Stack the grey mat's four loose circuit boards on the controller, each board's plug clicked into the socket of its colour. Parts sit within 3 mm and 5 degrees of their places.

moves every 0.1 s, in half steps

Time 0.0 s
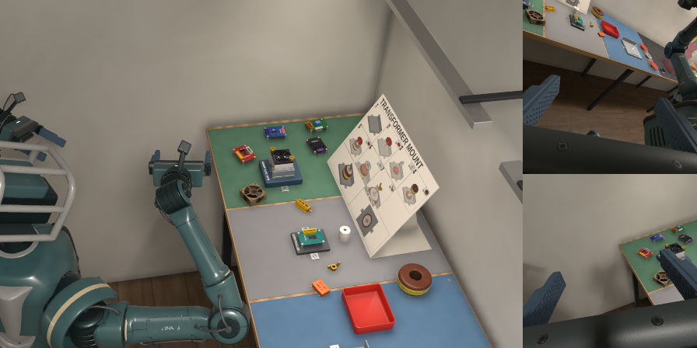C544 R470785556501529596600496501110e503824465 L383814586590532470483462409110e323871608

hold
R500496500 L500496500
R500486500e500486500 L500486500e500486500
R500474500e500472500 L500474500e501474498
R500462500e500462500 L500462500e501462498
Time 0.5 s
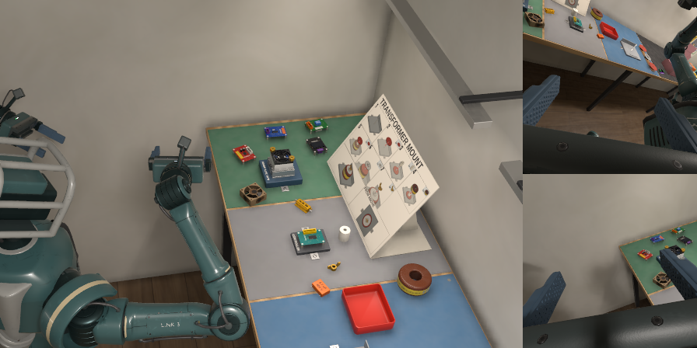C544 R470780556501529596600496501110e503821465 L383810586590532470483462409110e323868608

R500452500e499454502 L500452500e498452503
R500448500e499450504 L500448500e497446505
R500450500e500452503 L500450500e498450503
R500452500e499454502 L500454500e499454502
R500460500e500460500 L500460500e500460500
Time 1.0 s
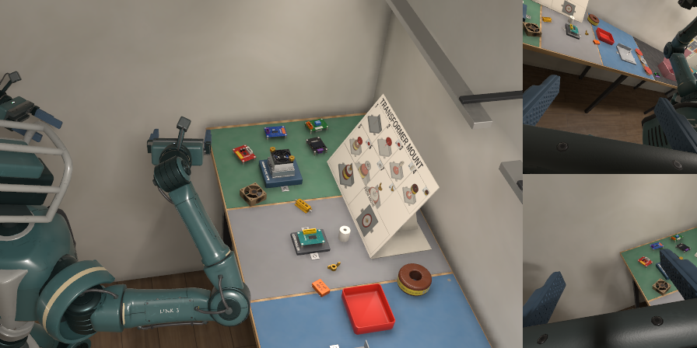C544 R470768556501529596600496501110e503808466 L383798586590532470483462409110e323855609

R500462500e500462500 L500460500e500462500
R500460500e500460500 L500460500e500460500
R500462500e501462498 L500462500e501462498
R500462500e501462498 L500462500e501462498
R500460500e500460500 L500460500e500460500
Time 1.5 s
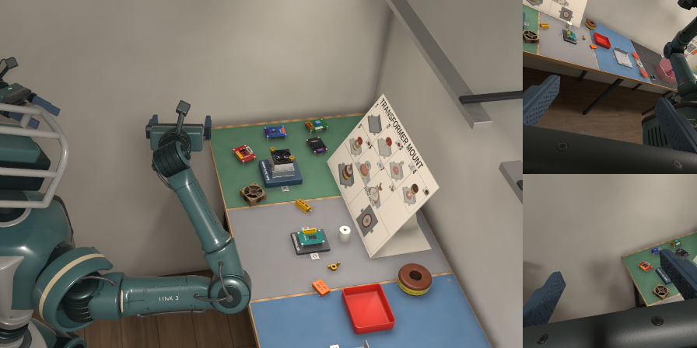C544 R470758556501529596600496501110e503798466 L383787586590532470483462409110e323844609

R500460500e500460500 L500460500e500460500
R500460500e500460500 L500460500e501460498
R500464500e501462496 L500464500e502464497
R500472500e500468493 L500472500e506474492
R500484500e501480496 L500484500e505486493
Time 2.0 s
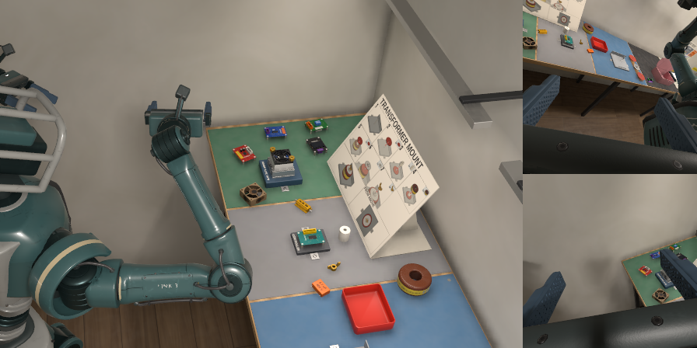C544 R470747556501529596600496500110e503787465 L383777586590532470483462409110e323834608

hold
hold
hold
hold
hold
B502500498
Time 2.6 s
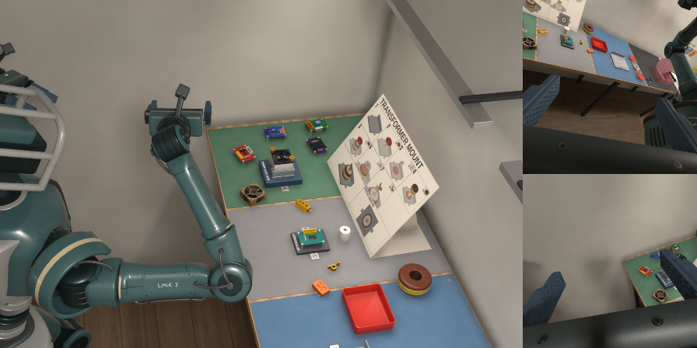C544 R470747556501529596600496500110e503787465 L383777586590532470483462409110e323834608

B506501491
B514502480
B522503469
B529503460
B535504451
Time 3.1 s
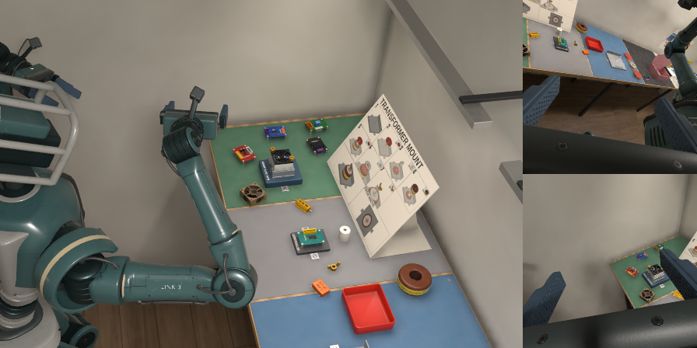C544 R482747554511529595599496490110e505787461 L399777593586532461474462411110e338834619

B540504442
B545504436
B549504430
B552505425
B555505421
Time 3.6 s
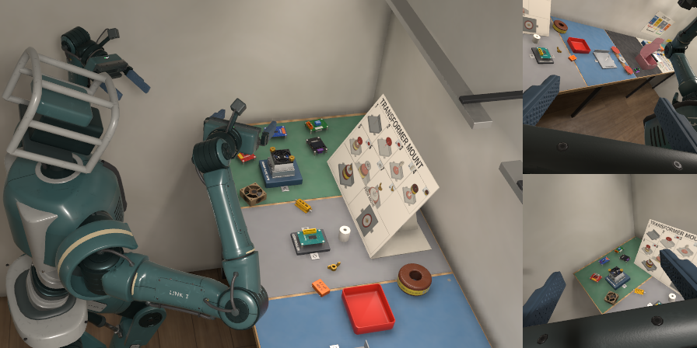C544 R512747544534529589594496465110e510787448 L441777603573532440452462421110e387834643

B556505420
B557504419
B556504420
B555504422
B552504426
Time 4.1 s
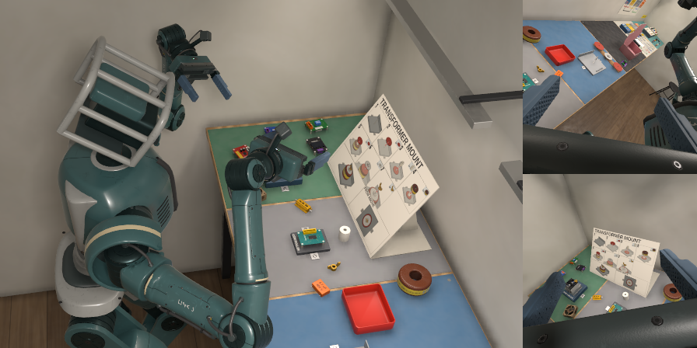C544 R538747526557529577581496441110e511787433 L486777601555532422432462437110e451834654

B548504432
B543504438
B538504445
B532504454
B526503463
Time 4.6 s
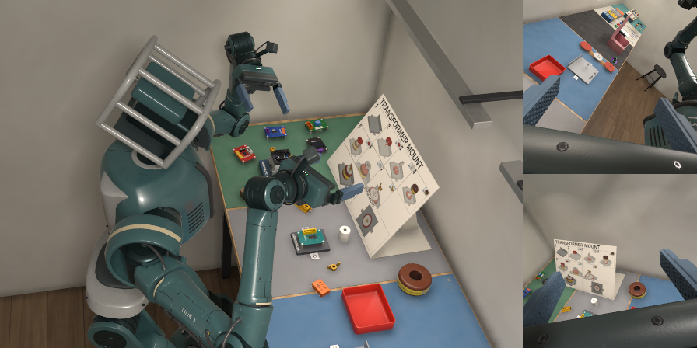C544 R557747504573529561565496424110e509787421 L524777590535532412420462454110e499834651

B519503473
B512502483
B505501493
hold
hold
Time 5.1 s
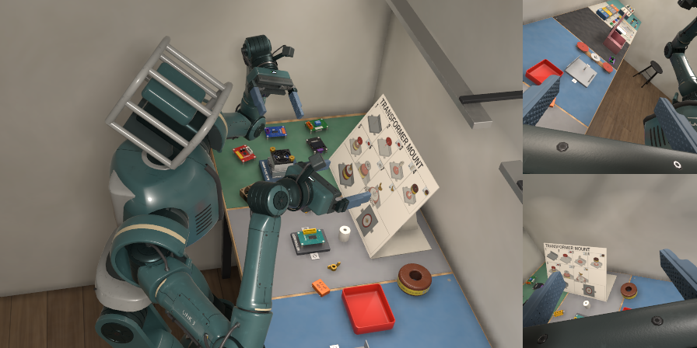C544 R560747500576529558562496421110e508787418 L531777587531532410418462458110e511834648

hold
hold
L491502530504494501500
L482504563509486501500e468494524
L478516587512478504500e439498535
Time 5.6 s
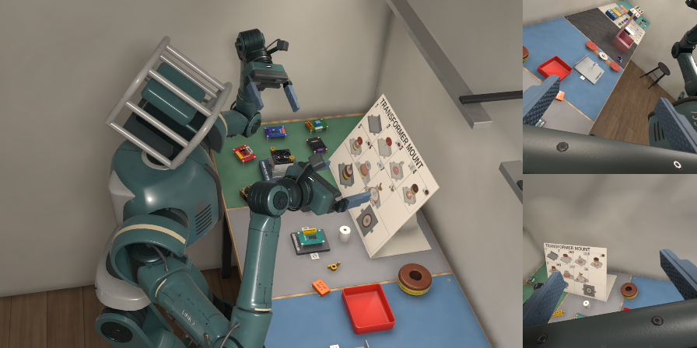C544 R560747500576529558562496421110e508787418 L529777594536535413420463453110e508833650

L475532595515474506497e420506534
L475546595518470505500e414514525
L477556589520468507500e415520513
L480562581520468509500e416524505
L482566575519468511500e402526497
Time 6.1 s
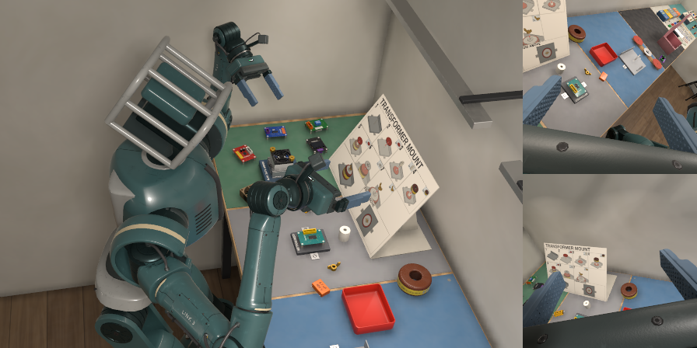C544 R560747500576529558562496421110e508787418 L522791619556551435441469426107e487837655

L482570571518466513500e388526489
L483572566518468513500e389522481
L482574563518468513500e396522471
L483574559515468513497e398518465
L483576556514468515500e392508458
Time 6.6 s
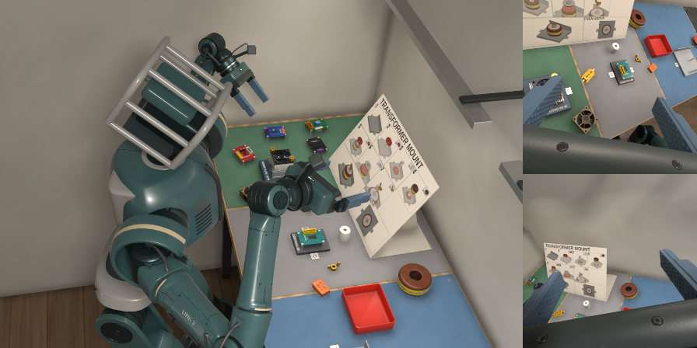C544 R560747500576529558562496421110e508787418 L518810636565566462469477408104e458844649

L483576556514468515500e389496453
L482576553513468516500e388482448
L480578552513466516500e396474446
L482580551512468518500e424484452
L484580547510468517500
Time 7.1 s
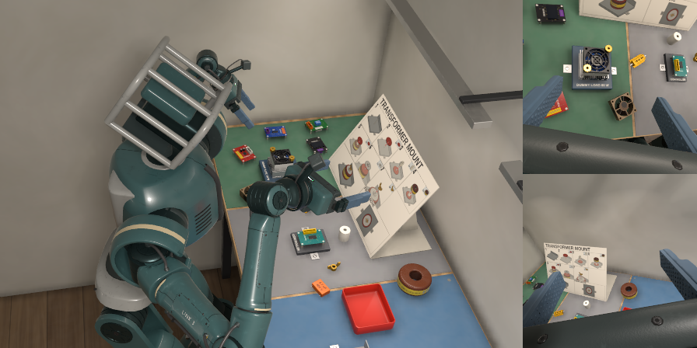C544 R560747500576529558562496421110e508787418 L514831650561578489501485401104e431840636

L482580546509468519500
L482580543508468520500
L483580542506468519500
L481582541506468519500e498516472
L481582541505468521500e504520476
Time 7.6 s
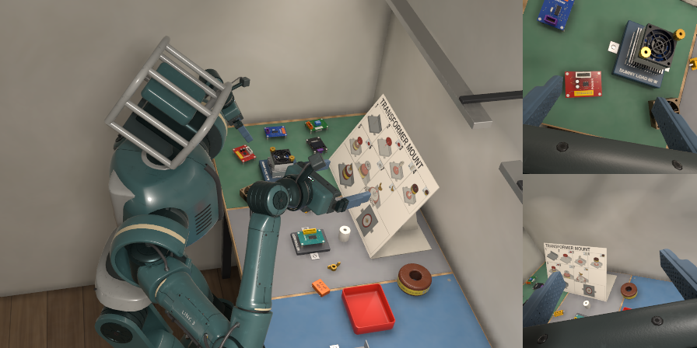C544 R560747500576529558562496421110e508787418 L509853662547588510532494405104e426843627

L484580537502468521500
L485568531502474518500
L487554522501480513500
L492528511501488506500
hold
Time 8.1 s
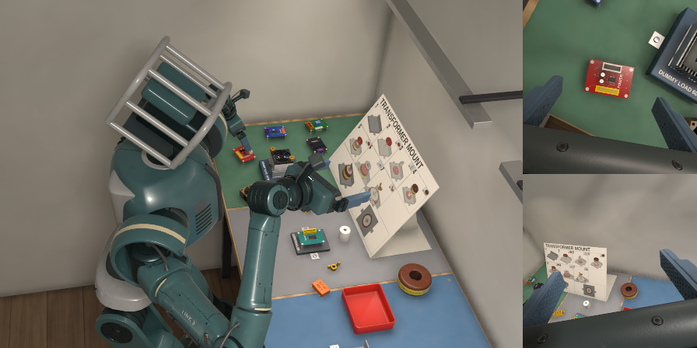C544 R560747500576529558562496421110e508787418 L506867669534592519549500413104e427846624

hold
hold
L500500500
L504512501500500500495
L510536502499498502500
L514552505499498502495
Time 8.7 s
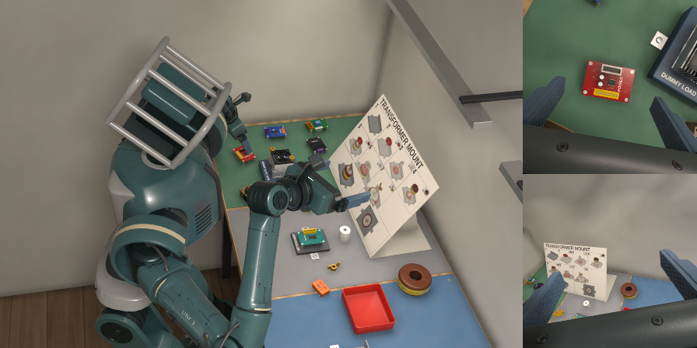C544 R560747500576529558562496421110e508787418 L507870669533592519550500413099e428847624

L514556505500496500500
L512552504502498501496
L512546504
L509538504500500500494
L505526503
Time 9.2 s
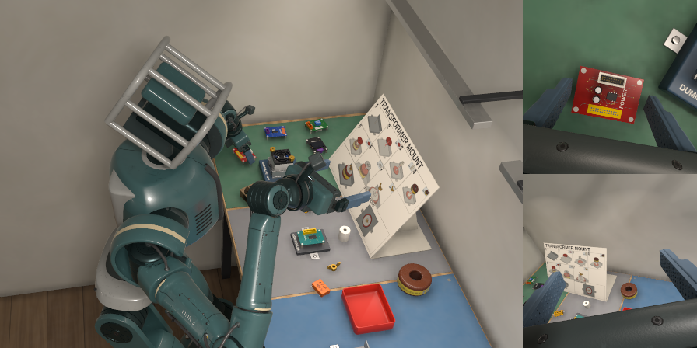C544 R560747500576529558562496421110e508787418 L511884670532593519551500414084e430850621

L502514501
L502506501
hold
L500500500
L500498500500500500477
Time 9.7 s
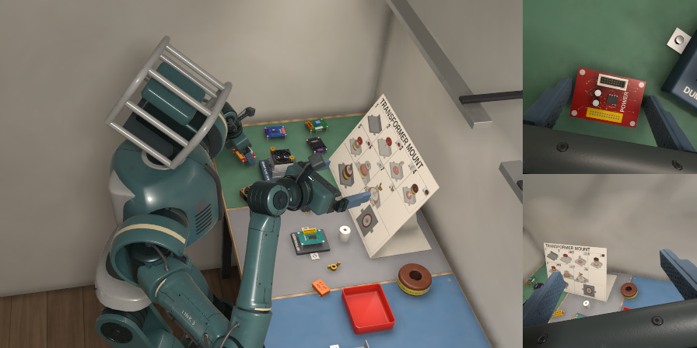C544 R560747500576529558562496421110e508787418 L511885671533593519551500414084e430850621

hold
L500500500
hold
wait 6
L497502500
hold
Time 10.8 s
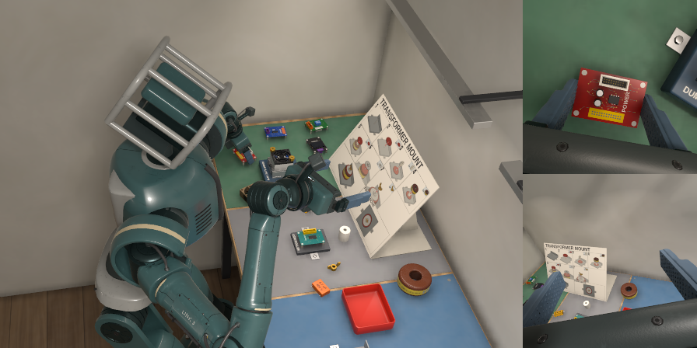C544 R560747500576529558562496421110e508787418 L511885671533593520551500414071e430850621

hold
hold
L500474500
L500446500
L505422496501504498500
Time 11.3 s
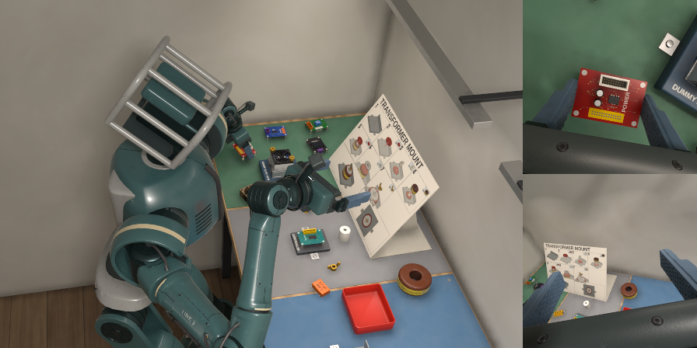C544 R560747500576529558562496421110e508787418 L511877670533592519551500414071e430849623

L507410490500506500500e511488537
L513402482500512500500
L517400475500516500500
L523398467500522500500e517460570
L526400460498526499500e518446576
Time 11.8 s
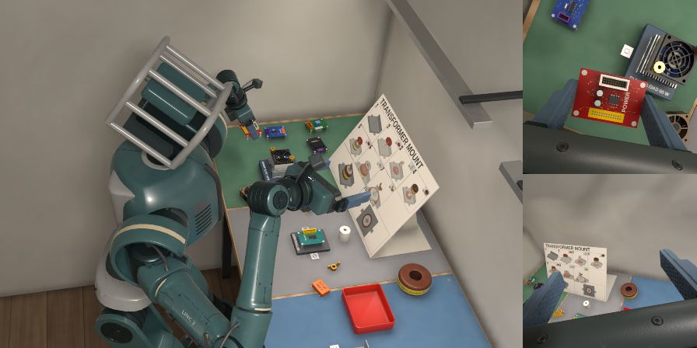C544 R560747500576529558562496421110e508787418 L515851663535592515537501407071e434843636

L531406453498530499500e519436577
L534410445500534500500e530434575
L537418440500538500500e548446568
L537426440498538499500e561458560
L537434440498538499500
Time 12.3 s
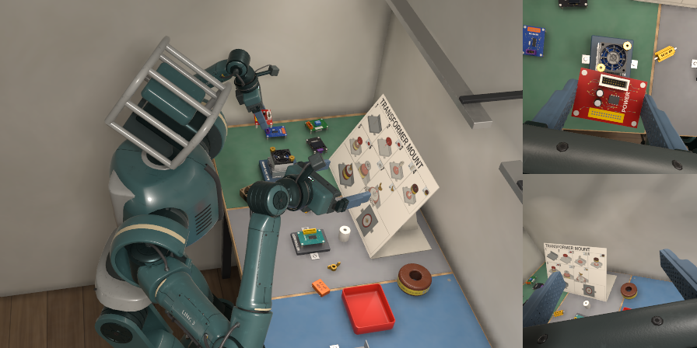C544 R560747500576529558561496421110e508787418 L524828648538592502505500400071e444828655

L536442438500538500500
L536454438500538500500
L535464439498538499500
L537474440498538499500
L537484440498538499500
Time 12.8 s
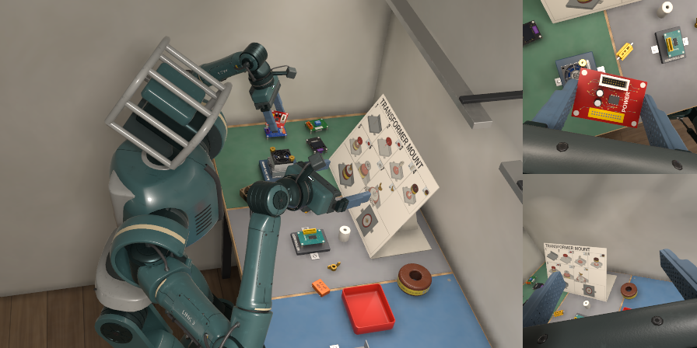C544 R560747500576529558561496421110e508787418 L533818631536593489470500405071e461817666

L536494438500538500500
L534502438500538500500
L534514438498538499500
L534522438498538499500
L533532440498538499500
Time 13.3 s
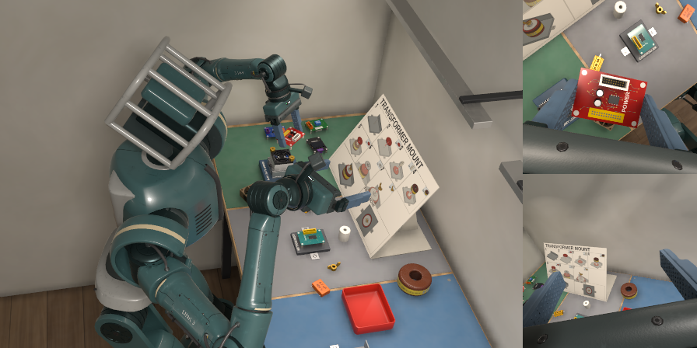C544 R560747500576529558561496421110e508787418 L542821614530593477438500421071e473806669

L534542441501538498500
L534554441501540498500
L533562440498538499500
L531572441498538499500
L533580443501538498500
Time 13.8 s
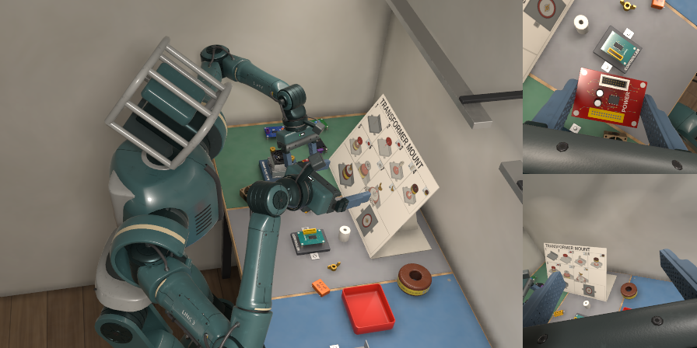C544 R560747500576529558561496421110e508787418 L551838598519593467414500448071e486795670

L531588446500536500500e573438483
L527592451498532499500e583432473
L524594458500528497500e588432462
L521596463501526498500e597440449
L516586474501520498500e587456446
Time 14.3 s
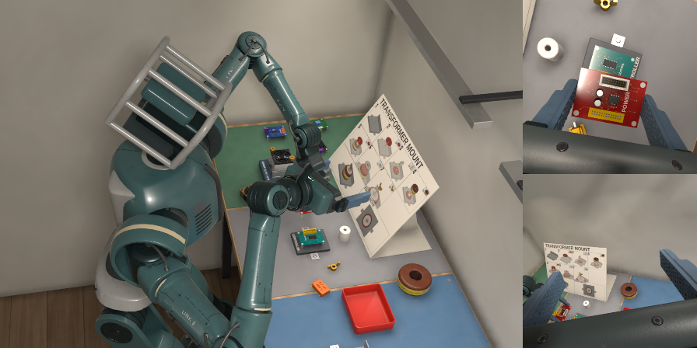C544 R560747500576529558561496421110e508787418 L557860586510593464404500472071e510778661

L512568484498512499500e568470452
L505538493
hold
hold
hold
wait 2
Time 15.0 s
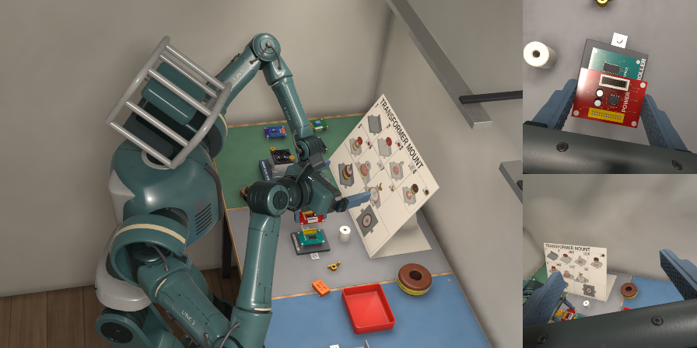C544 R560747500576529558562496421110e508787418 L558869584509592462403500477071e518774654

hold
L502498501
hold
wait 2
L506514475503502500500e539476462
L509526453503504500500e568472435
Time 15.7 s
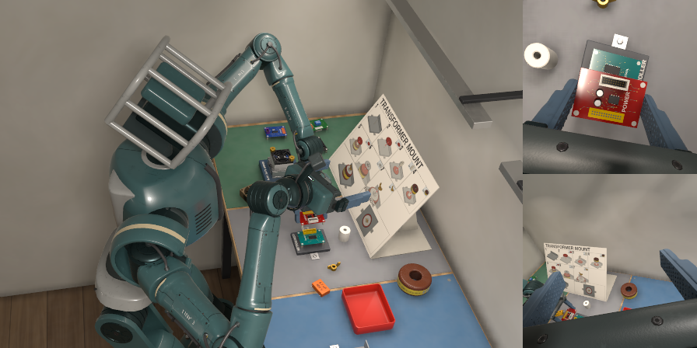C544 R560747500576529558562496421110e508787418 L559870582509592463403500477071e521772651

L507528459e555488446
L504522476500502500500e531502470
L500518493e516506484
L501516498
L500518500
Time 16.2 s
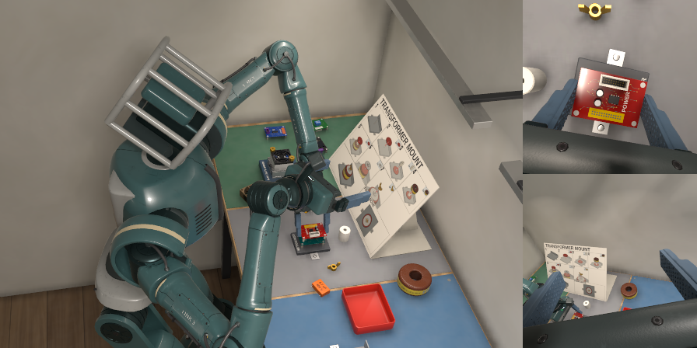C544 R560747500576529558562496421110e508787418 L560876576508593463402500479071e530772643

L500520500
L502514501
L503508500
hold
hold
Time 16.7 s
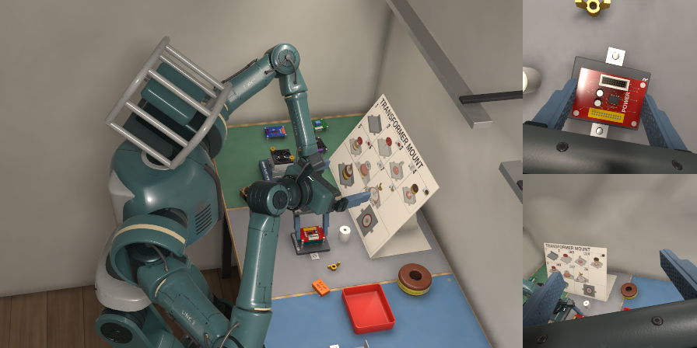C544 R560747500576529558562496421110e508787418 L559879576508593463402499479071e531773642

L504518498
L502530497503500500500
L503540495e531504463
L505544496e533502460
L504534498e522506476
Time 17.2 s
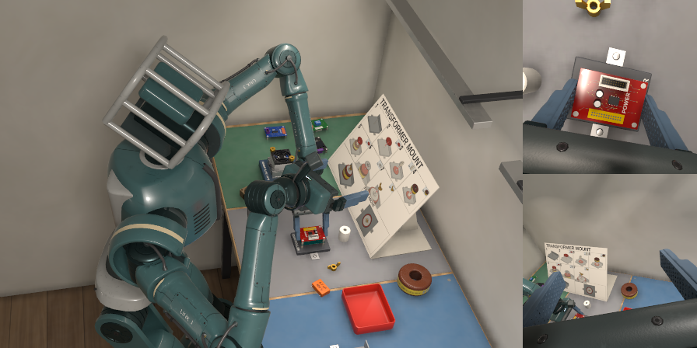C544 R559747500576529558562496421110e508787418 L559879575509593463402501479071e533772640

L506504499500500500500
hold
hold
hold
hold
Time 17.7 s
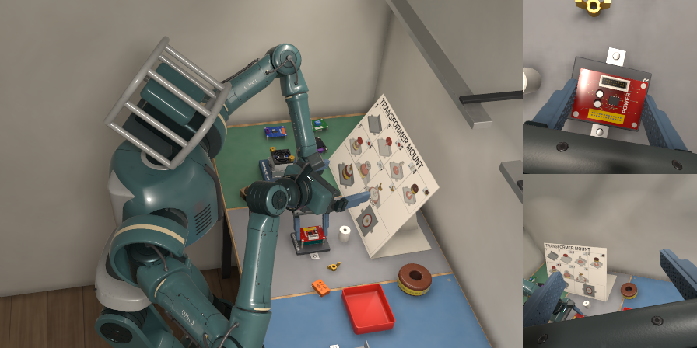C544 R560747500576529558561496421110e508787418 L559879575508593463402501479071e532772640

L504502498
L503500500
hold
L502498501
L502496501
hold
hold
L502496501500500500517
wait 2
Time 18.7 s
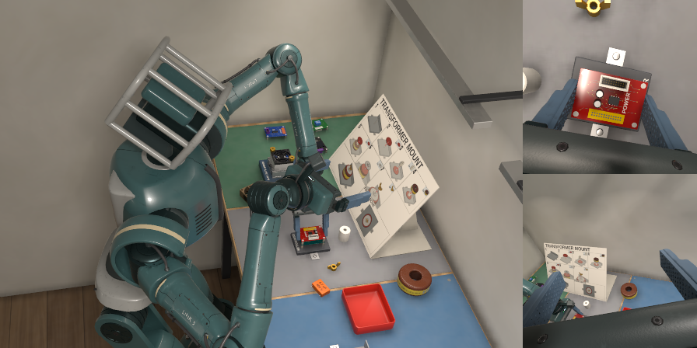C544 R560747500576529558562496421110e508787418 L559879575509593463402501479071e532771640

hold
hold
hold
R500502500
hold
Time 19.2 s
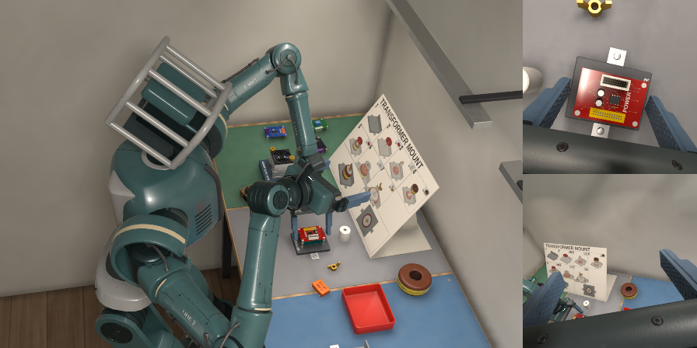C544 R560747500576529558562496421110e508787418 L560879576509593463402501479088e532771641

hold
hold
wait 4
L498472506
L496444517500498500500
L491442533498484499500
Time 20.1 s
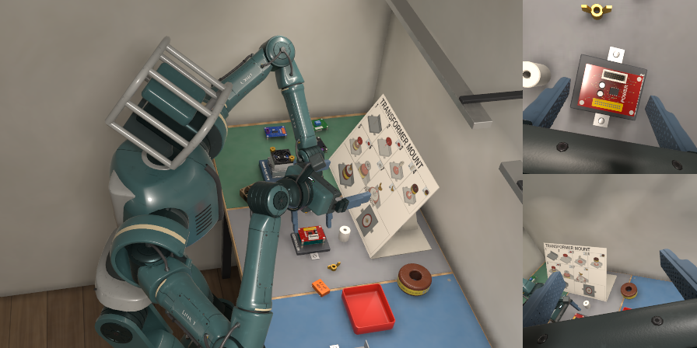C544 R560747500576529558562496421110e508787418 L559873577509593463402501478088e528769644

L488456545497470500503
L487468550499462502500
L488474552499460502500
L488478552498462499500
L489480554498462499500
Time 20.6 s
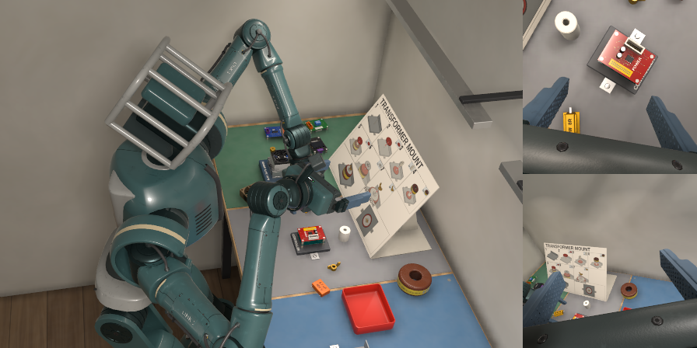C544 R560747500576529558562496421110e508787418 L556863591521592467415500448091e511764655

L492482553500462500500
L493484551500462500503
L492486553500462500500
L494486554498462499500
L494486554500462500500
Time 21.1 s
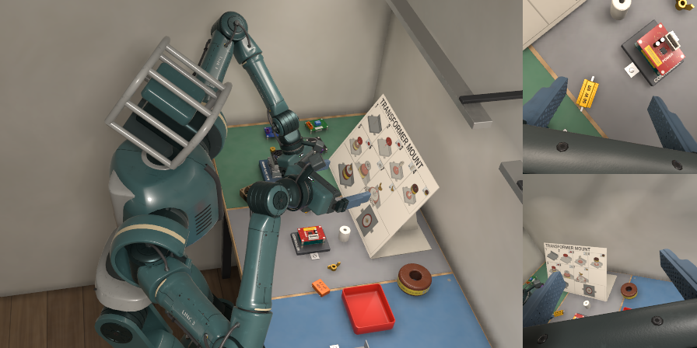C544 R560747500576529558562496421110e508787418 L554859607533591476441500419094e495763662

L495488555500462500500
L496490554500462500500
L498490555500460500503e472476495
L498490555501460498500e475480494
L498490555501462498500
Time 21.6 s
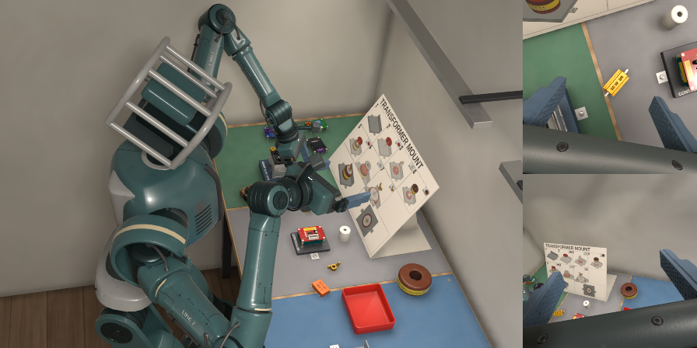C544 R560747500576529558562496421110e508787418 L554856622540591489474500403097e486757661

L498492555500462500500
L501494557500462500500
L503496556501462498500
L501498554501462498503
L502498553501462498500
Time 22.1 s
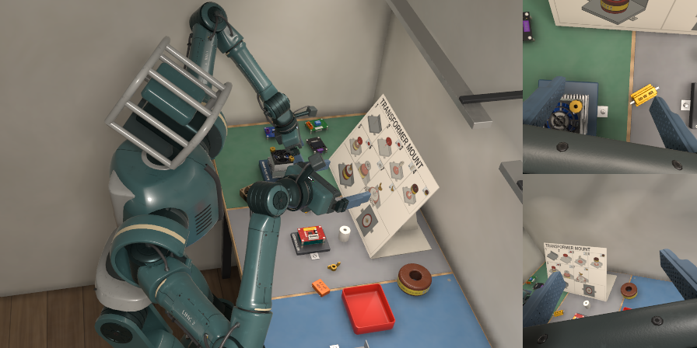C544 R560747500576529558562496421110e508787418 L554854637542590504509500400100e481756661

L504498554501462498500e496502502
L505498555501462498500e499502502
L505500555500460500500e500506503
L505502552500460500500
L505502555501462498500
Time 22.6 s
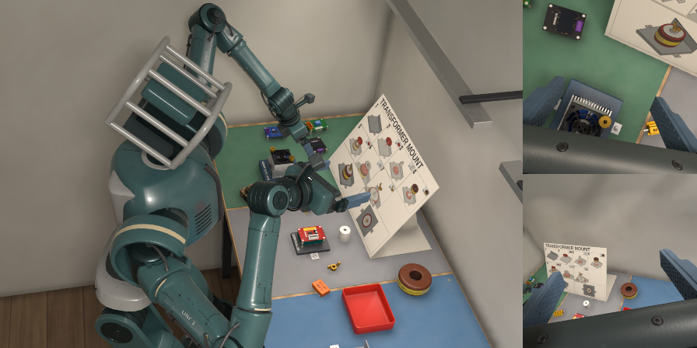C544 R560747500576529558562496421110e508787418 L556854651539590519545500411100e480757662

L505504555501462498503
L506504553501462498500
L509506553503462500500
L509506553503462500500
L510508551501462498500
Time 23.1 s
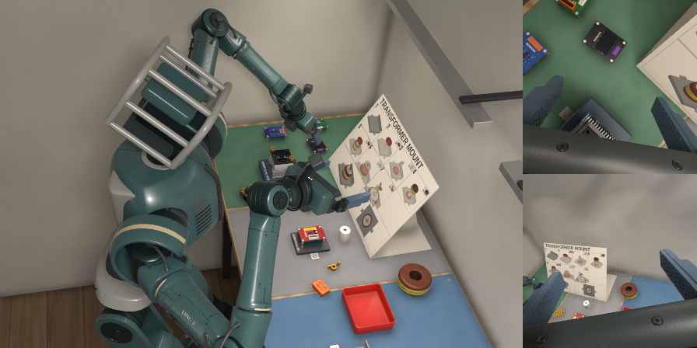C544 R560747500576529558562496421110e508787418 L558855666531589533573500432103e482763664

L510508551501462498500e519526508
L510510551502462501500
L512510552503462500500
L515512552503462500500
L515512552503462500500
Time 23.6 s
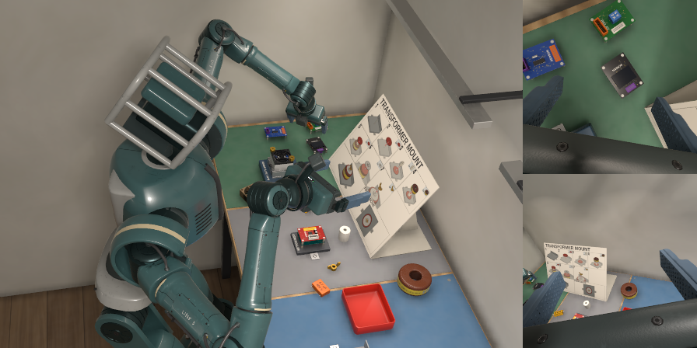C544 R560747500576529558562496421110e508787418 L561858678519589542591500459103e486773667

L516514550503462500500
L517514549501462498500
L518516547503462500500
L517518549503462500500
L518520547503462500500
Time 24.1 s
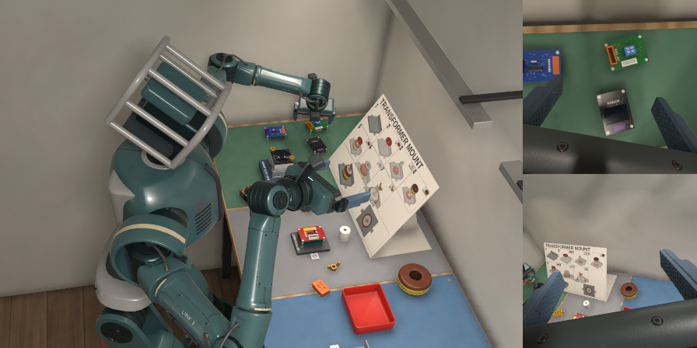C544 R560747500576529558562496421110e508787418 L566862693501588547600500497103e490801669

L524518546503462500500
L525520544504462501500
L527522546504462501500
L527528546506464499500
L526528543506466499500
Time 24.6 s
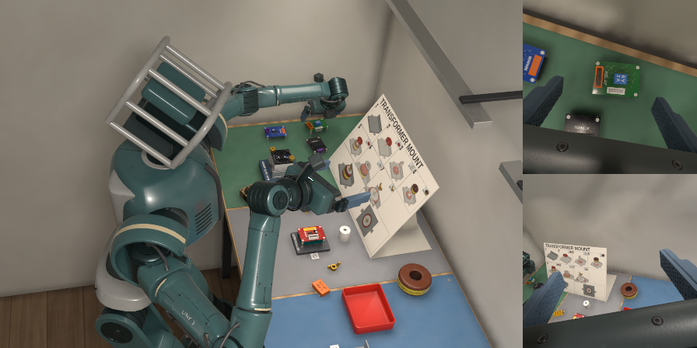C544 R560747500576529558561496421110e508787418 L571869704485588545595501530103e507820658

L518518527503478500500e558494470
L509502511503494500500
hold
hold
hold
hold
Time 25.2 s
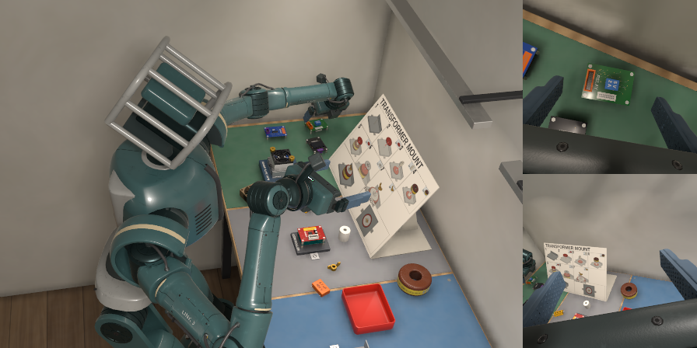C544 R560747500576529558562496421110e508787418 L573871708481587545592500539103e515819654

L498528510500498500491
L493556520501496498487e519504487
L493560520501496498500e520502485
L494546515500498500494e521500483
L497530508500500500500
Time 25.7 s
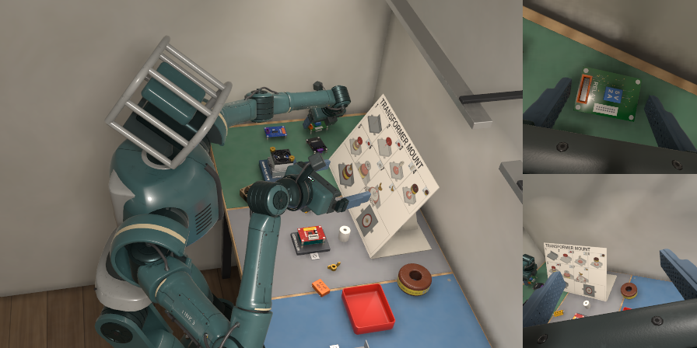C544 R560747500576529558562496421110e508787418 L572882711480587544591500541085e519820650

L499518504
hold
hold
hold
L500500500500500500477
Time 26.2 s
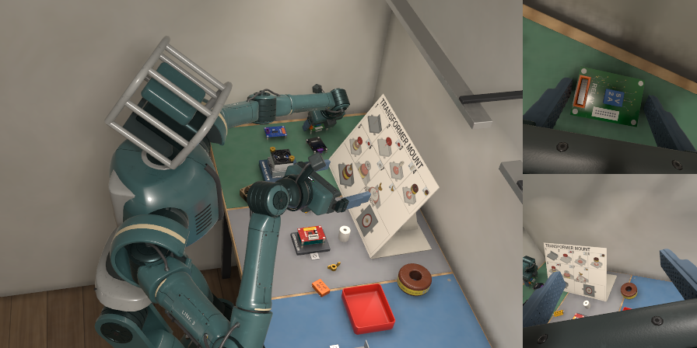C544 R560747500576529558562496421110e508787418 L572885712480587544591500541084e520820649

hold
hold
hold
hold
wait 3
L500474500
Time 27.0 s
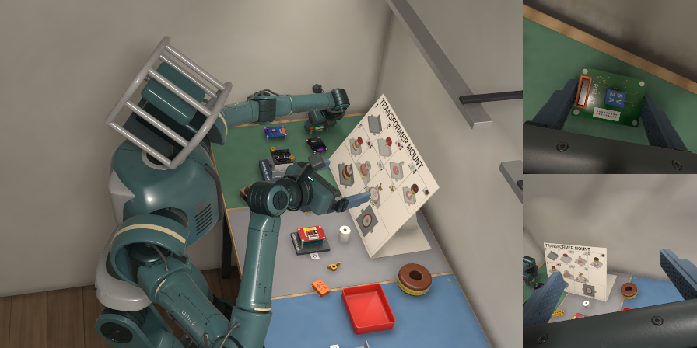C544 R560747500576529558562496421110e508787418 L572885712480587544591500541071e520820649

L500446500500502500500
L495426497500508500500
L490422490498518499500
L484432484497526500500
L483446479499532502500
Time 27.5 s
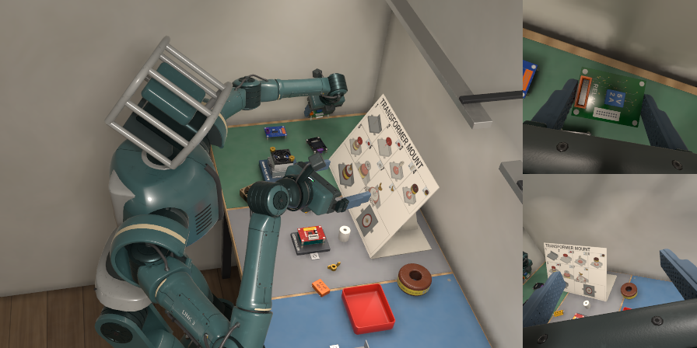C544 R560747500576529558562496421110e508787418 L570867710486587547596499529071e507814660

L487470481499530502500
L489488485497524500500
L494498491498512499500
L500500497500504500500
L500500500
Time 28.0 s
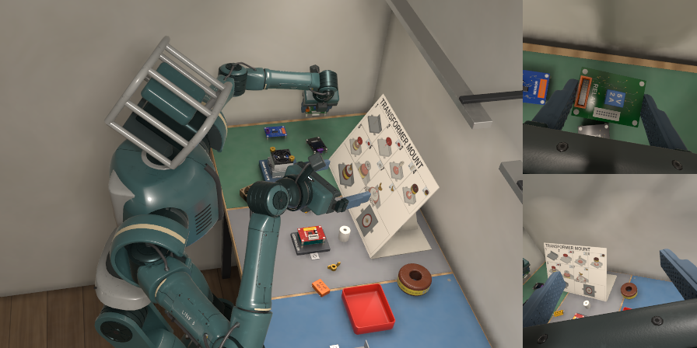C544 R560747500576529558562496421110e508787418 L568863707494587548599500512071e498808666

hold
B499500500
B492496500
B478489499
B464482497
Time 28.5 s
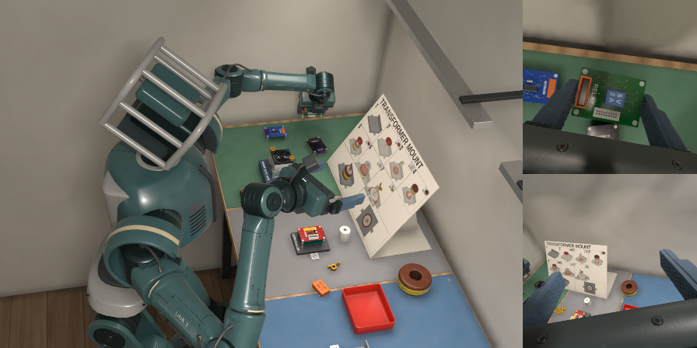C544 R555748498576530558561496421110e504787417 L562864704494587548599501512071e494808664

B455478496
B453477496
B458480496
B469485497
B484492498
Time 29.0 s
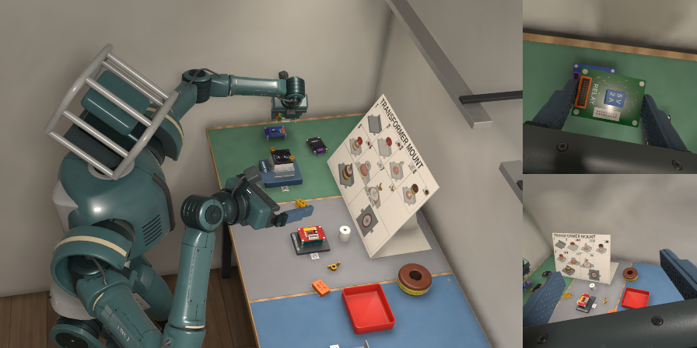C544 R531747489577529557560496420110e478787408 L542862696495587549599500511071e473808656

hold
hold
hold
hold
hold
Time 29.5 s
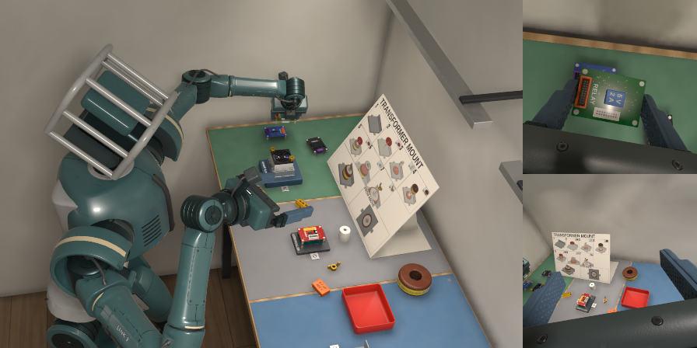C544 R531747489577529557560496420110e477787408 L542863695495587548599500511071e472808655

hold
L501498496
L504484473
L508468447500498500500
L515462420
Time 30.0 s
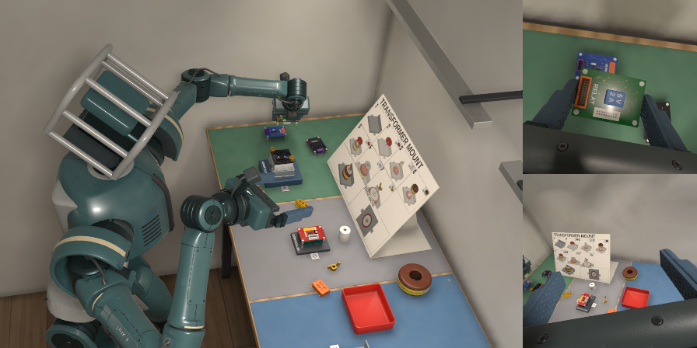C544 R531747489577529557560496420110e477787408 L543858687494587549599500511071e472807655

L516464404500498500500
L518470398500496500500
L516472397
L518478395
L517482392500498500500e542522476
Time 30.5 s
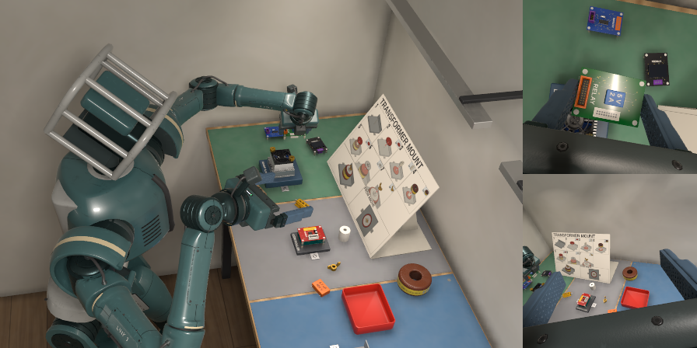C544 R531747489577529557560496420110e477787408 L547851663494587549599500513071e478811652

L518486391498496499500e547510475
L517490392e550496474
L519494393499498502500e553480474
L517498392500498500500e557468471
L518500395500496500500e557466467
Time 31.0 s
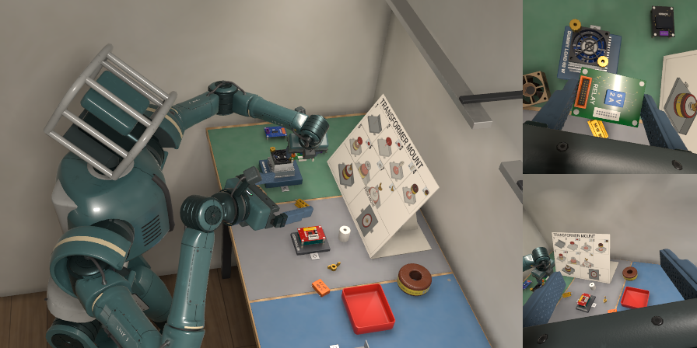C544 R531747489577529557560496420110e477787408 L552849630492587548599500516071e492809645

L516506394e558474460
L516510394500498500500e558480453
L516514394498498499500e558486445
L518518395498496499500e555496439
L518524395e552502434
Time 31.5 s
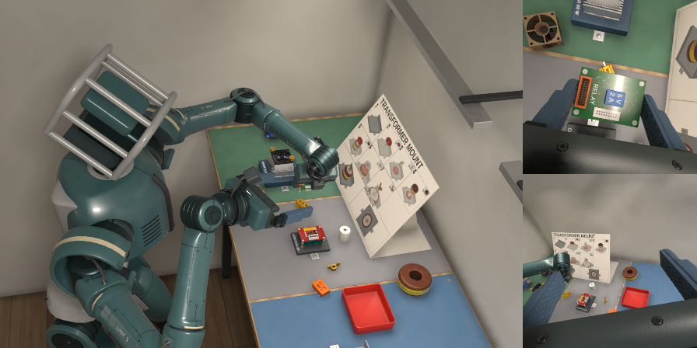C544 R531747489577529557560496420110e477787408 L556853602491587548598500519071e507804631

L518528395500498500500e552492426
L516530397e550478422
L515534398498498499500e546474417
L516538404498498499500e537488416
L514538422e526502428
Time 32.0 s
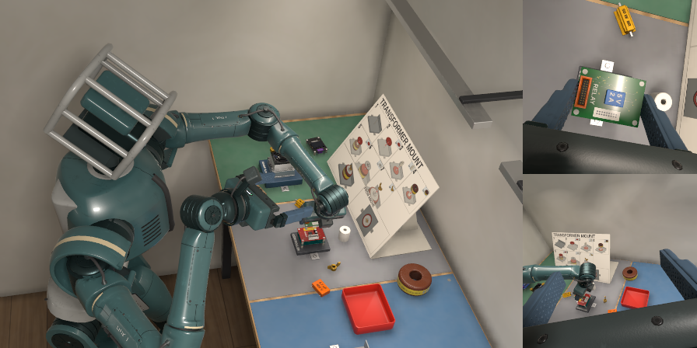C544 R531747489577529557560496420110e477787408 L560862575490587548598500521071e520800609

L509534443500498500500e515516444
L505520469
hold
hold
hold
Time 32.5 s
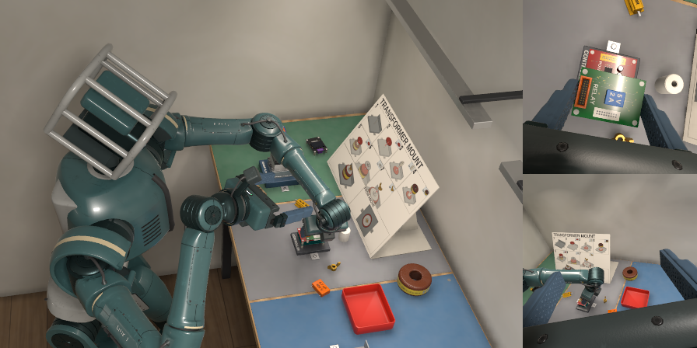C544 R531747489577529557560496420110e477787408 L561866569489587548598500522071e522803601

hold
hold
L501498498
hold
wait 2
L492514529
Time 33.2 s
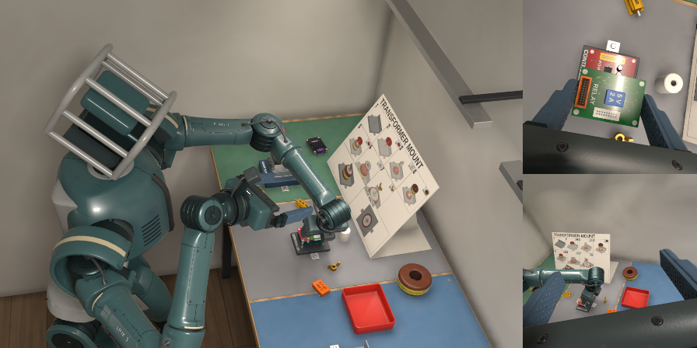C544 R531747489577529557560496420110e477787408 L561866569489587548598500522071e522803601

L485526553
L485528548
L493522527
L499518509
L500516503
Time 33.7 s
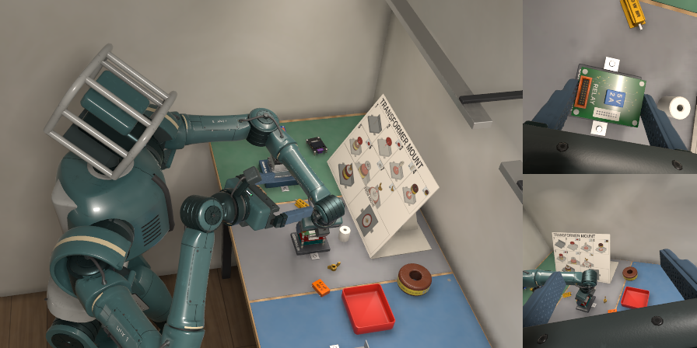C544 R531747489577529557560496420110e477787408 L559872578489587548598500522071e519805608

L500518500
L499520502
L498516499
hold
hold
L499516502
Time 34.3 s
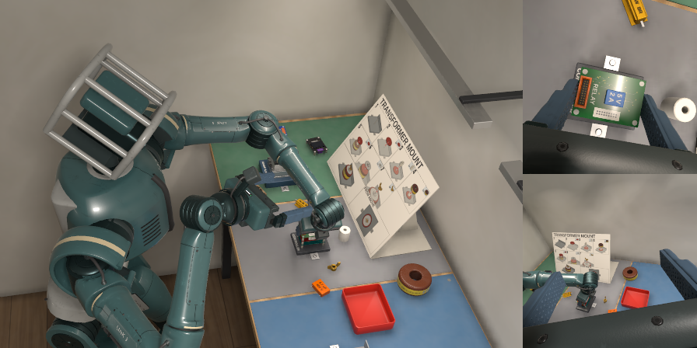C544 R531747489577529557560496420110e477787408 L559874578489587548598500522071e519806608

L499526504496500499500
L498534506
L498538506496502499500
L499530504
L499522502498500499500
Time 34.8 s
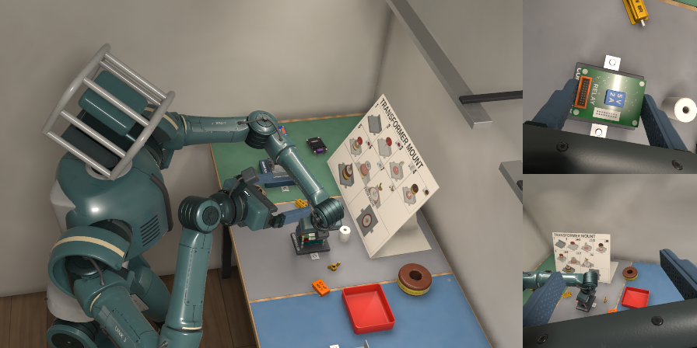C544 R530747488577529557560496420110e477787407 L559875579489587547598500522071e519807608

L499514502
L500508500
L500504500500500500500
L500500497
L500498497
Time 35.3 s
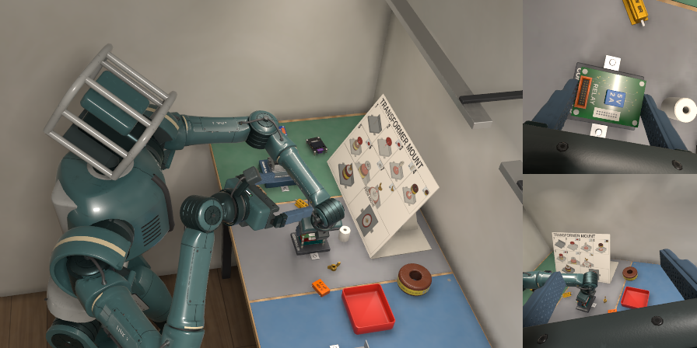C544 R531747489577529557560496420110e477787408 L559875579489587548598500522071e519807608

L500494497501500498500
hold
hold
hold
L500494497501500498517
hold
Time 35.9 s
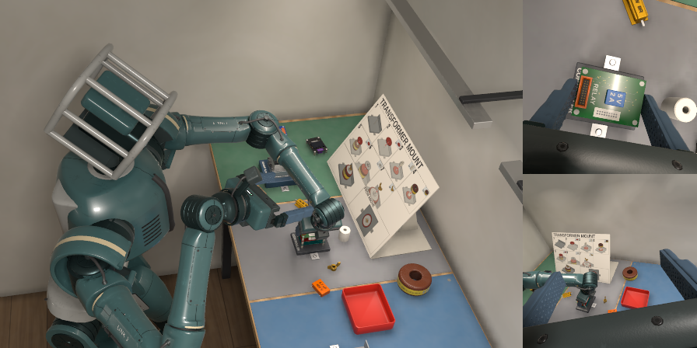C544 R531747489577529557560496420110e477787408 L559874578489587548598500522078e519806608

hold
hold
hold
hold
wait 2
L503472492
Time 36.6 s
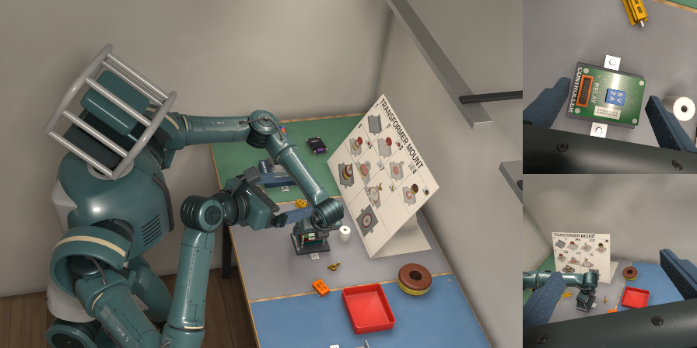C544 R531747489577529557560496420110e477787408 L559874578490587548598499522088e519806608

L503444492500500500503
L496440519
L489452558499500502500
L483460583
L480466594499502502503
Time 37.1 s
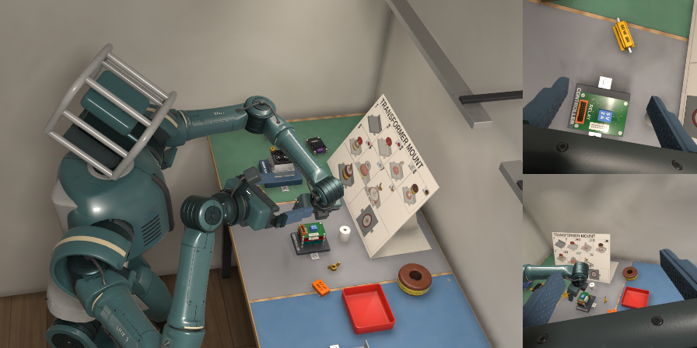C544 R531747489577529557560496420110e477787408 L557861587490588547598500521091e516799618

L480472598
L480476598498500499500
L480480598498500499500
L479484600499500502504
L479490600499502502500e443484557
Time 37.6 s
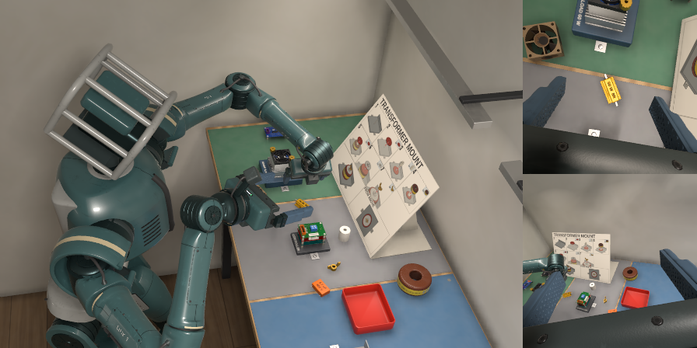C544 R531747489577529557560496420110e477787408 L552854614491588546598500520098e502795638

L479494603
L480496601
L480500601498500499504
L479506600497500500500
L479510600
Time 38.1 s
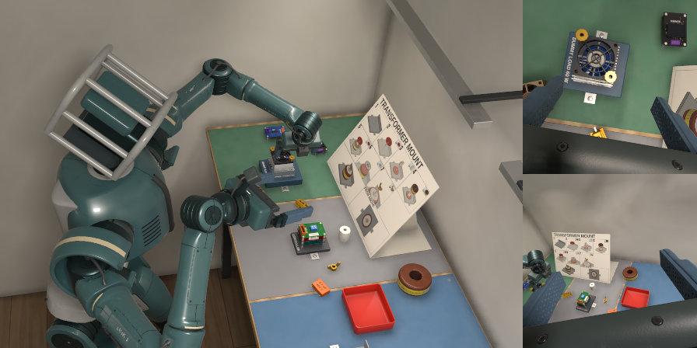C544 R531747489577529557560496420110e477787408 L546854641491589545598500519102e486794650

L480514601500502500500
L480518601
L479522600498502499500
L480526598498502499503
L478530597
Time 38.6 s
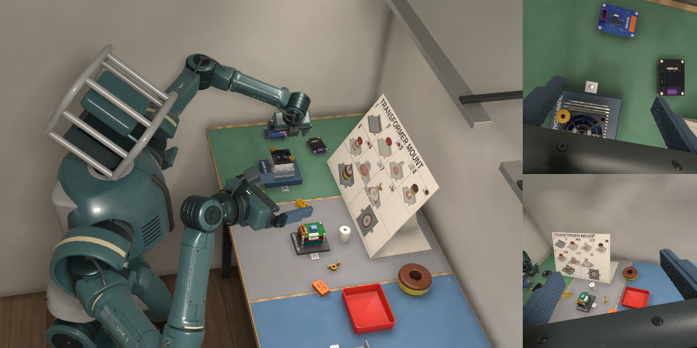C544 R531747489577529557560496420110e477787408 L541859668492590543598500518104e473795656

L479534595499500502500
L482538592
L482540588498502499500
L485540573
L486536554
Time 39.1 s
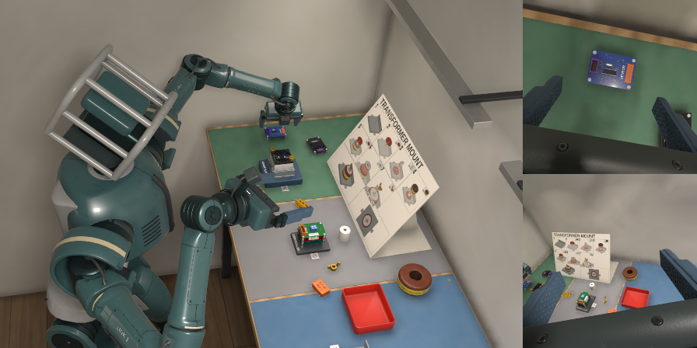C544 R531747489577529557560496420110e477787408 L536869692493590542598500517105e471796657

L493522527
hold
hold
hold
hold
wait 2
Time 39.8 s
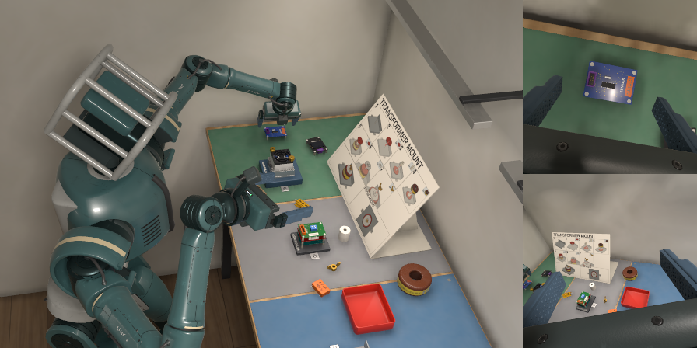C544 R531747489577529557560496420110e477787408 L536872696493590542599500517105e471797657

L500502500
hold
hold
hold
L503526510500498500489
L503554520500494500485e536508486
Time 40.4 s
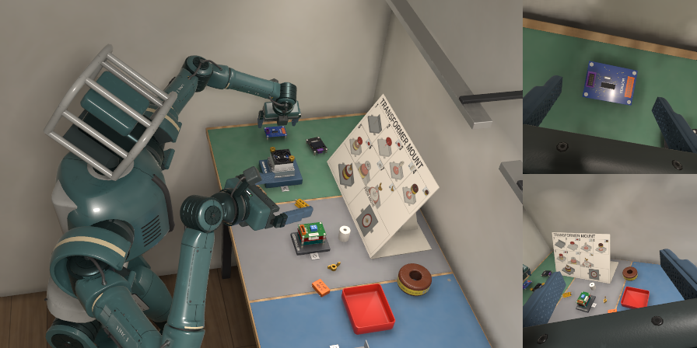C544 R531747489577529557560496420110e477787408 L536874696493590542598499518101e473797656

L501558520e539512486
L500544514500500500492e527512490
L497532508e515516493
L500520503500500500500
L499510502
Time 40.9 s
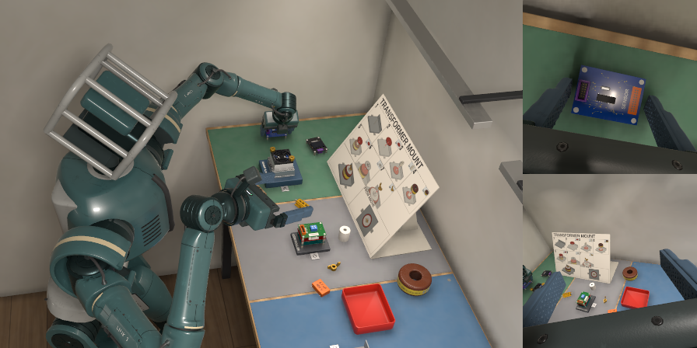C544 R531747489577529557560496420110e477787408 L536886700491590542598500520084e479801653

hold
hold
L500500500500500500477
hold
hold
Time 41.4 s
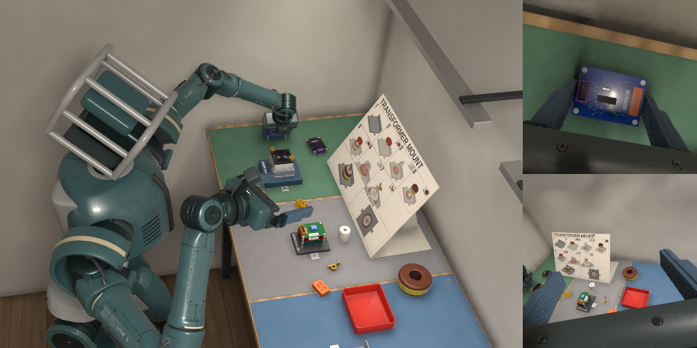C544 R531747489577529557560496420110e477787408 L536886700491590542598500520072e479801653

hold
hold
hold
L500472500500500500490
L501444498500502500500
L504426488500510500500
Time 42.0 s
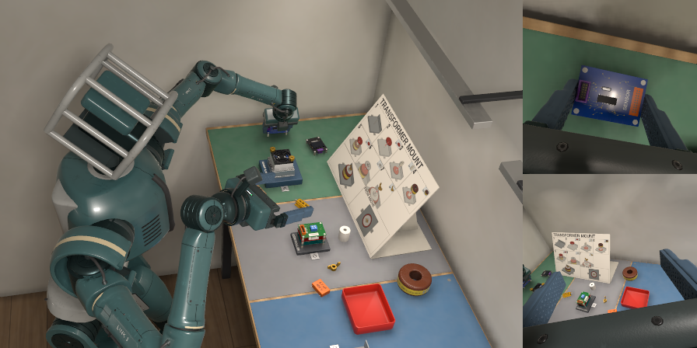C544 R531747489577529557560496420110e477787408 L536880700492590542598500519071e476799655

L506424475500520500500
L511434464500530500500
L513448458500534500500
L512464455499536502500
L513472453499538502500
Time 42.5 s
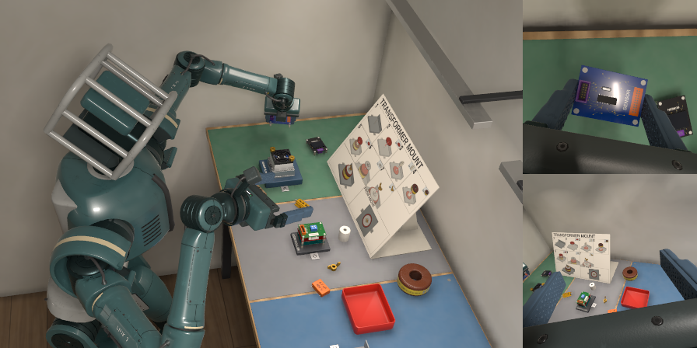C544 R531747489577529557560496420110e477787408 L538865691502590543600500496071e465794658

L512476455500538500500
L515478454500536500500
L513480453499536502500
L513482453497536500500
L513482453498538499500
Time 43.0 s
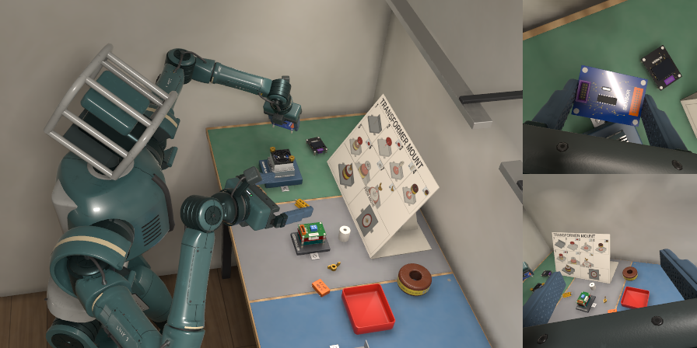C544 R531747489577529557560496420110e477787408 L542858678518590539591500459071e459793660

L512484452500538500500
L512484452500536500500
L512486452500536500500
L512488452499538502500
L512488452499538502500
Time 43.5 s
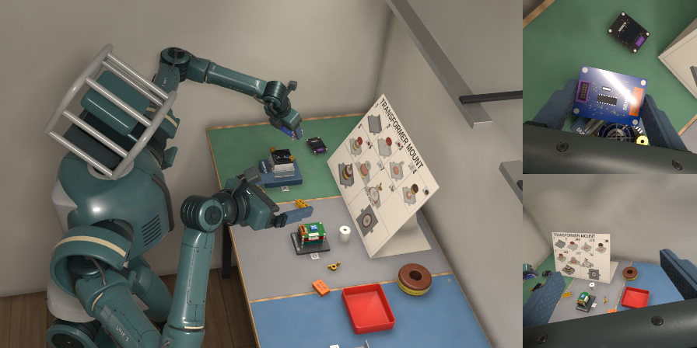C544 R531747489577529557560496420110e477787408 L545854665530590531571500430071e456793660

L513488450500536500500
L511490449500536500500
L510492451498538499500
L512492452498538499500
L512492452499536502500
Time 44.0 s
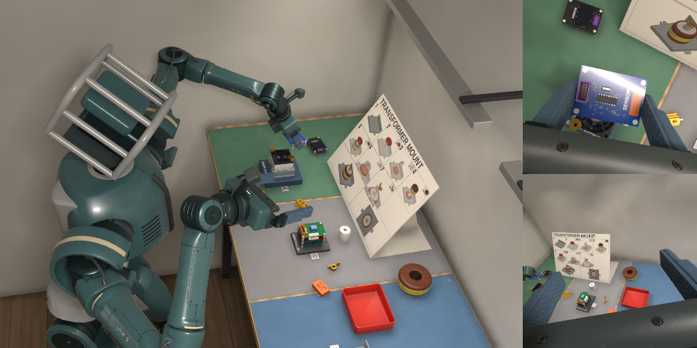C544 R531747489577529557560496420110e477787408 L548851652539590519543500410071e455792660

L511494449499536502500
L508496450500538500500
L510496451500538500500
L510496451500536500500
L510498451500536500500
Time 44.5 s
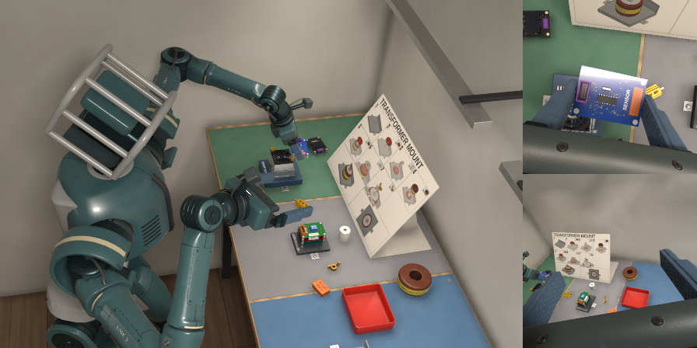C544 R531747489577529557560496420110e477787408 L551850638543590504509500400071e457792660

L508500450498538499500
L507502451497538500500
L507502451499536502500
L507502451500536500500
L508504450500538500500
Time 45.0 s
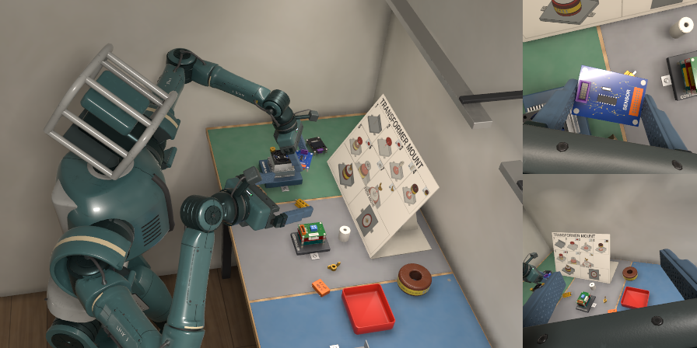C544 R531747489577529557560496420110e477787408 L553850625542590489474500403071e461793659

L507506451500536500500
L507506451500536500500
L507506451500538500500
L507508451500538500500
Re499500502 L506510450500538500500e531498490
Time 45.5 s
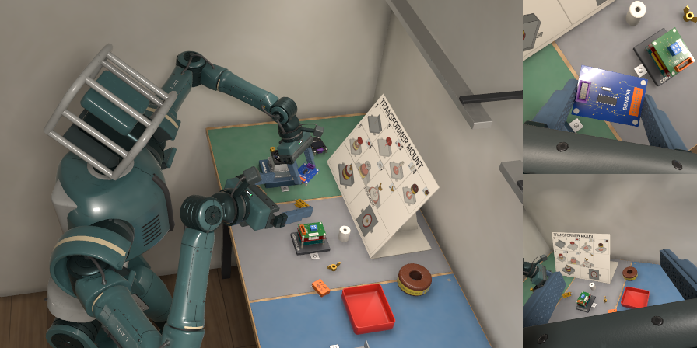C544 R531747489577529557560496420110e477787408 L555852611535590475443500418071e469794658

L505510452500536500500e536498491
L506510453500536500500e534500490
L505514452500536500500e535502488
L505514452500538500500
L505516452500538500500
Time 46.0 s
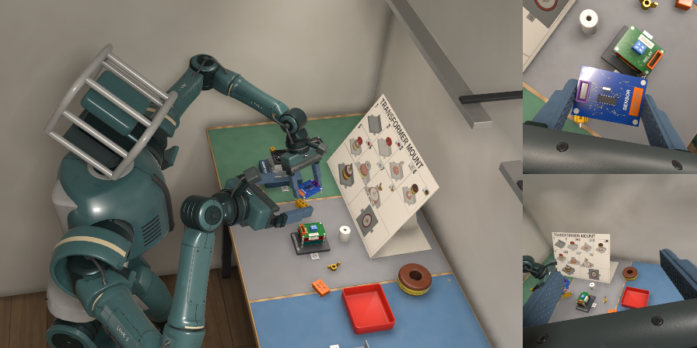C544 R531747489577529557560496420110e477787408 L556855598525590465418500443071e478794654

L506518453500536500500
L506520453500536500500
L505522455500536500500
L503522461500532500500
L502522470500524500500
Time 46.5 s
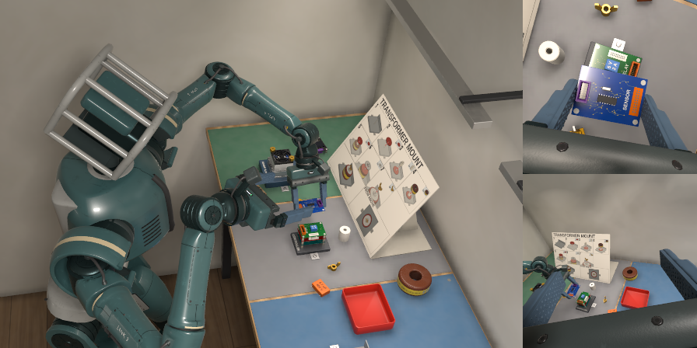C544 R531747489577529557560496420110e477787408 L557861586512590459404500472071e489796648

L502514484500512500500
L501504496500504500500
hold
hold
L507510480
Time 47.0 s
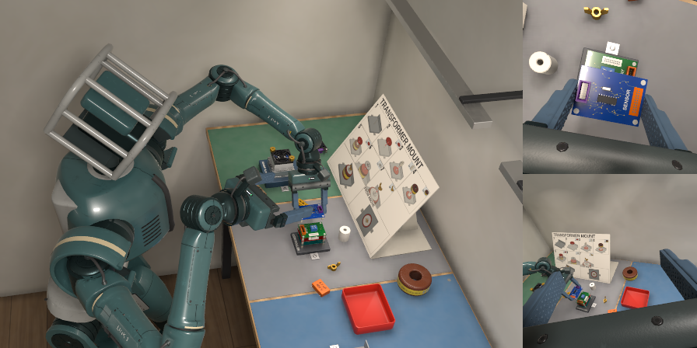C544 R531747489577529557560496420110e477787408 L558862584510590458402500478071e491797647

L512518462500502500500
L510522465
L507520480
L503518492
L501516498
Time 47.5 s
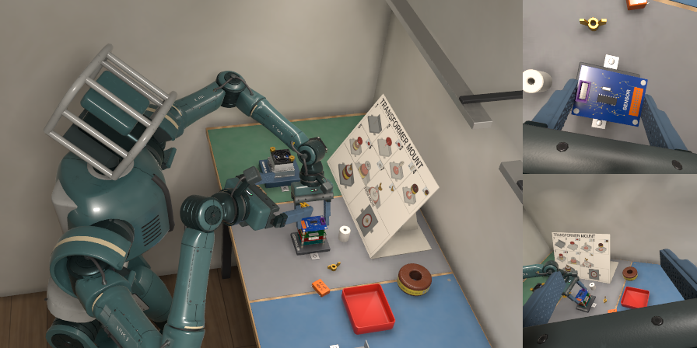C544 R531747489577529557560496420110e477787408 L559867577509590458402500479071e496799643

L500518500
L500520500
L500514500
hold
hold
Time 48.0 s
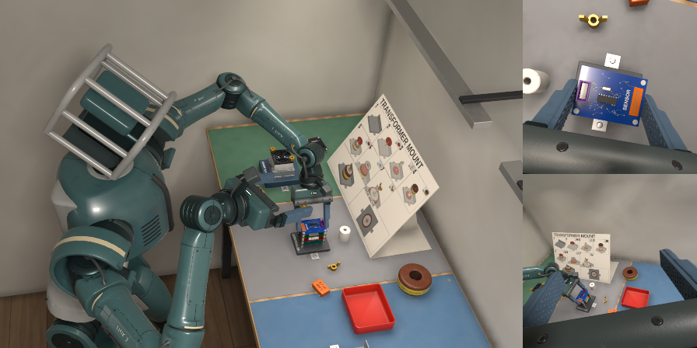C544 R531747489577529557560496420110e477787408 L560870577509590457402500479071e496801643

L500516497502500501500e510496492
L501526496504500501500e511498491
L501534496
L500538493506500502500
L501532496
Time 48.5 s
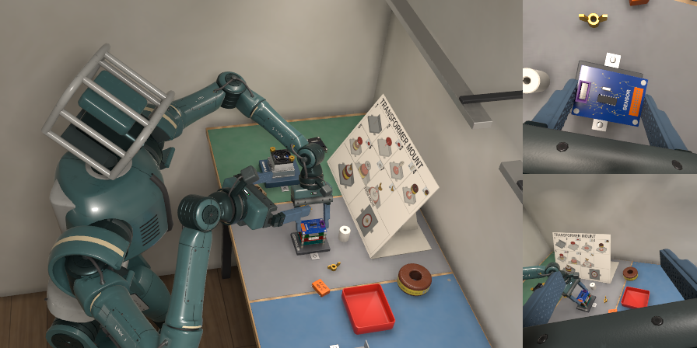C544 R530747489577529557560496420110e477787408 L560871577509590458402500479071e497800642

L500522497503500502500
L500516497502500501500
L500508497
L500504497500500500500
L501500498
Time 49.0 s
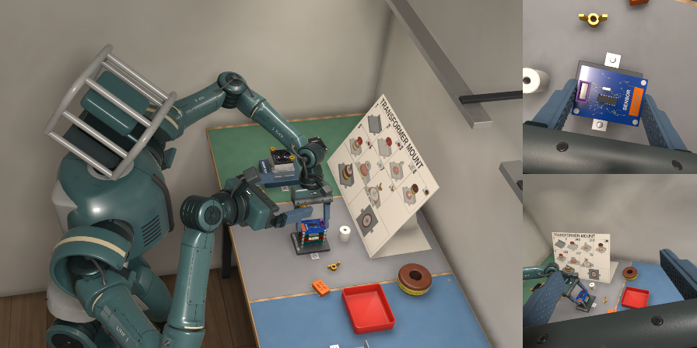C544 R531747489577529557560496420110e477787408 L560871577509590458402500479071e497800642

L500498500
L500494500
hold
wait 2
L500494500500500500517
hold
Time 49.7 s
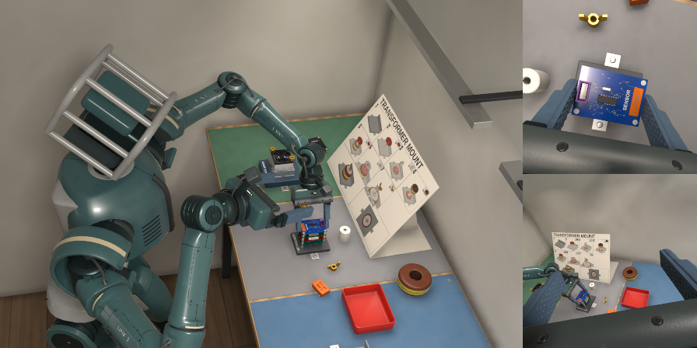C544 R531747489577529557560496420110e477787408 L560870577509590457402500479076e496800642

hold
hold
hold
hold
L498472506
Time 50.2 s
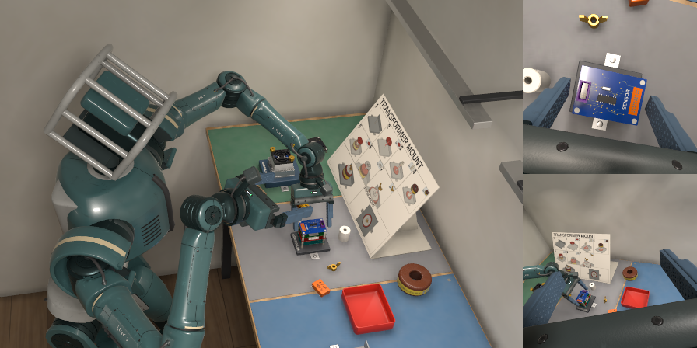C544 R531747489577529557560496420110e477787408 L559869577509590458402500479088e496799643

L497448518500496500500
L501456537500486500503
L504480554500474500500
L508494569498468499500
L507498573498464499500
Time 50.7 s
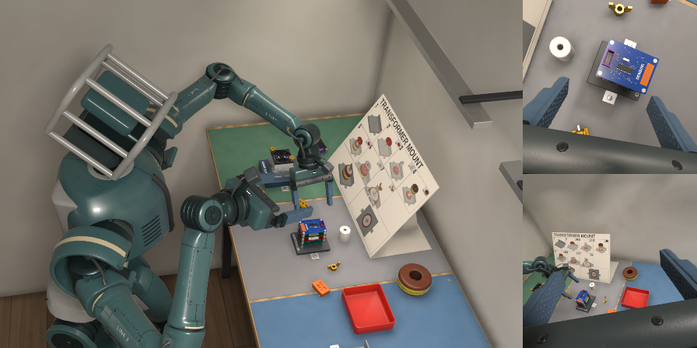C544 R531747489577529557560496420110e477787408 L560861591518590460408500460091e489796648

L506500575498462499500
L508500576498462499504
L508500579498462499500
L508500576500464500500
L508502576500464500500
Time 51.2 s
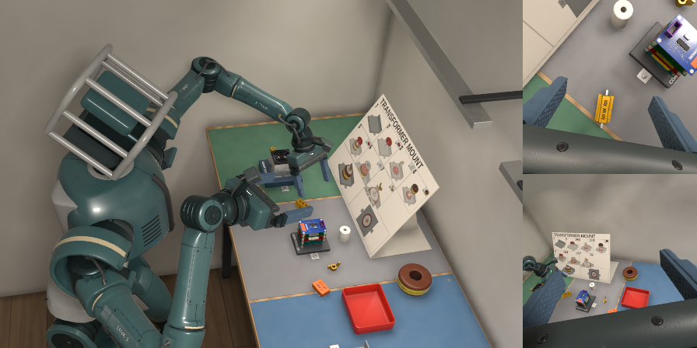C544 R531747489577529557560496420110e477787408 L562861611531589468428500431095e478796654

L508504576498464499504
L506504578498462499500
L506504578501462498500
L506504578501464498500
L505506577501464498503
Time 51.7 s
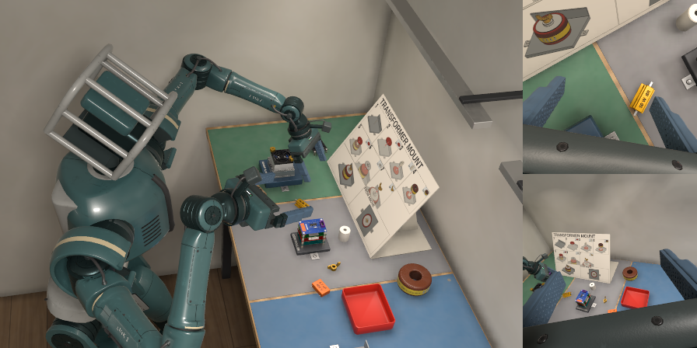C544 R531747489577529557560496420110e477787408 L564862630540589478452500412099e471795657

L506508578498462499500
L505510579498462499500
L505510579501462498500
L504510578501462498500
L504510578501464498500
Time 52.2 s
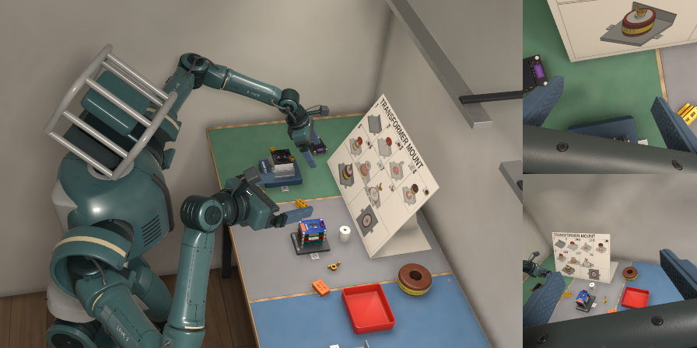C544 R531747489577529557560496420110e477787408 L566865653547588495489500401102e469795658

L504510578501464498503
L504512578501462498500
L504514578501462498500
L504516578501464498500e520498497
L503516576501464498500
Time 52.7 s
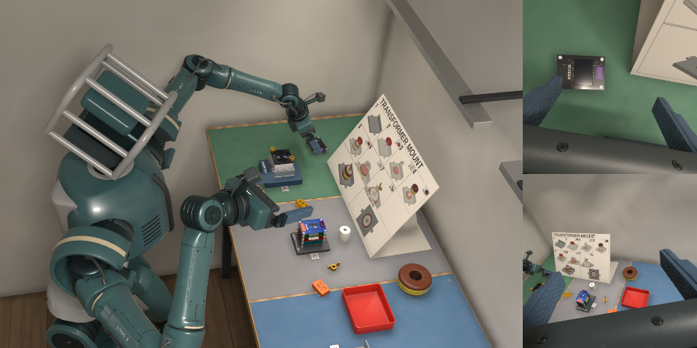C544 R531747489577529557560496420110e477787408 L567869675546588511524500403105e471796657

L503512566501468498500
L502512550503476500500
L502506528501488498500
L500502510500496500500
hold
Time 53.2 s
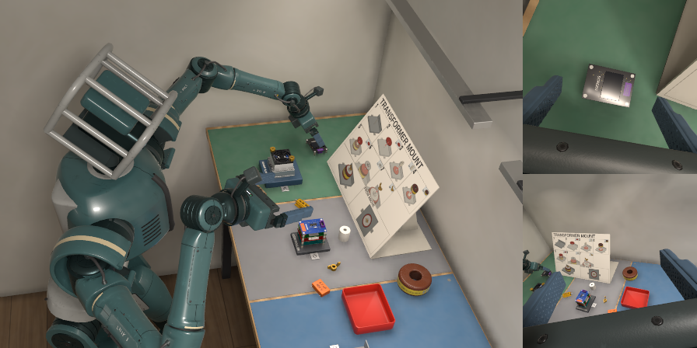C544 R531747489577529557560496420110e477787408 L567871684545588518538500407105e475797655

hold
L509530501500500500489
L517558504500498500485
L517562504
L514548505501500498493
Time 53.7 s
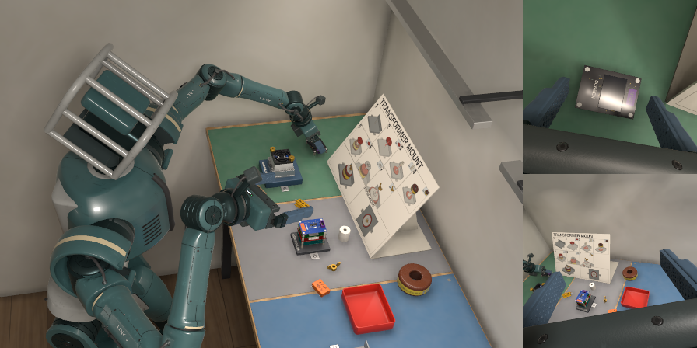C544 R531747489577529557560496420110e477787408 L570881684544588519539500408086e481801652

L508532503
L503520502
L502508501
hold
L500500500
L499500502502500501477
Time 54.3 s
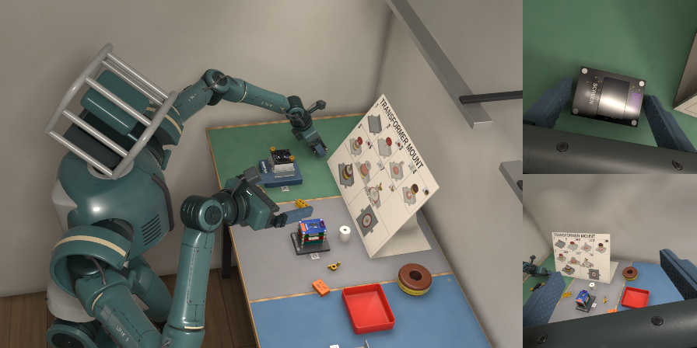C544 R531747489577529557560496420110e477787408 L571885685545587519539500408084e484804650

hold
hold
hold
hold
hold
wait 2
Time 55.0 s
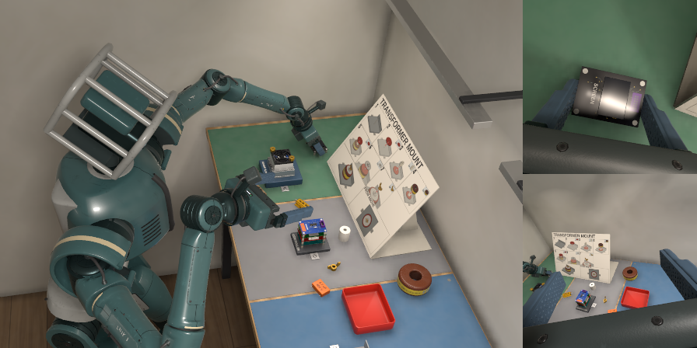C544 R531747489577529557560496420110e477787408 L571885685545587519539501408071e484804650

L500474500
L500446497
L494426488497496500500
L486422475497490500500
L477424459500484500500
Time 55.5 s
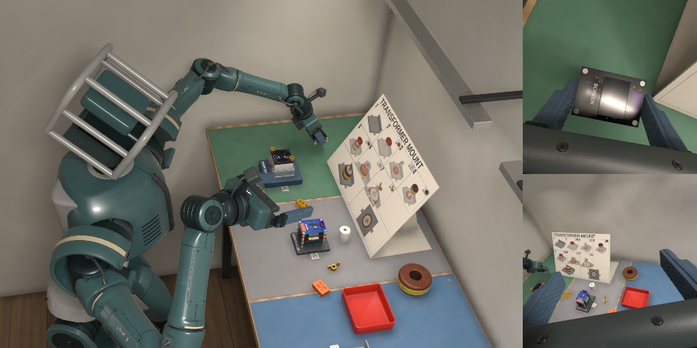C544 R531747489577529557560496420110e477787408 L569869681544588521543500410071e477797654

L470430445500480500500
L465438431500476500500
L464446423500472500500
L467454418500470500500
L469458415498470499500
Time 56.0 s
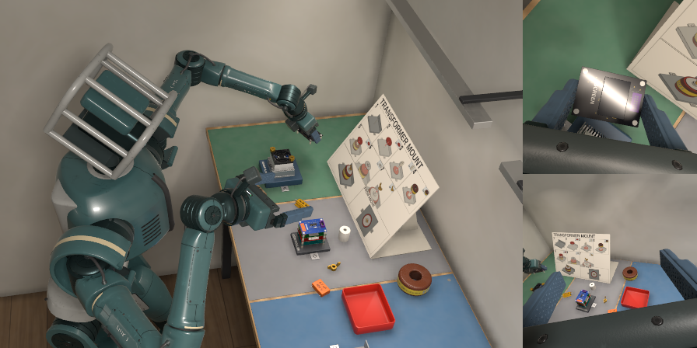C544 R531747489577529557560496420110e477787408 L560854662538587531563500423071e467794658

L470462410497468500500
L471466409499468502500
L476470405499466502500
Re499500502 L480476403499466502500e554492482
L484480401499466502500e566488476
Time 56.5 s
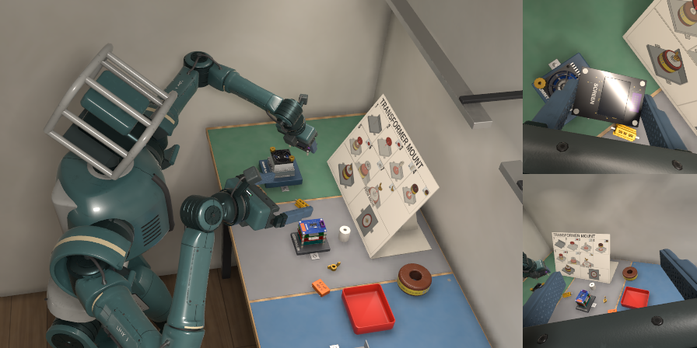C544 R531747489577529557560496420110e477787408 L553845638527587541584500445071e474793656

L488484399500466500500
L494492398500464500500
L498498398500464500500
L502502399499466502500
Re498500499 L505508399498466499500e584496432
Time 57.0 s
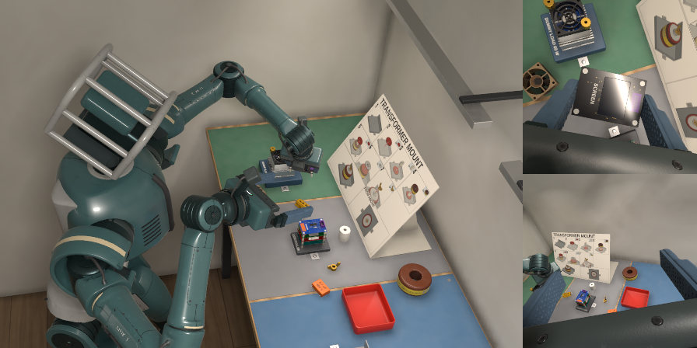C544 R531747489577529557560496420110e477787408 L551844610512587547597501475071e495791644

L510514402498466499500e580498424
L515518403498466499500e575490418
Re500502500 L519524403498468499500e570480410
L524528407500468500500e561484406
L527532409500470500500e552496405
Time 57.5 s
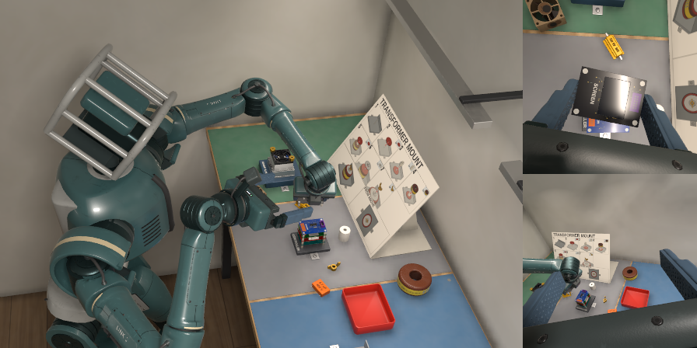C544 R531748489577529557560496420110e477787407 L555849587498587549600501503071e515789621

L528534415500472497500e543506408
L525538430500476497500e530518423
L520536451498484499500e517524444
L511522474498492499500e511514471
Le501502488
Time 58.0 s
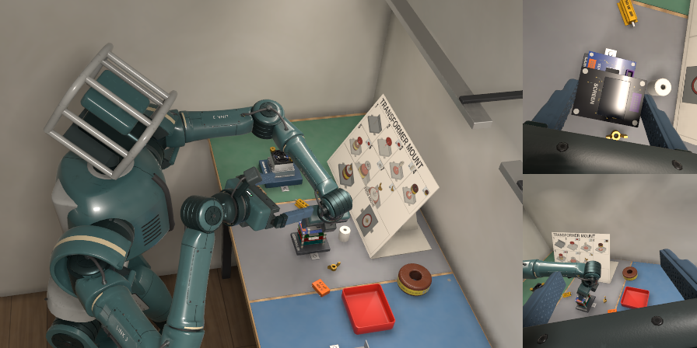C544 R531747489577529557560496420110e477786407 L561858570489588547598500522071e522792602

hold
hold
hold
hold
L499500502
hold
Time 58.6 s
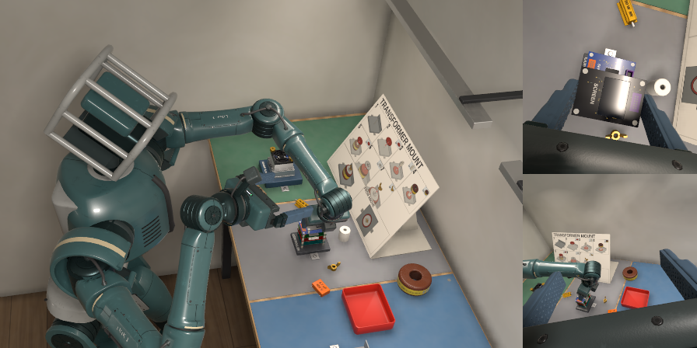C544 R531747489577529557560496420110e477787408 L561858570490588547598500522071e522792602

hold
hold
L493514524
L485528546500502503500
L486530544
L493522524
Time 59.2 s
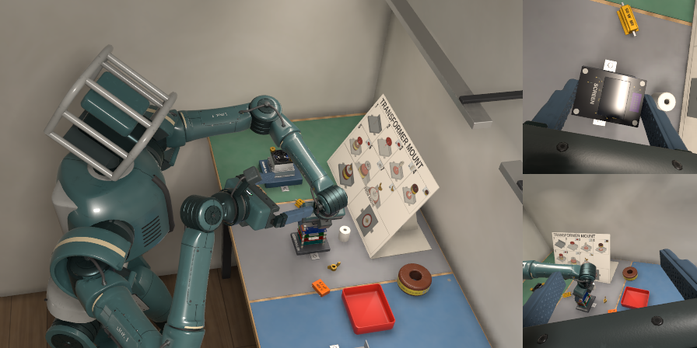C544 R531747489577529557560496420110e477787408 L559862577489588547598501521071e521793608

L497516508
L499516502
L500520500
L500522500
hold
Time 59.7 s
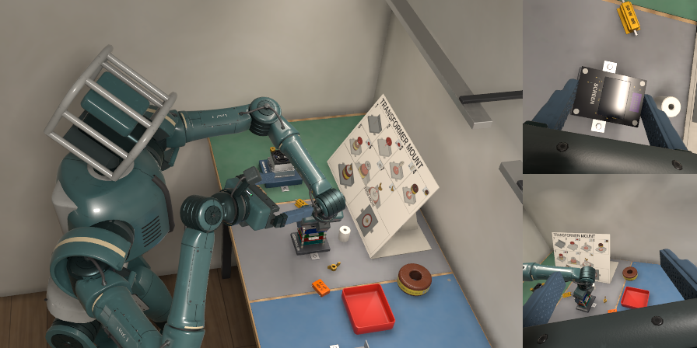C544 R531747489577529557560496420110e477787408 L559867578490587547598500521071e520796608

L497508500
hold
hold
L498516503497500500500
L497524505
L497532508497500500500
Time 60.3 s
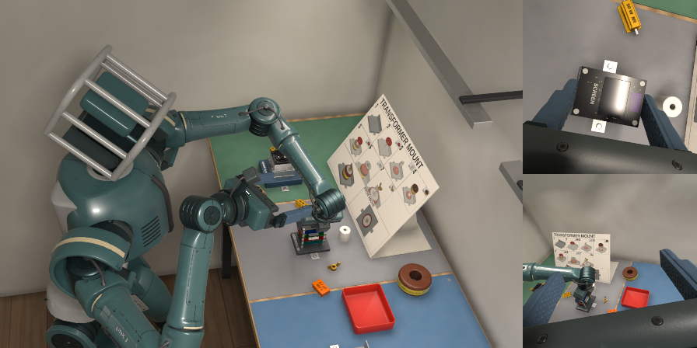C544 R530747488577529557560496420110e477787408 L559867578490588547598501521071e520796608

L497536508
L497528508
L497520505
L498512503500498500500
L498506503
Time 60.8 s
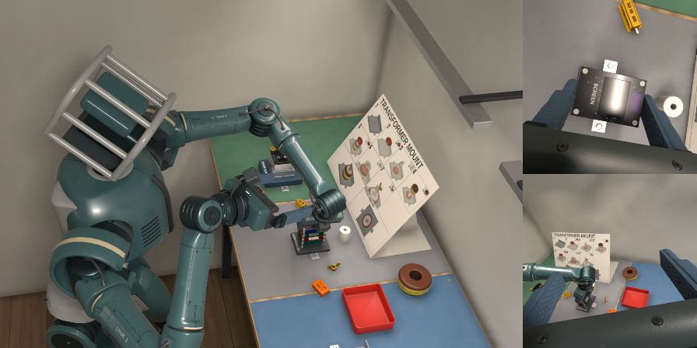C544 R531747489577529557560496420110e477787408 L559867578489588546598501521071e520796608

L496502502
L497498500503500500500
L497496500
L497492500
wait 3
L497492500503498500517
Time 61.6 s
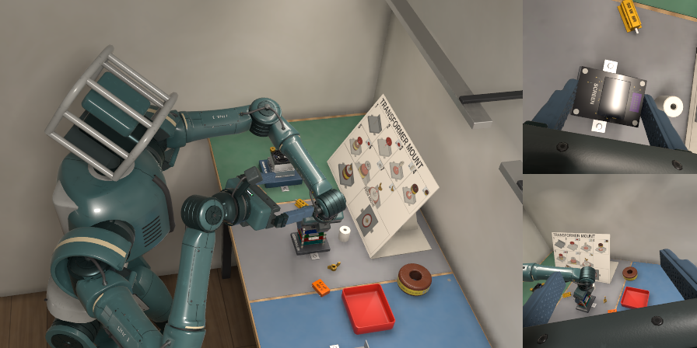C544 R531747489577529557560496420110e477787408 L559867578489588547598501521071e520796608

hold
hold
hold
hold
hold
hold
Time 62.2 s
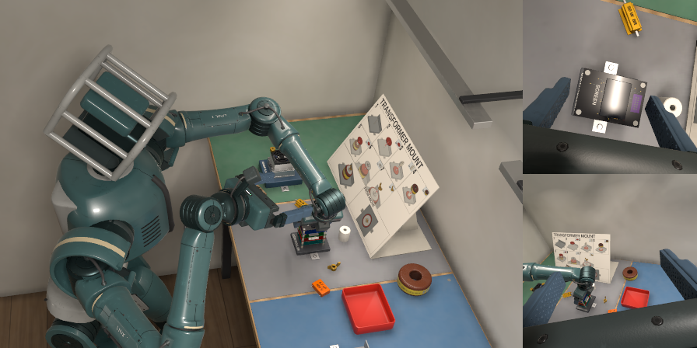C544 R531747489577529557560496420110e477787408 L558866578489587547598501521088e520795608

hold
hold
hold
L503472492
L502442487500502500500
L484432491500506500500
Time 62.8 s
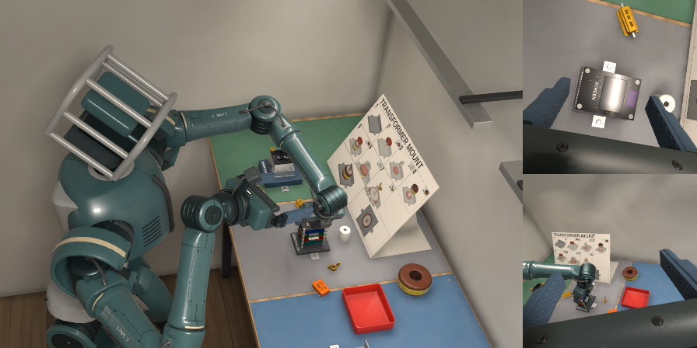C544 R531747489577529557560496420110e477787408 L559862577489587548598501521088e521793608

L464438502499512502500e488452528
L453438508499518502500e480432535
L444440510500520500500e476428534
L434450510502522501500e473442535
L429460511500524503500e470450535
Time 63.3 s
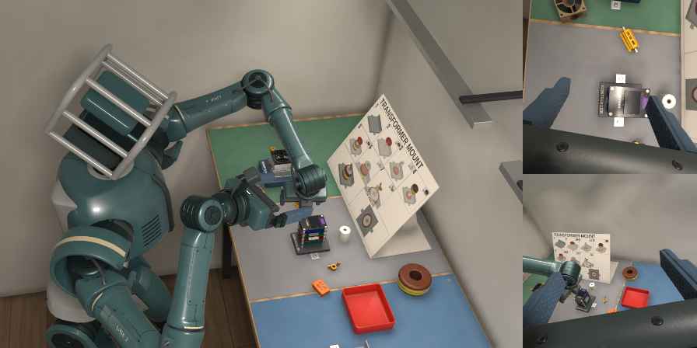C544 R531747489577529557560496420110e477787408 L546844578497587549600501504088e515777617

L434476510499522502500e474464530
L448492508499516502500
L471500504502510501500
hold
L500500500
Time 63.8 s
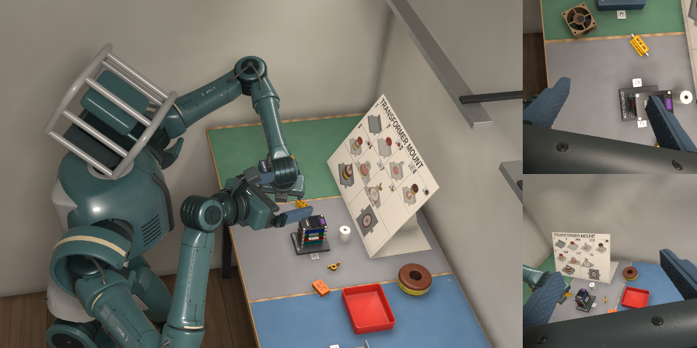C544 R531747489577529557560496420110e477787407 L535841580504587549600501491088e511772622

hold
hold
hold
hold
hold
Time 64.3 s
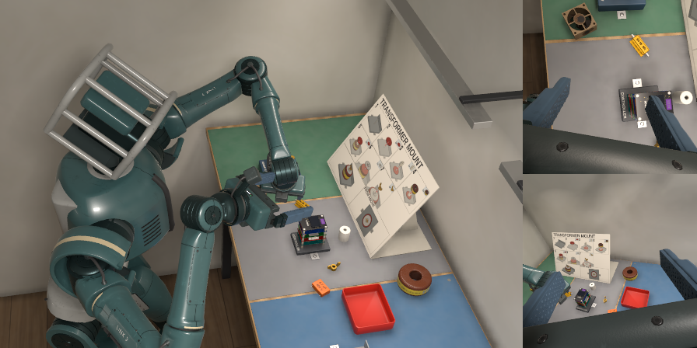C544 R531747489577529557560496420110e477787407 L535841580503587549600501491088e511772622

hold
hold
hold
hold
hold
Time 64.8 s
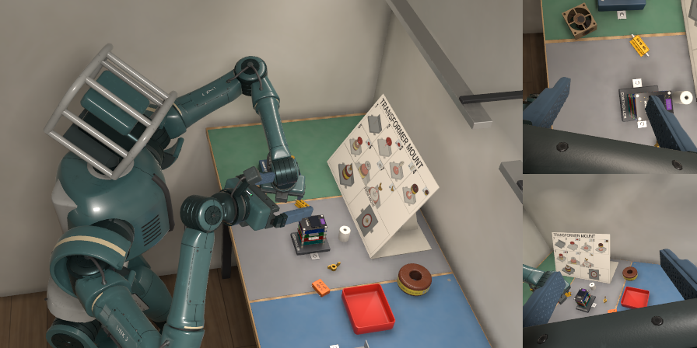C544 R531747489577529557560496420110e477787407 L535841580503587549600501491088e511772622

done
